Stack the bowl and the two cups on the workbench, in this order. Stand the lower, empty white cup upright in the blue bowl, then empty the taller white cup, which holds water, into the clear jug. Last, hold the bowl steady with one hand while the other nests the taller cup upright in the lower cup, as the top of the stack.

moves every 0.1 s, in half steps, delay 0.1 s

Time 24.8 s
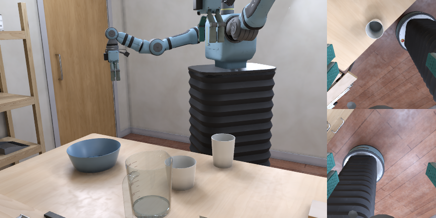C515 R434561648500600500478500597120e490523661 L535513501500600500478500597120e594461515

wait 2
L498506491500498503500
L495514478497494505500
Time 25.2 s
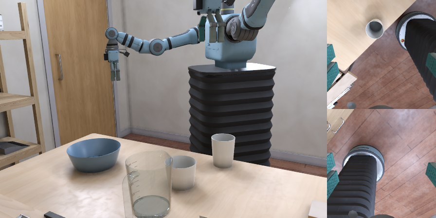C515 R434561648500600500478500597120e490523661 L535513501500600500477500597120e594461515

L491526461495492509500
L486536449493488514500
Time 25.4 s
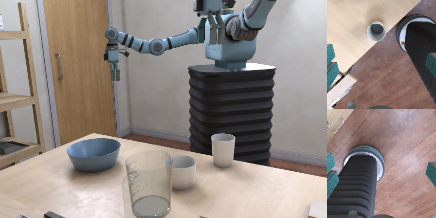C515 R434561648500600500478500597120e490522661 L534515499497600499475500597120e594463513

L480548438493484516500
L474560431492480519500
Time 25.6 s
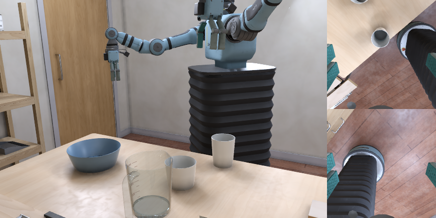C515 R434561648500600500478500597120e490522661 L533519493492600497471501596120e595468510

L465574426491474523500
L457586426489470525500
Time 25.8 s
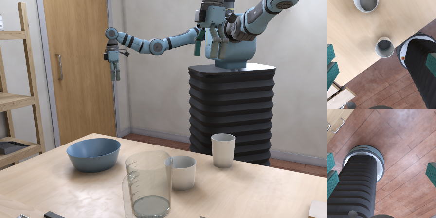C515 R434561648500600500478500597120e490522661 L531525486486599495464500593120e596477506

L447598430489468525500
L437604443490466526500e470640483
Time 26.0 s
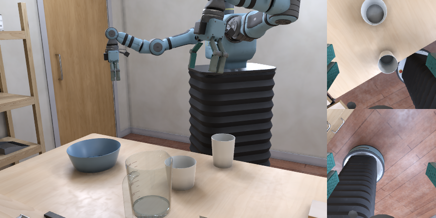C515 R434561648500600500478500597120e490523661 L526535478478597490454499589120e595489502

L426614454492464528500
L413614473492464528500
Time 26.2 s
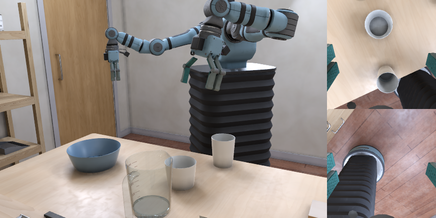C515 R434561648500600500478500597120e490523661 L521546472471595485444496583120e593501501

L406616489492462525500
L400610510493464524500
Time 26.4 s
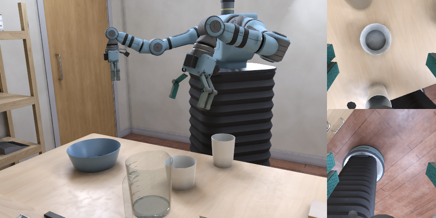C515 R435561648500600500478500597120e490523661 L512558469465592480435492575120e587518501

L396602534495466522500
L394590554497468521500
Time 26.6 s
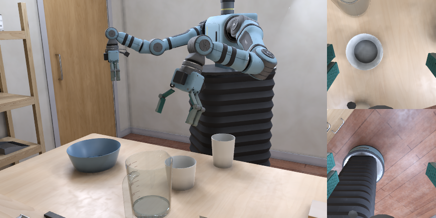C515 R434561648500600500478500597120e490523661 L502569470462589475427487567120e579532506

L395574568497470521500
L398558581497474518500
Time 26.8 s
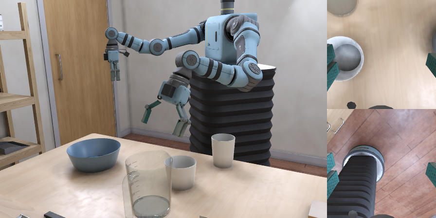C515 R434561648500600500478500597120e490523661 L491578476459586471421483559120e570543513

L408542586497480515500
L415530588497484515500
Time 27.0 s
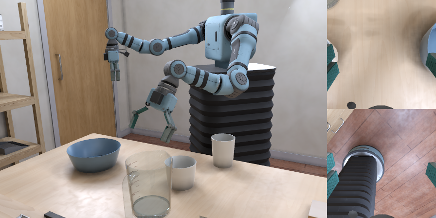C515 R434561648500600500478500597120e490523661 L481584484457584466417479552120e561551522

L428516583496486514500
L440506575497490513500
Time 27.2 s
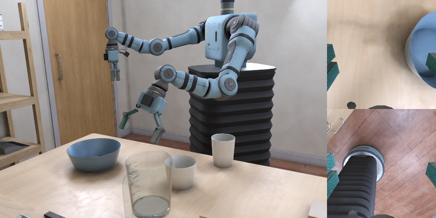C515 R434561648500600500478500597120e490523661 L471587494455581462415475547120e551557535

L450500565498492510500
L465500549501494507500
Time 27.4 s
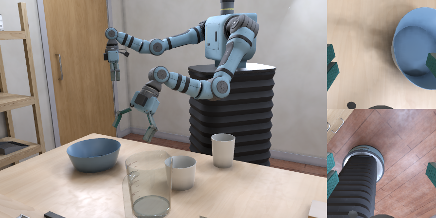C515 R434561648500600500478500597120e490523661 L466587499454580461415473545120e548558539

L479498531
L491500515500500503500
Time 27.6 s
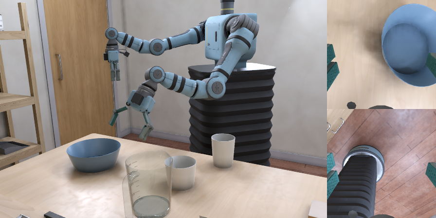C515 R434561648500600500478500597120e490523661 L463587504453579460414471543120e544559545

hold
hold
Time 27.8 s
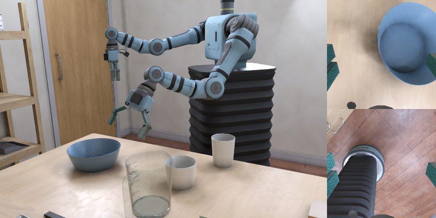C515 R434561648500600500478500597120e490522661 L462587505453578460415471543120e544559545

hold
L496508495500500500460
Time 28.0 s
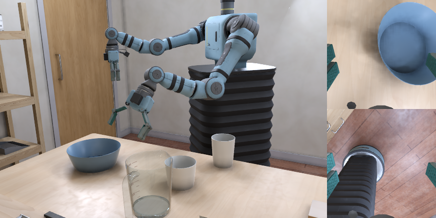C515 R434561648500600500478500597120e490522661 L462587505453578460415471543120e544559545

L491520492500500500460
L484530487500500500460
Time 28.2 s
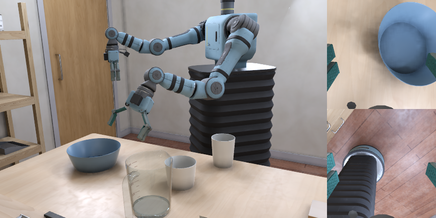C515 R434561648500600500478500597120e490522661 L462588504453578460415471543116e544559545

L482538484500500500460
L479542481500500500460
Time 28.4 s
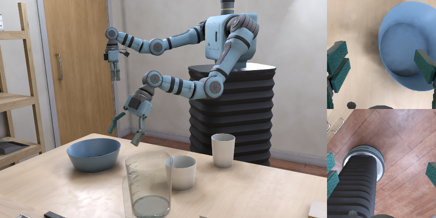C515 R434561648500600500478500597120e490523661 L460592503453579460415471543083e543558545

L481542480500500500460
L479538481498500501477
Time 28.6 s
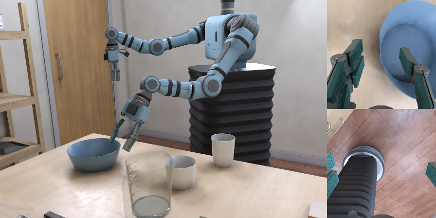C515 R434561648500600500478500597120e490523661 L458597501453579460414471543049e541557545

L480536482
L483530486
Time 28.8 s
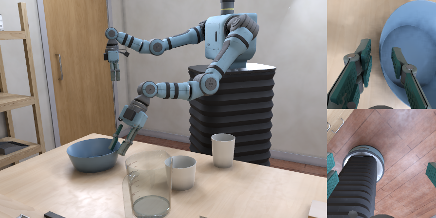C515 R434561648500600500478500597120e490523661 L456601498453579460414472543030e539555545

L487520490
L493510495
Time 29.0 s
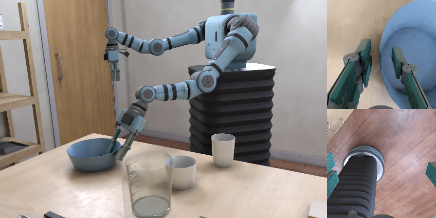C515 R434561648500600500478500597120e490523661 L454604497453579459415471543030e536552544

hold
hold
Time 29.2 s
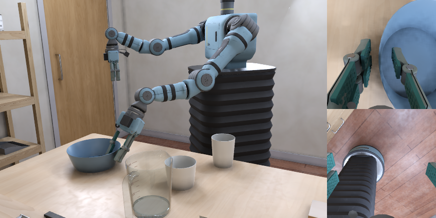C515 R434561648500600500478500597120e490523661 L453605497453578459415471543030e535551544

L500498500
L500498500500500500470
hold
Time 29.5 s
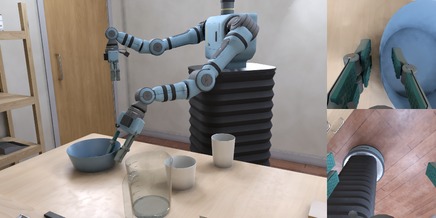C515 R434561648500600500478500597120e490523661 L453605497453578459415471543030e535551544

hold
hold
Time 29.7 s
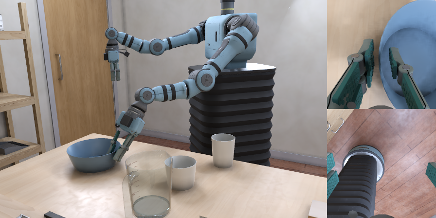C515 R434561648500600500478500597120e490522661 L453605497453578459415471543014e535551544

hold
hold
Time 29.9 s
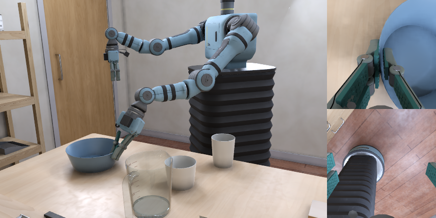C515 R434561648500600500478500597120e490522661 L453605497453578459415471543003e535551544

L500498500
L501488502
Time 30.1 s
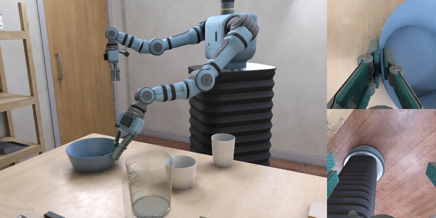C515 R434561648500600500478500597120e490522661 L453605497453579459415472543003e535551544

L501476504501502502500
L504468515501504502500
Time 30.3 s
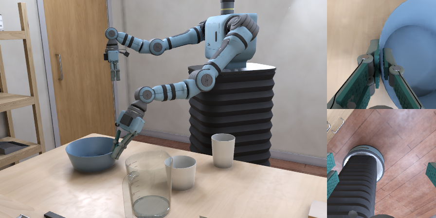C515 R434561648500600500478500597120e490522661 L453603497453578459415471544003e535551544

L507468528500508500500
L512474552500512500500
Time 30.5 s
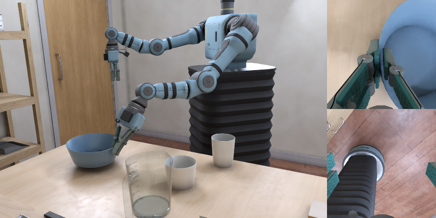C515 R434561648500600500478500597120e490522661 L454600499452578461416471545003e536552544

L516484573500518500500
L521496592500522500500
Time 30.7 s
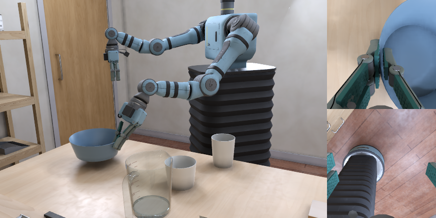C515 R434561648500600500478500597120e490522661 L455597504450578463418471549003e539556546

L521504602502526499500
L523510603502526499500
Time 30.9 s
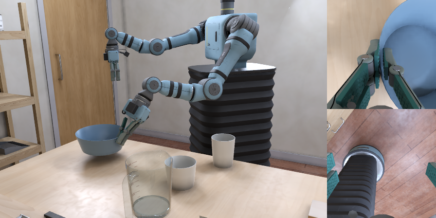C515 R434561648500600500478500597120e490522661 L457597514447578466422472556003e543561549

L522512599502526499500
L518516581503520500500
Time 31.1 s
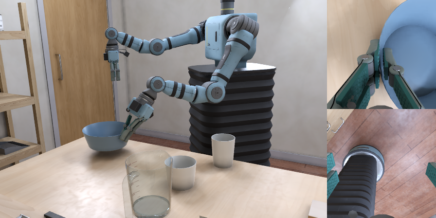C515 R434561648500600500478500597120e490522661 L459598524445578471428472563003e547565555

L512520565503516500500
L509524542503510500500
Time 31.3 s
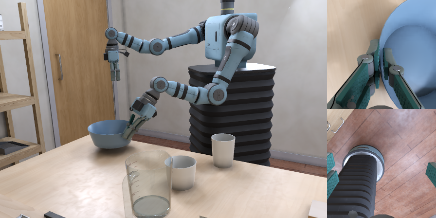C515 R434561648500600500478500597120e490522661 L461599532443578476432471567003e550568559

L505524522500506500500
L503522510500504500500
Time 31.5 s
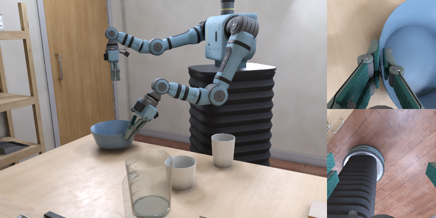C515 R434561648500600500478500597120e490522661 L461602536442578478434471569003e552569562

L501514504500502500520
L501508502
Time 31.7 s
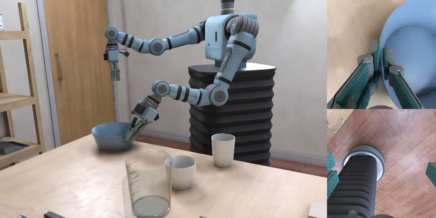C515 R434561648500600500478500597120e490523661 L461604537442578478435471570005e552570563

hold
hold
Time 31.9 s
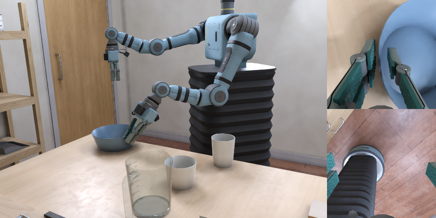C515 R434561648500600500478500597120e490523661 L462604537442578478435471570025e553570563

L500500500
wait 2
L513486503
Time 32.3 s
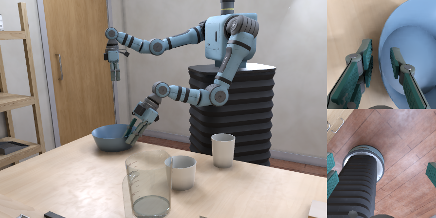C515 R434561648500600500478500597120e490523661 L462604537442578478435471570026e553570563

L524472504
L537458501
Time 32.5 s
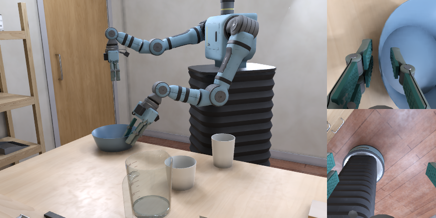C515 R434561648500600500478500597120e490523661 L462604537442578478435471570026e553570563

L546452490499500498540
L556458464498500494540
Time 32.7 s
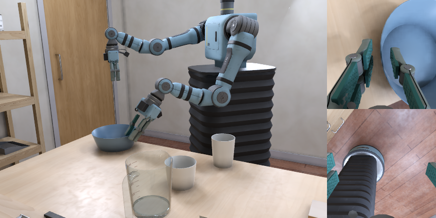C515 R434561648500600500478500597120e490522661 L466600537442578478435471570026e556571563

L559470439495500491540
L563482412495500488540
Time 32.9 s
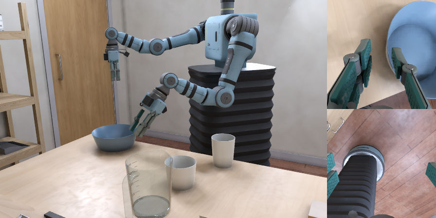C515 R434561648500600500478500597120e490522661 L471595535443579477435473570037e559572560

L564490395495500488540
L565494384493500488540
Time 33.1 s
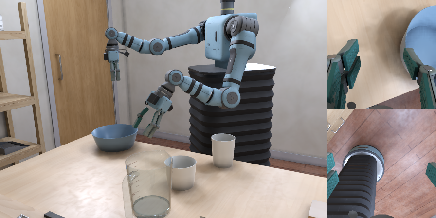C515 R434561648500600500478500597120e490522661 L478593527445580476434476571074e564571550

L566492381491502486526
L565492384491500486500
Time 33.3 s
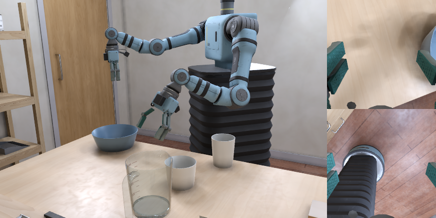C515 R434561648500600500478500597120e490522661 L485592515448582474433480572106e570567538

L567494383491500486500
L566494381491500486500
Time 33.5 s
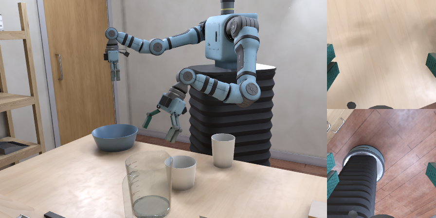C515 R434561648500600500478500597120e490522661 L491591503452583473433485572120e576560527

L565494384493500488500
L563494391493500488500
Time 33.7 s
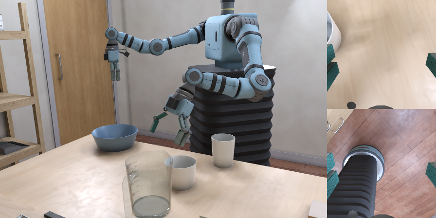C515 R434561648500600500478500597120e490522661 L498591491456585471432490573120e582552519

L557494399491500489500
L546494418492500491500
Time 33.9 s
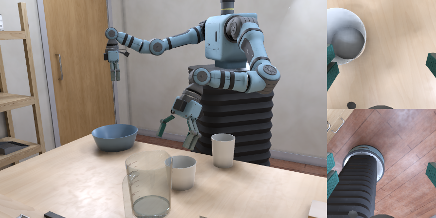C515 R434561648500600500478500597120e490522661 L505590480459586469432494573120e587545513

L534494441495498494500
L519496469496498495500
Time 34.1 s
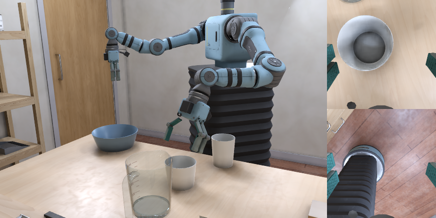C515 R434561648500600500478500597120e490522661 L510590471461586468432497574120e589539509

hold
hold
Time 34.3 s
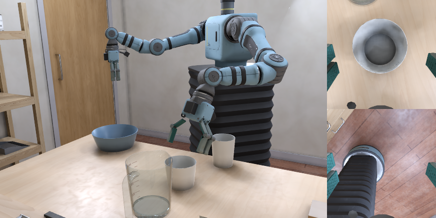C515 R434561648500600500478500597120e490522661 L513589467463587467432499573120e590537508

hold
hold
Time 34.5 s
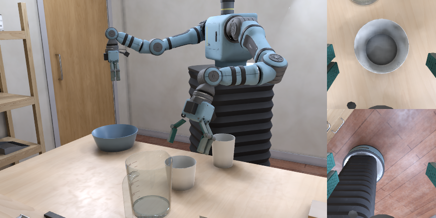C515 R434561648500600500478500597120e490523661 L513589467463587466432500573120e590537508

hold
L497516497
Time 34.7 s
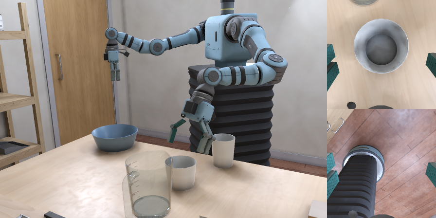C515 R434561648500600500478500597120e490523661 L512589467463587466432500573120e590537508

L492532494
L485546489
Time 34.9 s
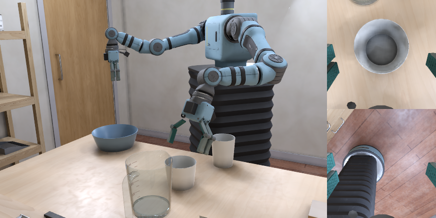C515 R434561648500600500478500597120e490522661 L512590467463587466432500573120e589538509

L483550486
L483550486
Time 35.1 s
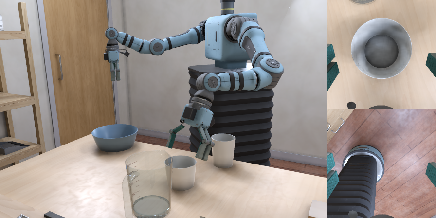C515 R434561648500600500478500597120e490523661 L511595466463587466432500573120e586542511

L485542489
L490532490
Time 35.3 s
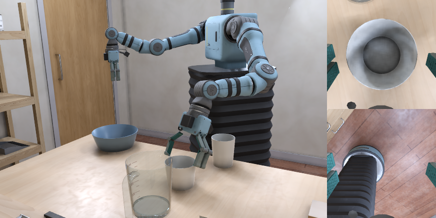C515 R434561648500600500478500597120e490523661 L509601464464587467432500573120e581547514

L492522494
L495512497
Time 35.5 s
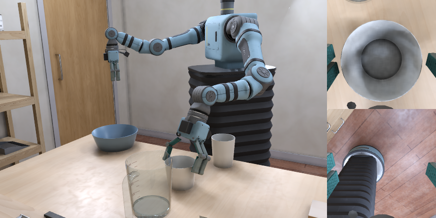C515 R434561648500600500478500597120e490523661 L508604463463587467432500573120e578549516

hold
hold
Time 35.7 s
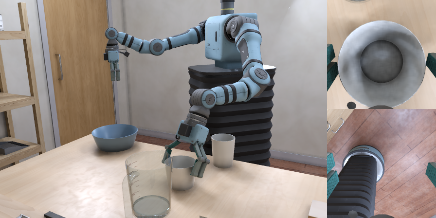C515 R434561648500600500478500597120e490523661 L508605462463587466432500573120e578549516

hold
L500500500500500500460
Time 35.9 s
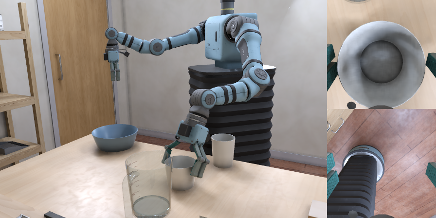C515 R434561648500600500478500597120e490523661 L507605462463587466432500573120e578549516

L500500500500500500460
L500500500500500500460
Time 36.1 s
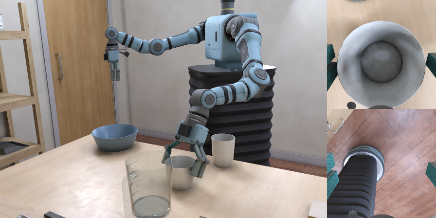C515 R434561648500600500478500597120e490523661 L507605462463587466432500573117e578549516

L500500500500500500460
L500500500500500500460
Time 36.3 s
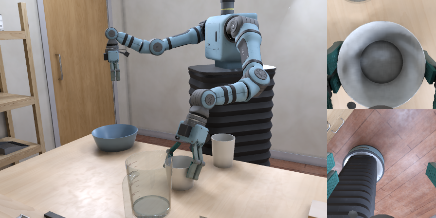C515 R434561648500600500478500597120e490522661 L507605462463587466432500573093e578549516

L500500500500500500490
L500498500500500500490
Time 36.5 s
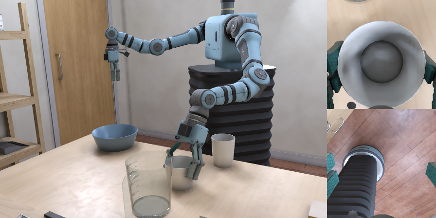C515 R434561648500600500478500597120e490522661 L507605462464587466432500573093e578549516

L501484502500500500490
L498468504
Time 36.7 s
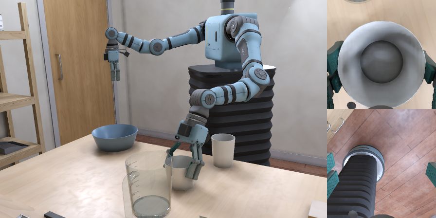C515 R434561648500600500478500597120e490523661 L507604462463587466432500573093e578549516

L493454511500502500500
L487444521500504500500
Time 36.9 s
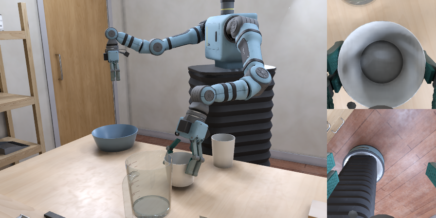C515 R434561648500600500478500597120e490522661 L507601463464586466432500573093e579548515

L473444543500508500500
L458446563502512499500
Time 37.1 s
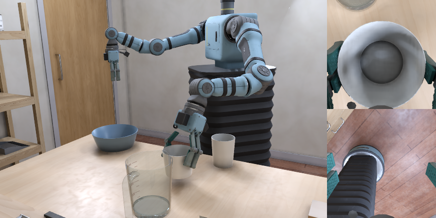C515 R434561648500600500478500597120e490522661 L506596465463586466433501574094e580546514

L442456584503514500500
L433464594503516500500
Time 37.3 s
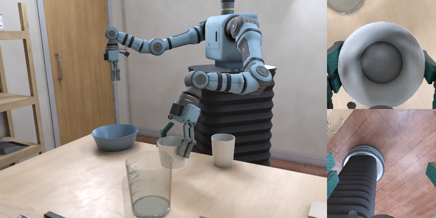C515 R435561648500600500478500597120e490522661 L501590472462586467436501577094e578547514

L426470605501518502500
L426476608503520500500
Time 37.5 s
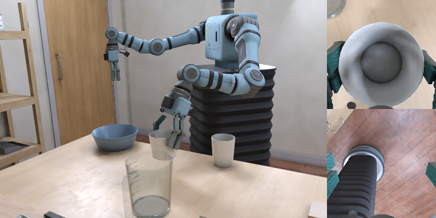C515 R434561648500600500478500597120e490522661 L494587482460587469440501580094e574550517

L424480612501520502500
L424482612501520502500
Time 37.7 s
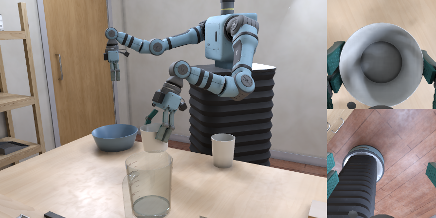C515 R434561648500600500478500597120e490523661 L486585493458587473446500584094e567554522

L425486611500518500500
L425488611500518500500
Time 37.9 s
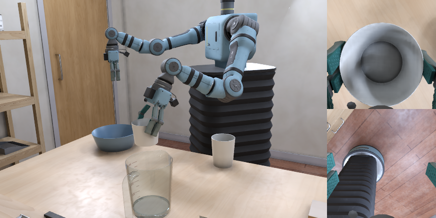C515 R434561648500600500478500597120e490523661 L478583504456586475451501587093e558557530

L425492613501520502500
L427496609501520502500
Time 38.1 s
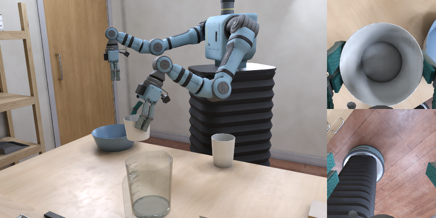C515 R434561648500600500478500597120e490523661 L470582515455587478457501590093e549559539

L427498612501520502500
L428502608501518502500
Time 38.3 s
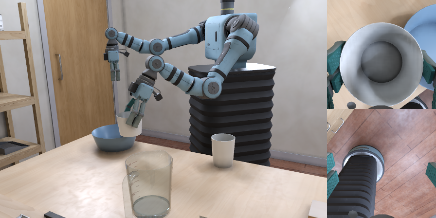C515 R434561648500600500478500597120e490523661 L462582526454587481464501593093e542559548

L430506604501516502500
L440508591501516502500
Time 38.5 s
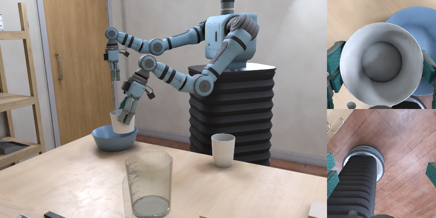C515 R434561648500600500478500597120e490523661 L454583537453587484469501595093e536558557

L451506576501514502500
L466504556501510502500
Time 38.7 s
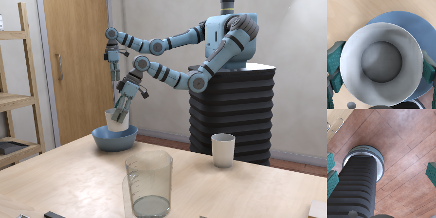C515 R434561648500600500478500597120e490523661 L448583546453587487475501597093e531555564

L483502530
L495502509
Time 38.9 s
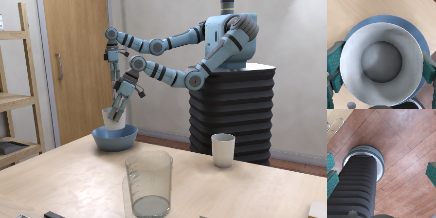C515 R434561648500600500478500597120e490523661 L445584551452587489478501597093e529553568

hold
hold
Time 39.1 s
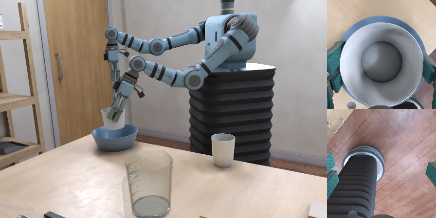C515 R434561648500600500478500597120e490523661 L444584552452587489478500597093e528552569

hold
hold
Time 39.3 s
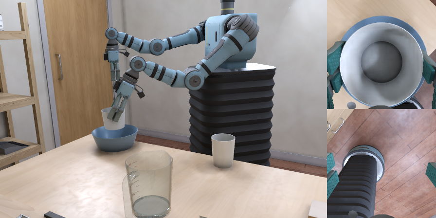C515 R434561648500600500478500597120e490522661 L444584551452587489478500597093e528553568

L499500498
hold
hold
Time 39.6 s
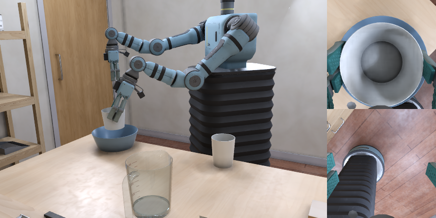C515 R434561648500600500478500597120e490522661 L444584551452587489477500597093e528552568

hold
L502518499
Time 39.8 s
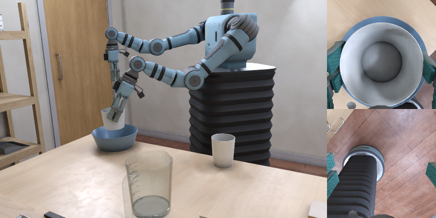C515 R434561648500600500478500597120e490522661 L444584551452587489477500597093e528552568

L503538500
L501558502
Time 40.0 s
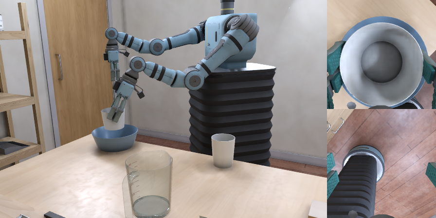C515 R434561648500600500478500597120e490523661 L444586551452587489477500597093e529553568

L501566502
L500564500
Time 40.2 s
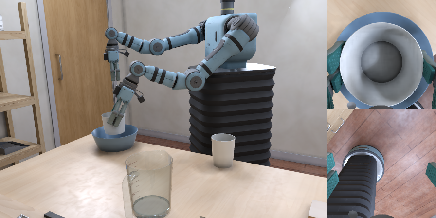C515 R434561648500600500478500597120e490523661 L444591551452587489477500597093e530554568

L502552499500500503500
L503534500
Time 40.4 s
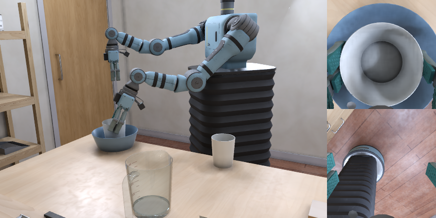C515 R434561648500600500478500597120e490523661 L444598551452587489477500597093e531555568

L503522500500500500520
L501510502500500500500
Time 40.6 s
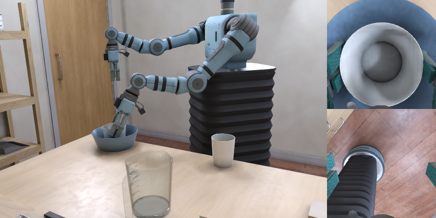C515 R434561648500600500478500597120e490523661 L444602551451587489477500597093e531556568

hold
L501502502
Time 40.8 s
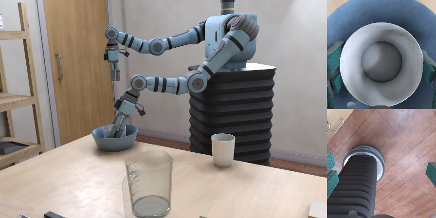C515 R434561648500600500478500597120e490523661 L444603551452587489477500597093e531556568

hold
hold
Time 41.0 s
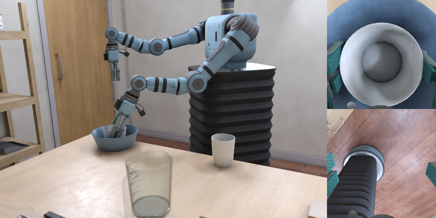C515 R434561648500600500478500597120e490523661 L444603551451587489477500597098e532556568

hold
hold
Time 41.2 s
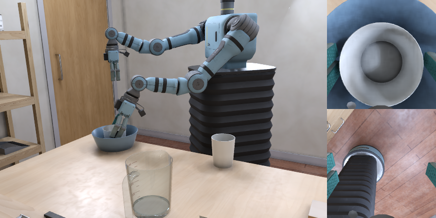C515 R434561648500600500478500597120e490522661 L444603551451587489477500597113e532556568

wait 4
L500498500
hold
hold
hold
L507482502
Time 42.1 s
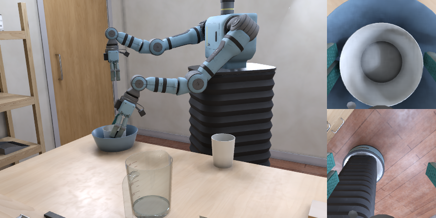C515 R434561648500600500478500597120e490522661 L444603551451587489477500597113e532556568

L515464503
L525448502500498500500
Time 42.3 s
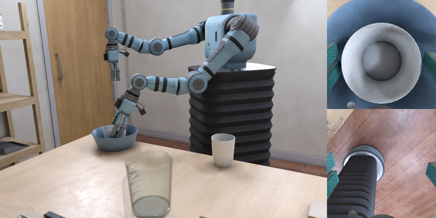C515 R434561648500600500478500597120e490522661 L445601551451587489477500597113e532556568

L536440499498496501507
L552440488498488504500
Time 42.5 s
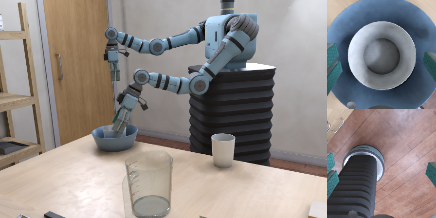C515 R434561648500600500478500597120e490522661 L448595552451586488477500597113e534558569

L571452476498480507500
L590470462495472509500
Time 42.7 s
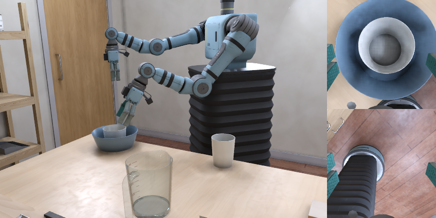C515 R434561648500600500478500597120e490522661 L454589551449585485472500596120e537561570

L607484451493464511500
L615494444493458514500
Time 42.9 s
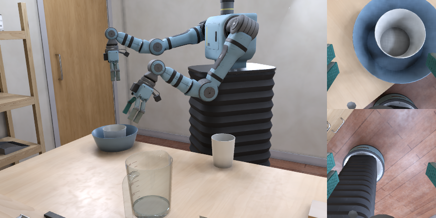C515 R434561648500600500478500597120e490522661 L464586547447582478462500593120e543565571

L617498440490456513500
L620500438487454513500
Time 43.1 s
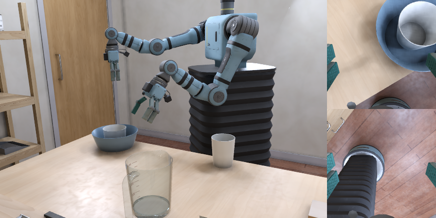C515 R434561648500600500478500597120e490522661 L476585541446579469449499586120e553571572

L620500438487454513500
L623500438486454511500
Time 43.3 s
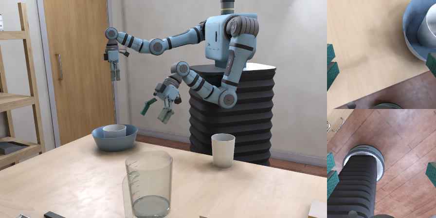C515 R434561648500600500478500597120e490522661 L488585536448574458436500577120e564574572

L621500439485454510500
L624498437484452508500
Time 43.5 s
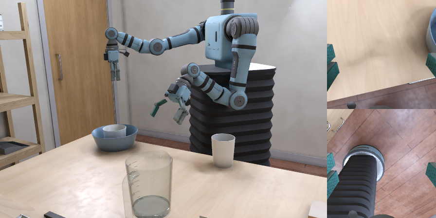C515 R434561648500600500478500597120e490522661 L501585530452570447425499566120e574577571

L623498438484454508500
L624498440482454507500
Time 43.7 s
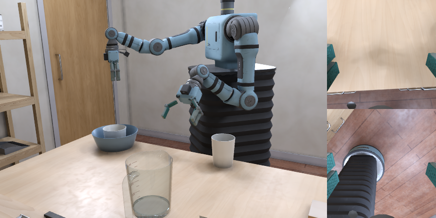C515 R434561648500600500478500597120e490522661 L513584524459566437416499554120e585577570

L624496440481454505500
L616496443480456504500
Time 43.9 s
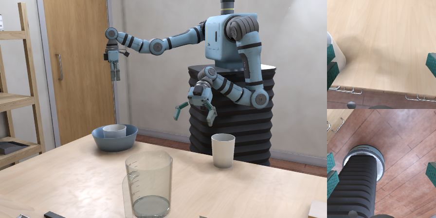C515 R434561648500600500478500597120e490522661 L526584518467561428409499541120e596576567

L606496446481458502500
L585498459484466503500
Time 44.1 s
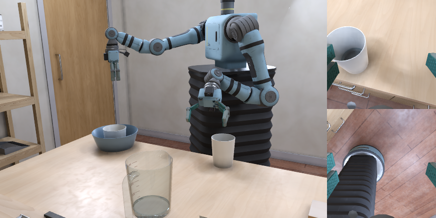C515 R434561648500600500478500597120e490522661 L537584513477556420404499527120e605573564

L563498469488474502500
L537498482492484499500
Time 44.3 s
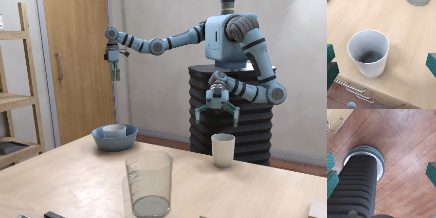C515 R435561648500600500478500597120e490522661 L545584509485552416402499517120e611570560

L515498493496492498500
hold
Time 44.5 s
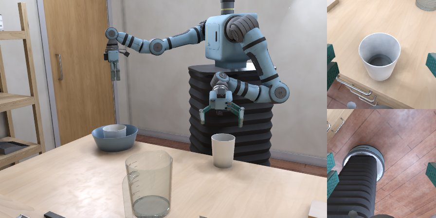C515 R434561648500600500478500597120e490522661 L548583508488550414401499513120e613569558

hold
L501512492500500500490
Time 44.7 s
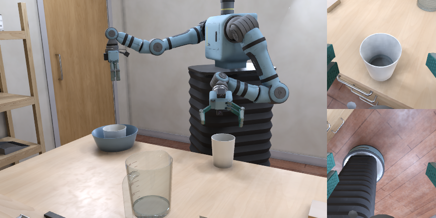C515 R434561648500600500478500597120e490522661 L548583508489550414401500512120e613569559

L499524480
L497534468
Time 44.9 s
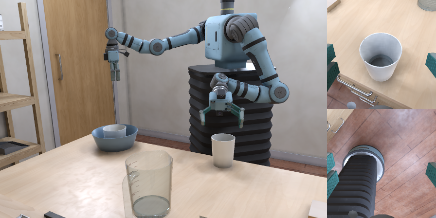C515 R434561648500600500478500597120e490522661 L548585507489550414401500512115e613569558

L495536465502500499500
L496534464
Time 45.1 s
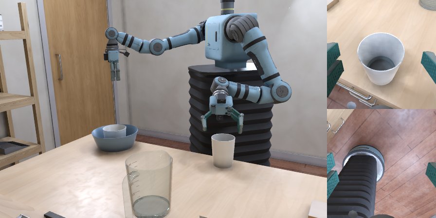C515 R434561648500600500478500597120e490523661 L548588503489550414401500512110e614568554

L495528465
L497518474
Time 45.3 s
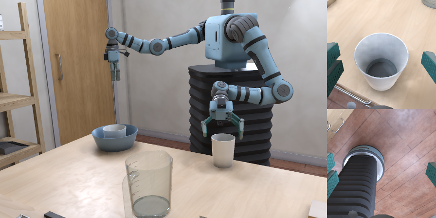C515 R434561648500600500478500597120e490523661 L548592499490550414401500512110e614566550

L498512481
L500504490500500500500
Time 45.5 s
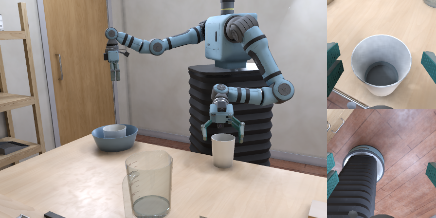C515 R434561648500600500478500597120e490523661 L547594497490550414401500512110e613565547

L500502497
hold
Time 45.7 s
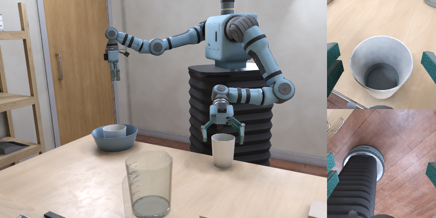C515 R434561648500600500478500597120e490523661 L547594496490550414401500512110e613564545

hold
L500500500500500500460
L500500500500500500460
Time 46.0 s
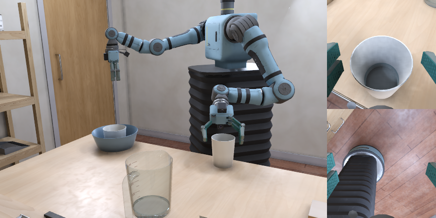C515 R434561648500600500478500597120e490523661 L547594496490550414401500512110e613564546

L500500500500500500460
L500500500500500500460
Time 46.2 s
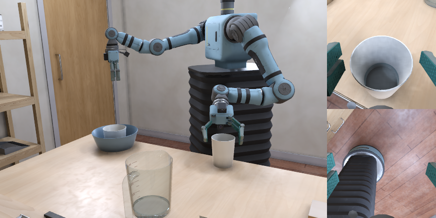C515 R434561648500600500478500597120e490522661 L547594496490550414401500512100e613565546

L500498500500500500460
L501500502500500500490
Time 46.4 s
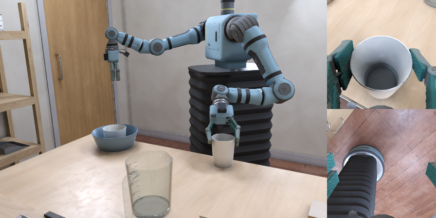C515 R434561648500600500478500597120e490522661 L547594496490550414401500512075e613564545

L500498500500500500490
L500484500500500500490
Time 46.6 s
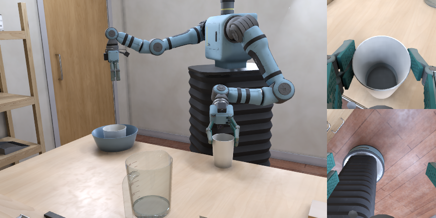C515 R434561648500600500478500597120e490522661 L547594496490550414401500512073e613565546

L497466497500502500490
L491446492
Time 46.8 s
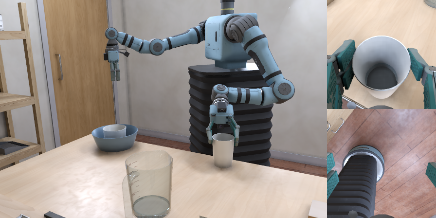C515 R434561648500600500478500597120e490523661 L547593496490550414401500512072e613564545

L483432483500504497500
L465422467498508494500
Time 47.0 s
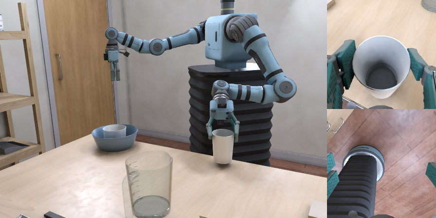C515 R434561648500600500478500597120e490522661 L547588495489550414401500513072e613562540

L448420449498512491500
L435420434497514490500
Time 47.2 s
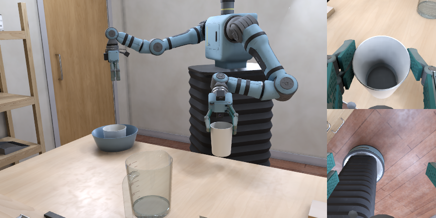C515 R435561648500600500478500597120e490522661 L544581493487551415401502516072e610557531

L429418426498518488500
L428420422498520488500
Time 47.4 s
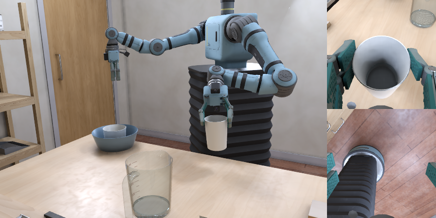C515 R434561648500600500478500597120e490523661 L538573486485551415402506520072e604549520

L432420421498522488500
L437418417497522490500
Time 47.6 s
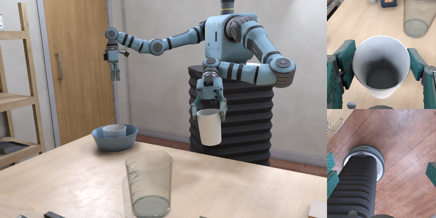C515 R434561648500600500478500597120e490523661 L530565478483552416404510526072e598538510

L440418415497522490500
L442418411495522488500
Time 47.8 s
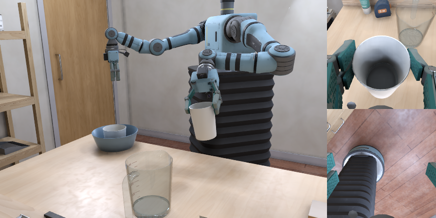C515 R434561648500600500478500597120e490523661 L524557469479552417407515533072e595527505

L443418409494522489500
L446422410492522491500
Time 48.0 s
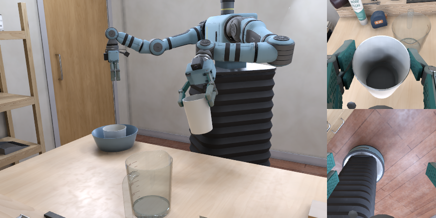C515 R434561648500600500478500597120e490523661 L519549459476554419410519540072e592522503

L449422407491520492500
L454420403490520490500
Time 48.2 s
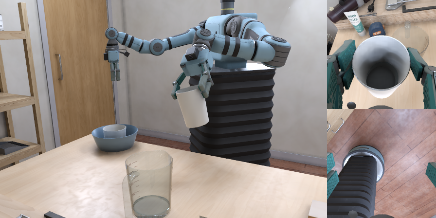C515 R434561648500600500478500597120e490523661 L514541450472554421414523546072e588524503

L460420401488520492500
L467426406488518492500
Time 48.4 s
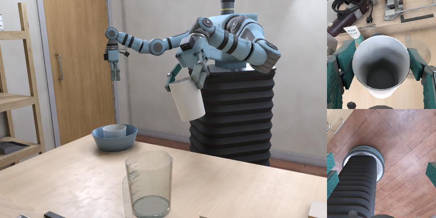C515 R434561648500600500478500597120e490523661 L509533439468555422419527552072e578527504

L471432415489514493500
L478442430489512493500
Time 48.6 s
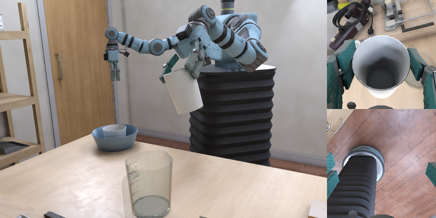C515 R434561648500600500478500597120e490523661 L506526429465554424424530557072e568524504

L483456451491508495500
L490476475493504498500
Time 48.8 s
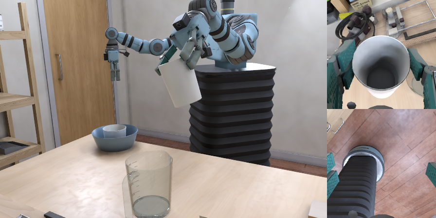C515 R434561648500600500478500597120e490523661 L504520421462554425428533561072e559518505

hold
L498498501
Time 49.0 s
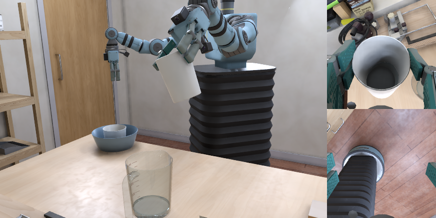C515 R434561648500600500478500597120e490523661 L503517418461553425429535561072e555513506

L500498503499500498500
hold
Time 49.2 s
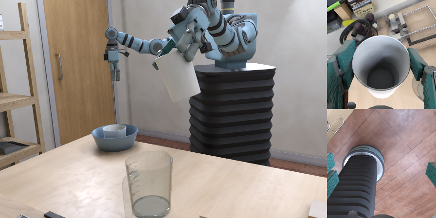C515 R434561648500600500478500597120e490523661 L503517418461552424429535561072e555514506

hold
L500500500
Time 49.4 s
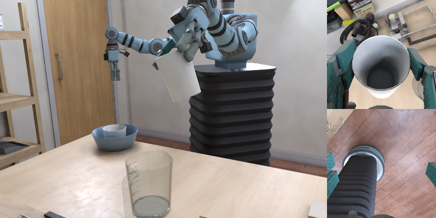C515 R434561648500600500478500597120e490522661 L503517418461552424429536561072e555514506

R501506502e500508500 L500506500e500506500
R501518502e500520500 L501516502e500518500
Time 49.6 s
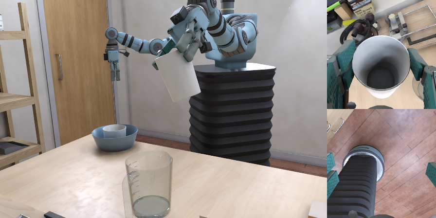C515 R434561648500600500478500597120e490522661 L502517418461552424429536561072e555514506

R501532502e500534500 L501532502e500534500
R500544500e500544500 L500544500e500544500
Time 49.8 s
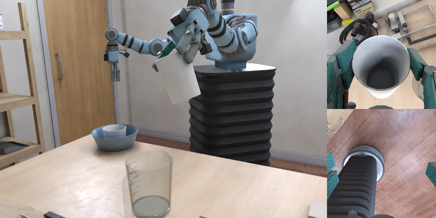C515 R434563648500600500478500597120e490524661 L502519418461552424429536561072e555515506

R500554500e500550500 L498554501e503552500
R500554500e501550502 L500552503e504550499
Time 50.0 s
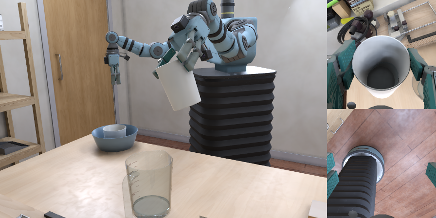C515 R435567648500600500478500597120e490529661 L503523418461552424429536561072e555519506

R501544502e500544500 L501542502e502542499
R501540502e500542500 L501538502e500540500
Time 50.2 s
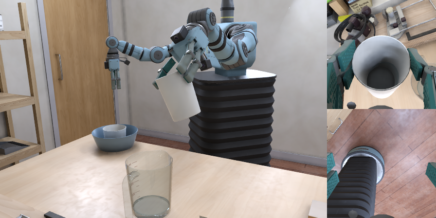C515 R434573648500600500478500597120e490534661 L502529418462552424429536561072e556525506

R501536502e500540500 L501536502e497538500
R501540502e500540500 L501538502e500542500
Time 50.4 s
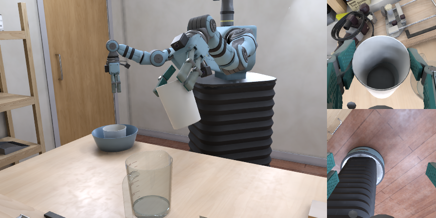C515 R434577648500600500478500597120e490538661 L502533418461552424429536561072e556529506

R498538501e500538500 L501536502e500540500
R500542500e500542500 L501540502e500542500
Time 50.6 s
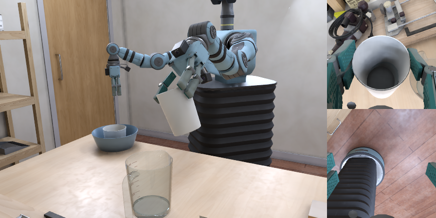C515 R435581648500600500478500597120e490542661 L502537418461552424429536561072e556533506

R500542500e500544500 L500542500e500544500
R500542500e500544500 L500542500e500542500
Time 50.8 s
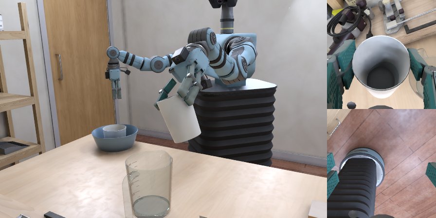C515 R434586648500600500478500597120e490546661 L503542418461552424429536561072e556538506

R501542502e500542500 L501540502e500542500
R501540502e500542500 L500540503e500542500
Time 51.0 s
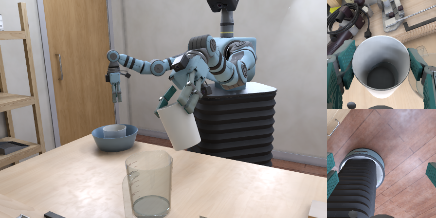C515 R434590648500600500478500597120e490551661 L502546418461552424429536561072e556542506

R501536502e500538500 L501536502e498538501
R501530502e497534500 L501528502e496532501
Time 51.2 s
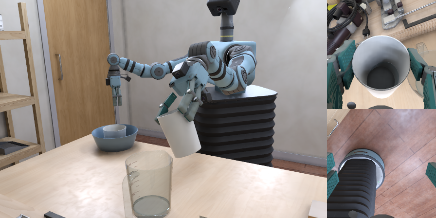C515 R434594648500600500478500597120e490555661 L502550418461552424429536561072e556546506

R500516500e497522500 L501514502e496520501
hold
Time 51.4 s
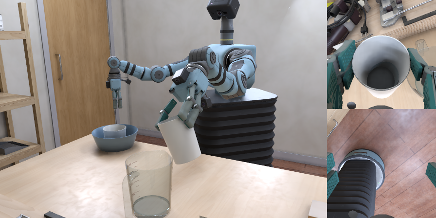C515 R435598648500600500478500597120e490559661 L503554418461552424429536561072e556550506

hold
hold
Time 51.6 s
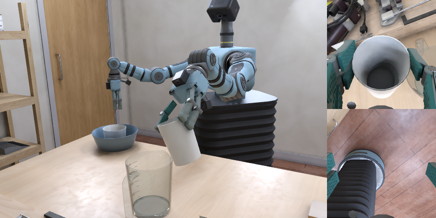C515 R434598648500600500478500597120e490560661 L502554418461553424429536561072e555551506

R501502502
hold
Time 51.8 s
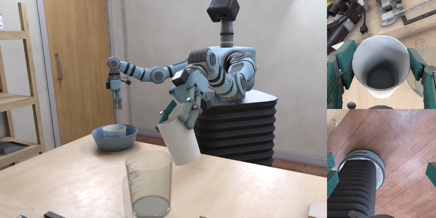C515 R434598648500600500478500597120e490560661 L502554418461552424429536561072e555551506

R498500491497498503500 L497504500499504496500
R497498474495496507500 L496508501495508488500
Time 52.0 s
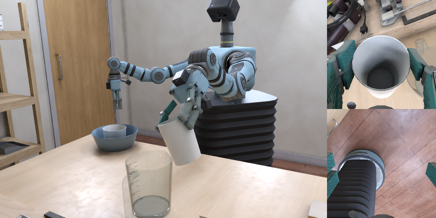C515 R435598648500600500478500597120e490560661 L503554418461552424429536561072e555551506

R497494453492492512500 L491512502490512482500
R498492434489488515500 L490516503488516476500
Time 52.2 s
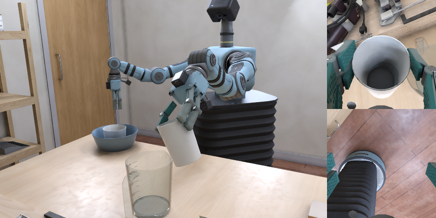C515 R434598646498600498476501597120e490560660 L502555418461553425432539562072e555550506

R495490419486486517500 L488520502487520472500
R494488411482486520500 L488520502489520470500
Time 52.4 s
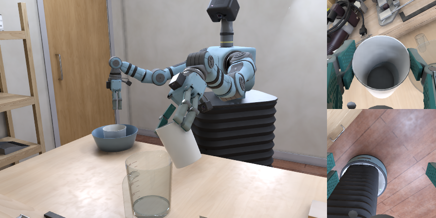C515 R434597639493600494472503596120e492562657 L501557418462553424439547564072e554551507

R495488409481486521500 L487520503487520472500
R493488407478484521500 L485518507486520470500
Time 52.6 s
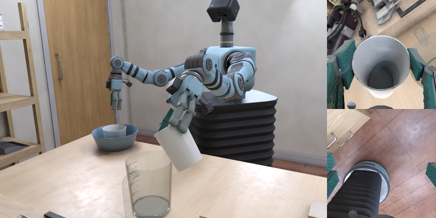C515 R434596630487599489467507594120e493564654 L500559418462554425449556566072e553551507

R493486407478484521500 L485516507486522470500
R493486407478484521500 L485512507489522470500
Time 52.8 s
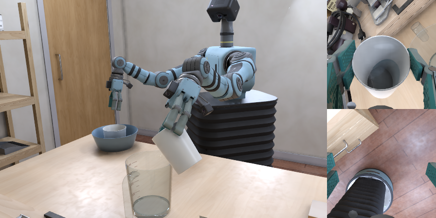C515 R433595621481596481462511592120e495565650 L498561418462554425461564566072e552551508

R493488407480484519500 L485510507487520472500
R493486407478484518500 L485510507487520472500
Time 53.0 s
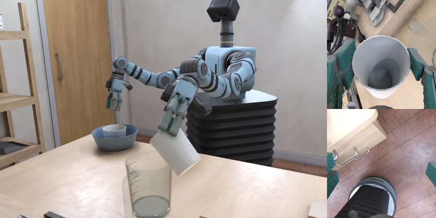C515 R433593611476593473456514589120e497565646 L496562419462555426473570566072e551551508

R493484407477484519500 L487508506487518475500
R495484409476484518500 L488506507489518478500
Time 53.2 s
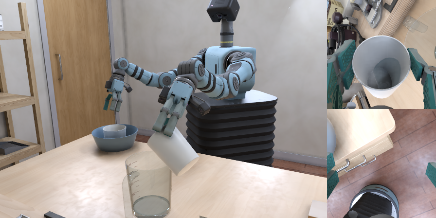C515 R432592601473590466450517585120e498565643 L495563419462556426486575564072e549550509

R496486410476484518500 L491504508488516479500
R495486416477486516500 L492502506488514482500
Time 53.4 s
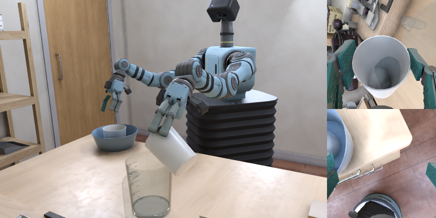C515 R432590592470585457444521580120e499564641 L493564420462556426496578562072e548550509

R496488429480488514500 L493504504488514482500
R497490446483490511500 L493504504488514482500
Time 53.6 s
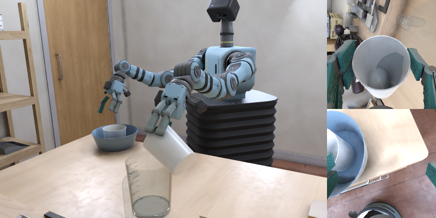C515 R431589581468579448438524575120e500562638 L492565421462555426507582557072e548551510

R498494466488494507500 L492502506488516482500
R499496486 L492500506488514482500
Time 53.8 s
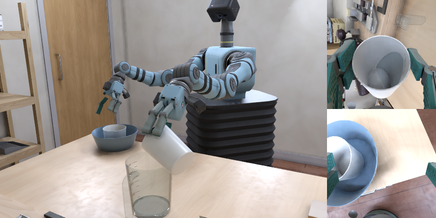C515 R431588577468576444436526572120e500561637 L492565421462555426513583555072e548551510

L492502506488514482500
L494500508486514483500
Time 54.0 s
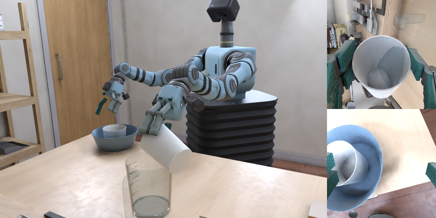C515 R431588575467575442435526571120e501561637 L491566421462554425521584550072e547552510

L494500508484514484500
L495500507483514483500
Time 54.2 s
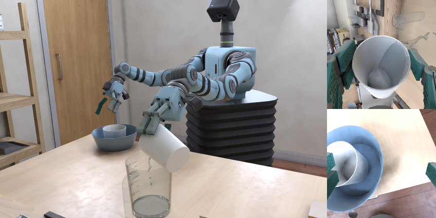C515 R431588575467574442435527571120e501561637 L490566422462553425529584545072e547554510

L492500506485514481500
L494500508485514481500
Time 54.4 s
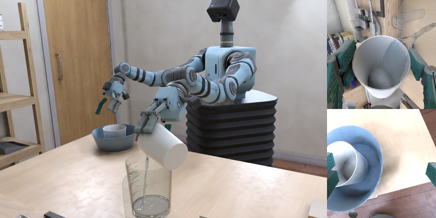C515 R431588575467574442435527571120e501561637 L490566422461551423536585538072e548556510

L494500508483514483500
L495500509483514483500
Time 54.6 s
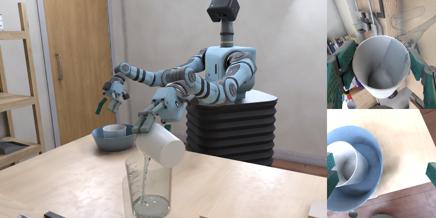C515 R431588575467574442435527571120e501561637 L489566423461550423544584532072e548557511

L495502509485514481500
L495502509483512480500
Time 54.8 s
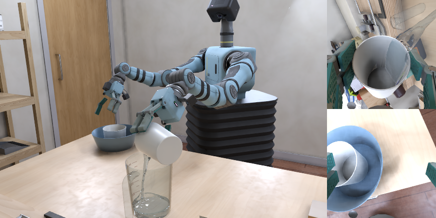C515 R431588575467574442435527571120e501561637 L488566424460548422551583525072e549559511

L496504508481514480500
L495504509481514480500
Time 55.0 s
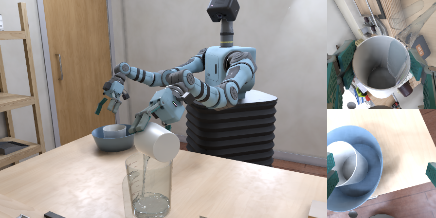C515 R431588575467574442435527571120e501561637 L488566425460546421558580518072e549561511

L496504511481514477500
L496504511481514477500
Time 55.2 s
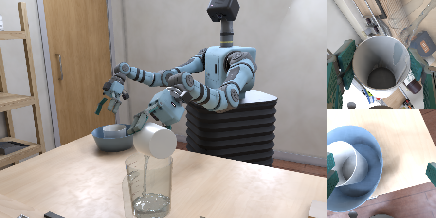C515 R431588575467574442435527571120e501561637 L487567426459544420564576509072e551563511

L498504510481512480500
L498504507484510484500
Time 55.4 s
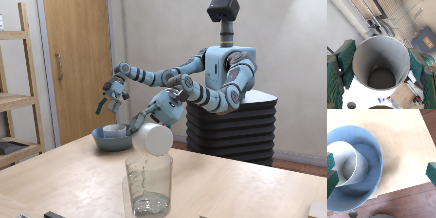C515 R431588575467574442435527571120e501561637 L487567427459542419571570501072e551565512

L498502504491508489500
R500500500
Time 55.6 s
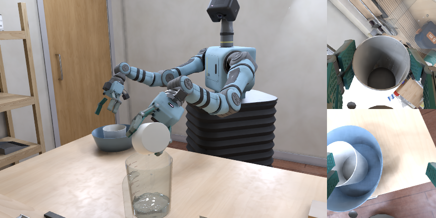C515 R431588575467574442435527571120e501561637 L486568428459540418575566494072e552567512

hold
hold
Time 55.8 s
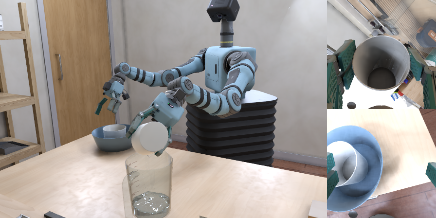C515 R431588575467574442435527571120e501561637 L486568428458540418577564491072e552567512

hold
hold
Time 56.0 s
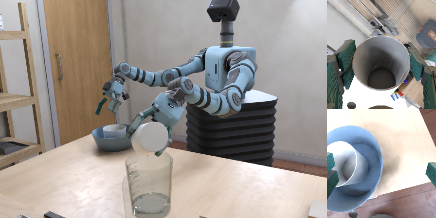C515 R431588575467574442435527571120e501561637 L486568428458540418577564492072e553567512

hold
hold
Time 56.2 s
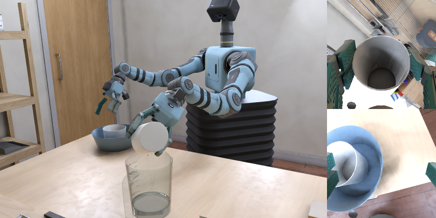C515 R431588575467574442435527571120e501561637 L486568428458540418577564492072e553567512

hold
hold
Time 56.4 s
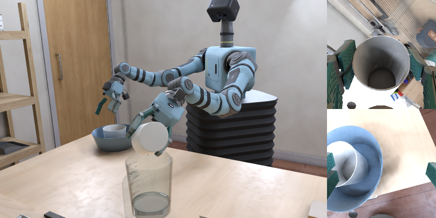C515 R431588575467574442435527571120e501561637 L486568428458540418577564492072e553567512

hold
hold
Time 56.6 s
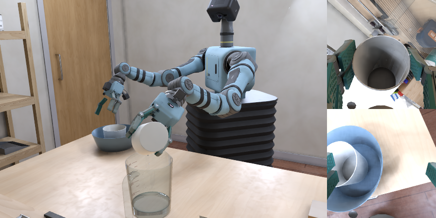C515 R431588575467574442435527571120e501561637 L486568428458540418577564492072e553567512

hold
hold
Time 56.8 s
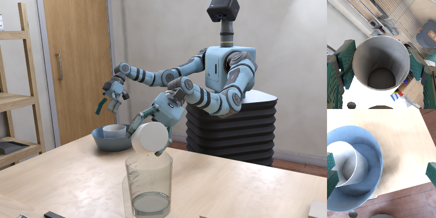C515 R431588575467574442435527571120e501561637 L486568428458540418577564492072e553567512

hold
R500504500497498503460 L503496497506494508500
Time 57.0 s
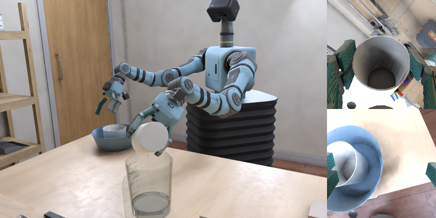C515 R431588575467574442435527571120e501561637 L486568428458540418577564492072e553567512

R500506497495498504460 L505492493513490515500
R498512494495498507460 L505488491520484525500
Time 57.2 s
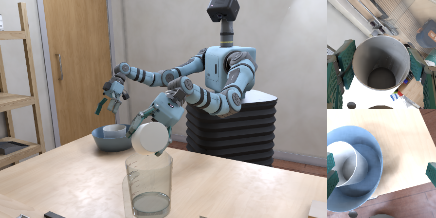C515 R431588575467574441434527570119e501562637 L486568427458540418575565493072e552566512

R496514493495498507460 L507488489528480531500
R496518493494496508460 L510486487532476536500
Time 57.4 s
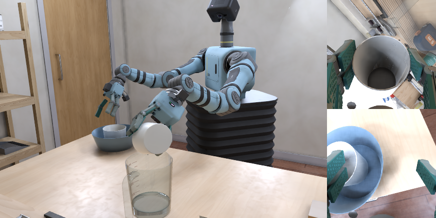C515 R431589574466572440433527570089e501563637 L487567426459542419570572502072e551564511

R496520493492496506461 L511482485533472540500
R497524490492498506500 L514480486534470542500
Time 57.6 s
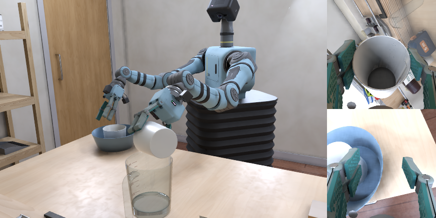C515 R431591573465570438432526568052e502565638 L488565425460546421559579516072e550561511

R497530487494498505500 L514480489533470543500
R497534484 L515478490533468543500
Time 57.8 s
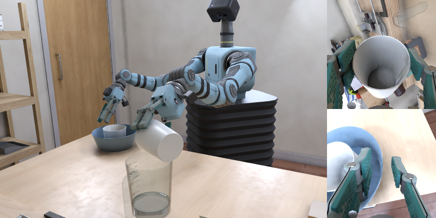C515 R430593572464568436431527567029e502567638 L489564423461549422544584531072e548557511

R497538484 L515478493531470541500
R497536484 L511478507530476537500
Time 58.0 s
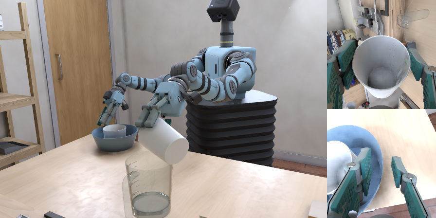C515 R430597571464566434430527566029e502567638 L490562422461552424526585545072e548553510

R499532486 L502476524531482534500
R501526489 L489476553529494528500
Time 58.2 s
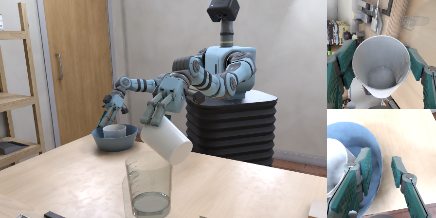C515 R429601569464566434430527566029e502565638 L492559422461555426510583556072e548551510

R501518492 L477474579528506524500
R499510496 L467476602525520518500
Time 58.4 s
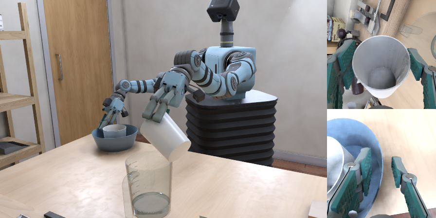C515 R429604567464566434430527566029e501563637 L491557427458557430498577564072e549551509

R499502498500500500470 L459478617527528517500
R500500503 L455488625526530515500
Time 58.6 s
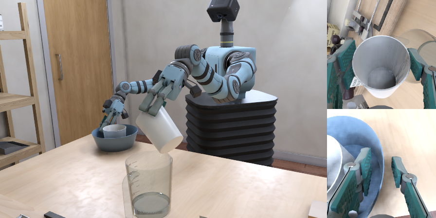C515 R429605567464566434430527566029e501561637 L487554436450559436496572570072e550554509

L455498625526532512500
L455508625527532511500
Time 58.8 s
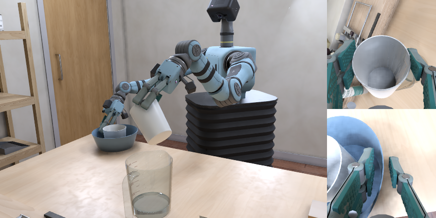C515 R429605567464566434430527566014e501561637 L483552449441560446498566575072e552557509

L454516626527532511500
L455522628527532511500
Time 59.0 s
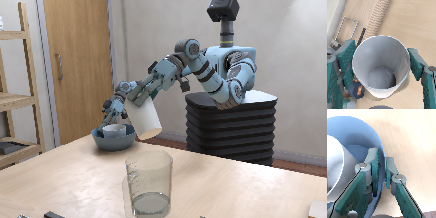C515 R429605567464566434430527566008e501561637 L478553461434561457503559581072e552560509

L456526626528534508500
L458528628529534507500
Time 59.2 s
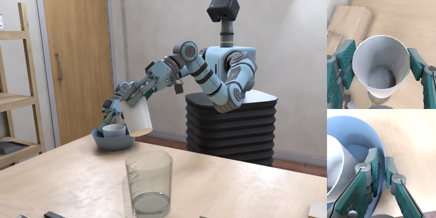C515 R429605567464566434430527566007e501561637 L473555474427561469508552585072e552563510

L456530629528532506500
L456532629528532506500
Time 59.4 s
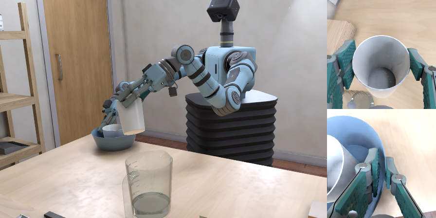C515 R429605567464566434430527566007e501561637 L469558486423562483516544588072e551566512

L458532628529532504500
L459528627528530503500
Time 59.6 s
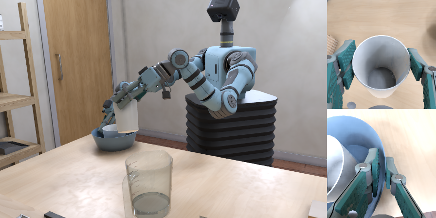C515 R429605567464566434430527566007e501561637 L463562502420560500526534590072e547571517

L459524630530530501500
L460520631528532500500
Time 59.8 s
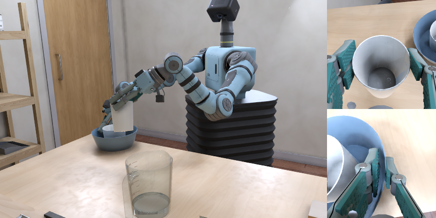C515 R429605567464566434430527566007e501561637 L459564512420559511533527591072e545573519

L459516632528532500500
L461512625527530498500
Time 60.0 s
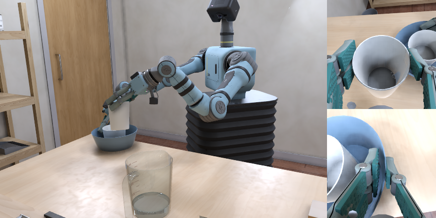C515 R429605567464566434430527566007e501561637 L454567528423557529544516588072e538576527

L465508612524526498500
L473504593520520499500
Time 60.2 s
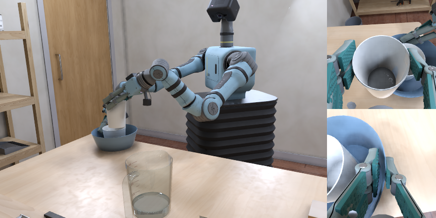C515 R429605567464566434430527566007e501561637 L450568537426555538551509586072e535576530

L480504571513516500500
L491502536508508501500
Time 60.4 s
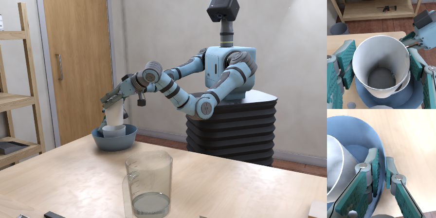C515 R429605567464566434430527566007e501561637 L447568547429552548557502582072e531576535

L497500515503504500500
hold
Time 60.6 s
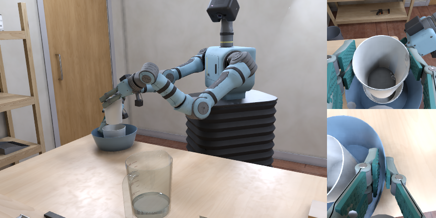C515 R429605567464566434430527566007e501561637 L445568552431551552560500580072e530576538

hold
L500512503
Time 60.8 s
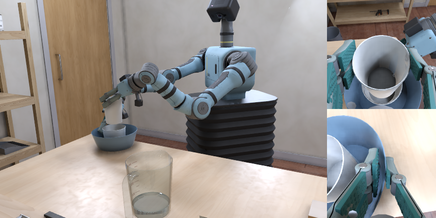C515 R429605567464566434430527566007e501561637 L445568552431551552560500580072e530576538

L498526504
L497544505501500502500
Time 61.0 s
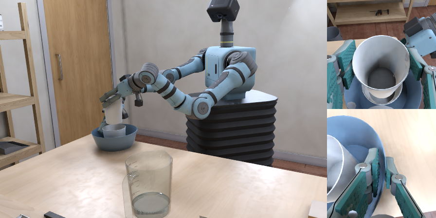C515 R429605567464566434430527566007e501561637 L445569552431551552560500580072e530577538

L498560504
L498566501
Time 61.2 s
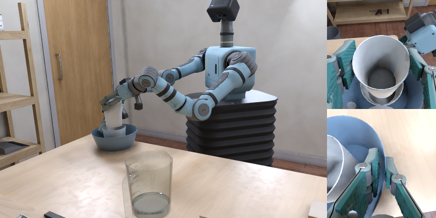C515 R429605567464566434430527566007e501561637 L445573553431550552561500580072e531579539

L500566500
L502554499
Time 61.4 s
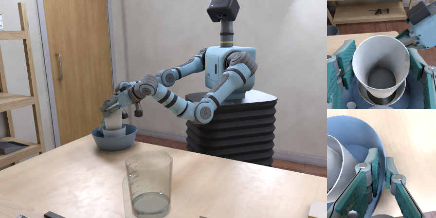C515 R429605567464566434430527566007e501561637 L445580553431550553561500580072e533583539

L503546500
L503532500
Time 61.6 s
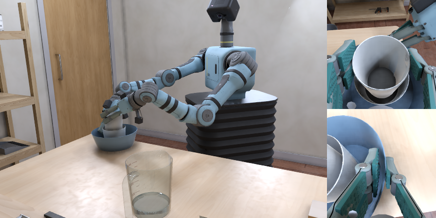C515 R429605567464566434430527566007e501561637 L445586553431550553561500580072e535585540

L500520500500500500538
L500510500
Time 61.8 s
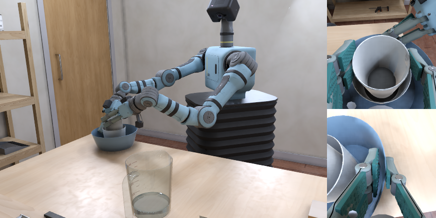C515 R429605567464566434430527566007e501561637 L445590553431550552560500580072e536587540

L500504500
hold
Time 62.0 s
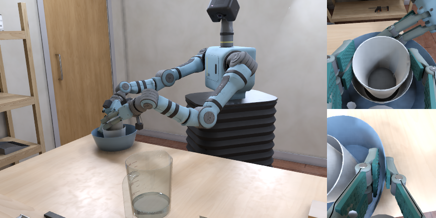C515 R429605567464566434430527566007e501561637 L445591553431550553561500580080e536587541

hold
hold
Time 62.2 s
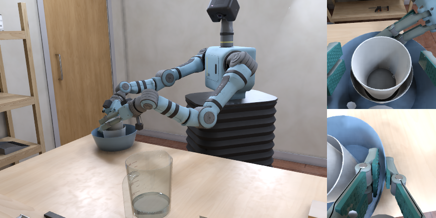C515 R429605567464566434430527566007e501561637 L445592553431550553561500580110e536587541

hold
hold
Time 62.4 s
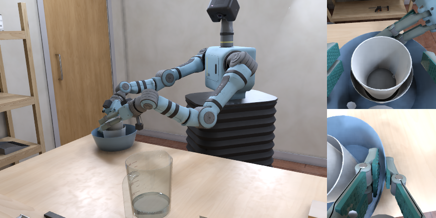C515 R429605567464566434430527566007e501561637 L445592553431550553561500580110e536587541

hold
R502498499500500500522 L509490495
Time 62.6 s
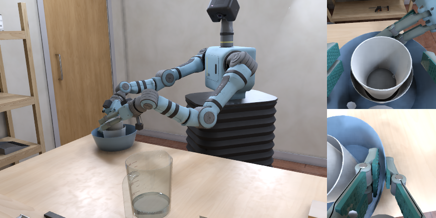C515 R429605567464566434430527566007e501561637 L445591553431550553561500580110e536587541

L518478488
L529464479
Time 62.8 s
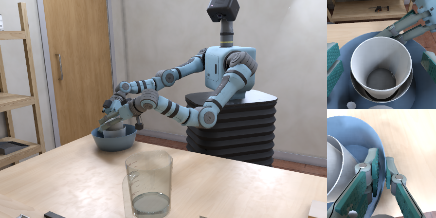C515 R429605567464566434430527566012e501561637 L445591552431550553560500580110e537587540

R500496503 L535456474500500500510
R500482510 L538450471
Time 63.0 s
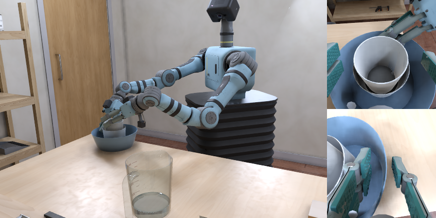C515 R429605567464566434430527566030e501561637 L448588550431550552560500580110e538587538

R501468517 L537450472
R496452529 L531454477
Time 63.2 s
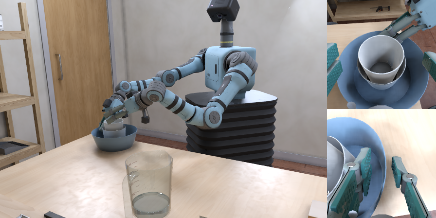C515 R429604567464566434429527566030e501563637 L452583547430550552560500580118e540586534

R487442541498500501540 L523462484
R472444554500500500540 L512478493
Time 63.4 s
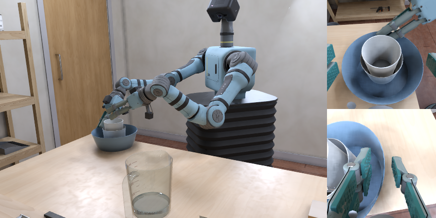C515 R429599570463566434430526566030e502566638 L455578545430550552560500580120e542584530

R460456561500500500540 L503492497
R456468557500500500540
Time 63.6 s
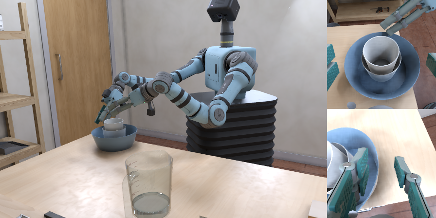C515 R427593575463566434430526566046e500566640 L457575544431550552560500580120e543583528

R461478547500500500540
R478488526500500500536
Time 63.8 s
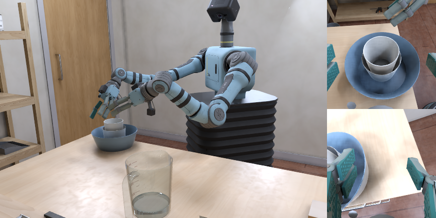C515 R422590581463566434430526566084e497562644 L457575544431550552560500580120e542582528

hold
hold
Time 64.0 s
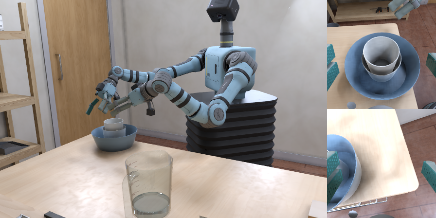C515 R419589584464566434430527566120e495559646 L457575544431550552560500580120e542582528

hold
hold
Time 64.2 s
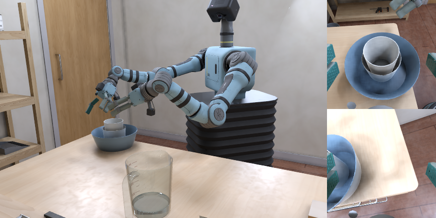C515 R419589584463566434430527566120e495559646 L457575544431550552560500580120e542582528

hold
hold
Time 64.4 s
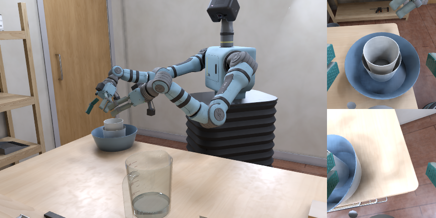C515 R419589584463566434430527566120e495559646 L457575544431550552560500580120e542582528

hold
hold
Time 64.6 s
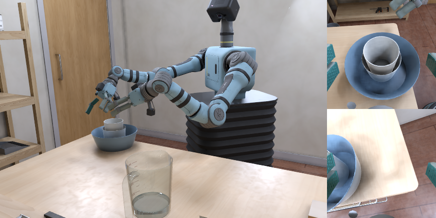C515 R419589584463566434430527566120e495559646 L457575544431550552560500580120e542582528

hold
hold
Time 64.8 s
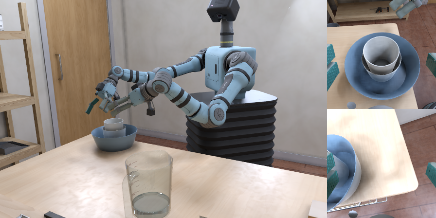C515 R419589584463566434430526566120e495559646 L457575544431550552560500580120e542582528

hold
hold
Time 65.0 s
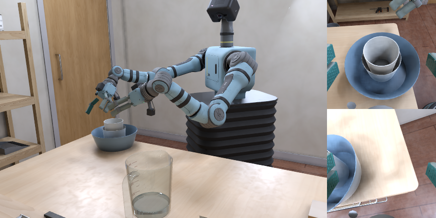C515 R419589584463566434430526566120e495559646 L457575544431550552560500580120e542582528

hold
hold
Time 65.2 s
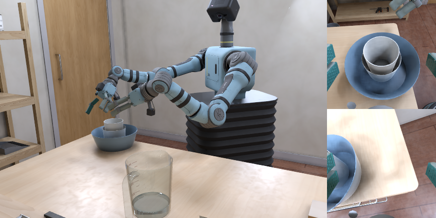C515 R419589584463566434430526566120e495559646 L457575544431550552560500580120e542582528

hold
hold
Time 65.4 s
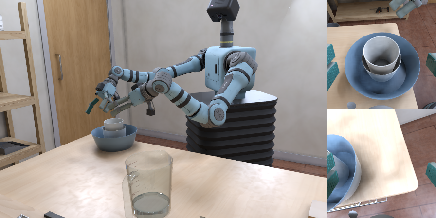C515 R419589584463566434430526566120e495559646 L457575544431550552560500580120e542582528

done
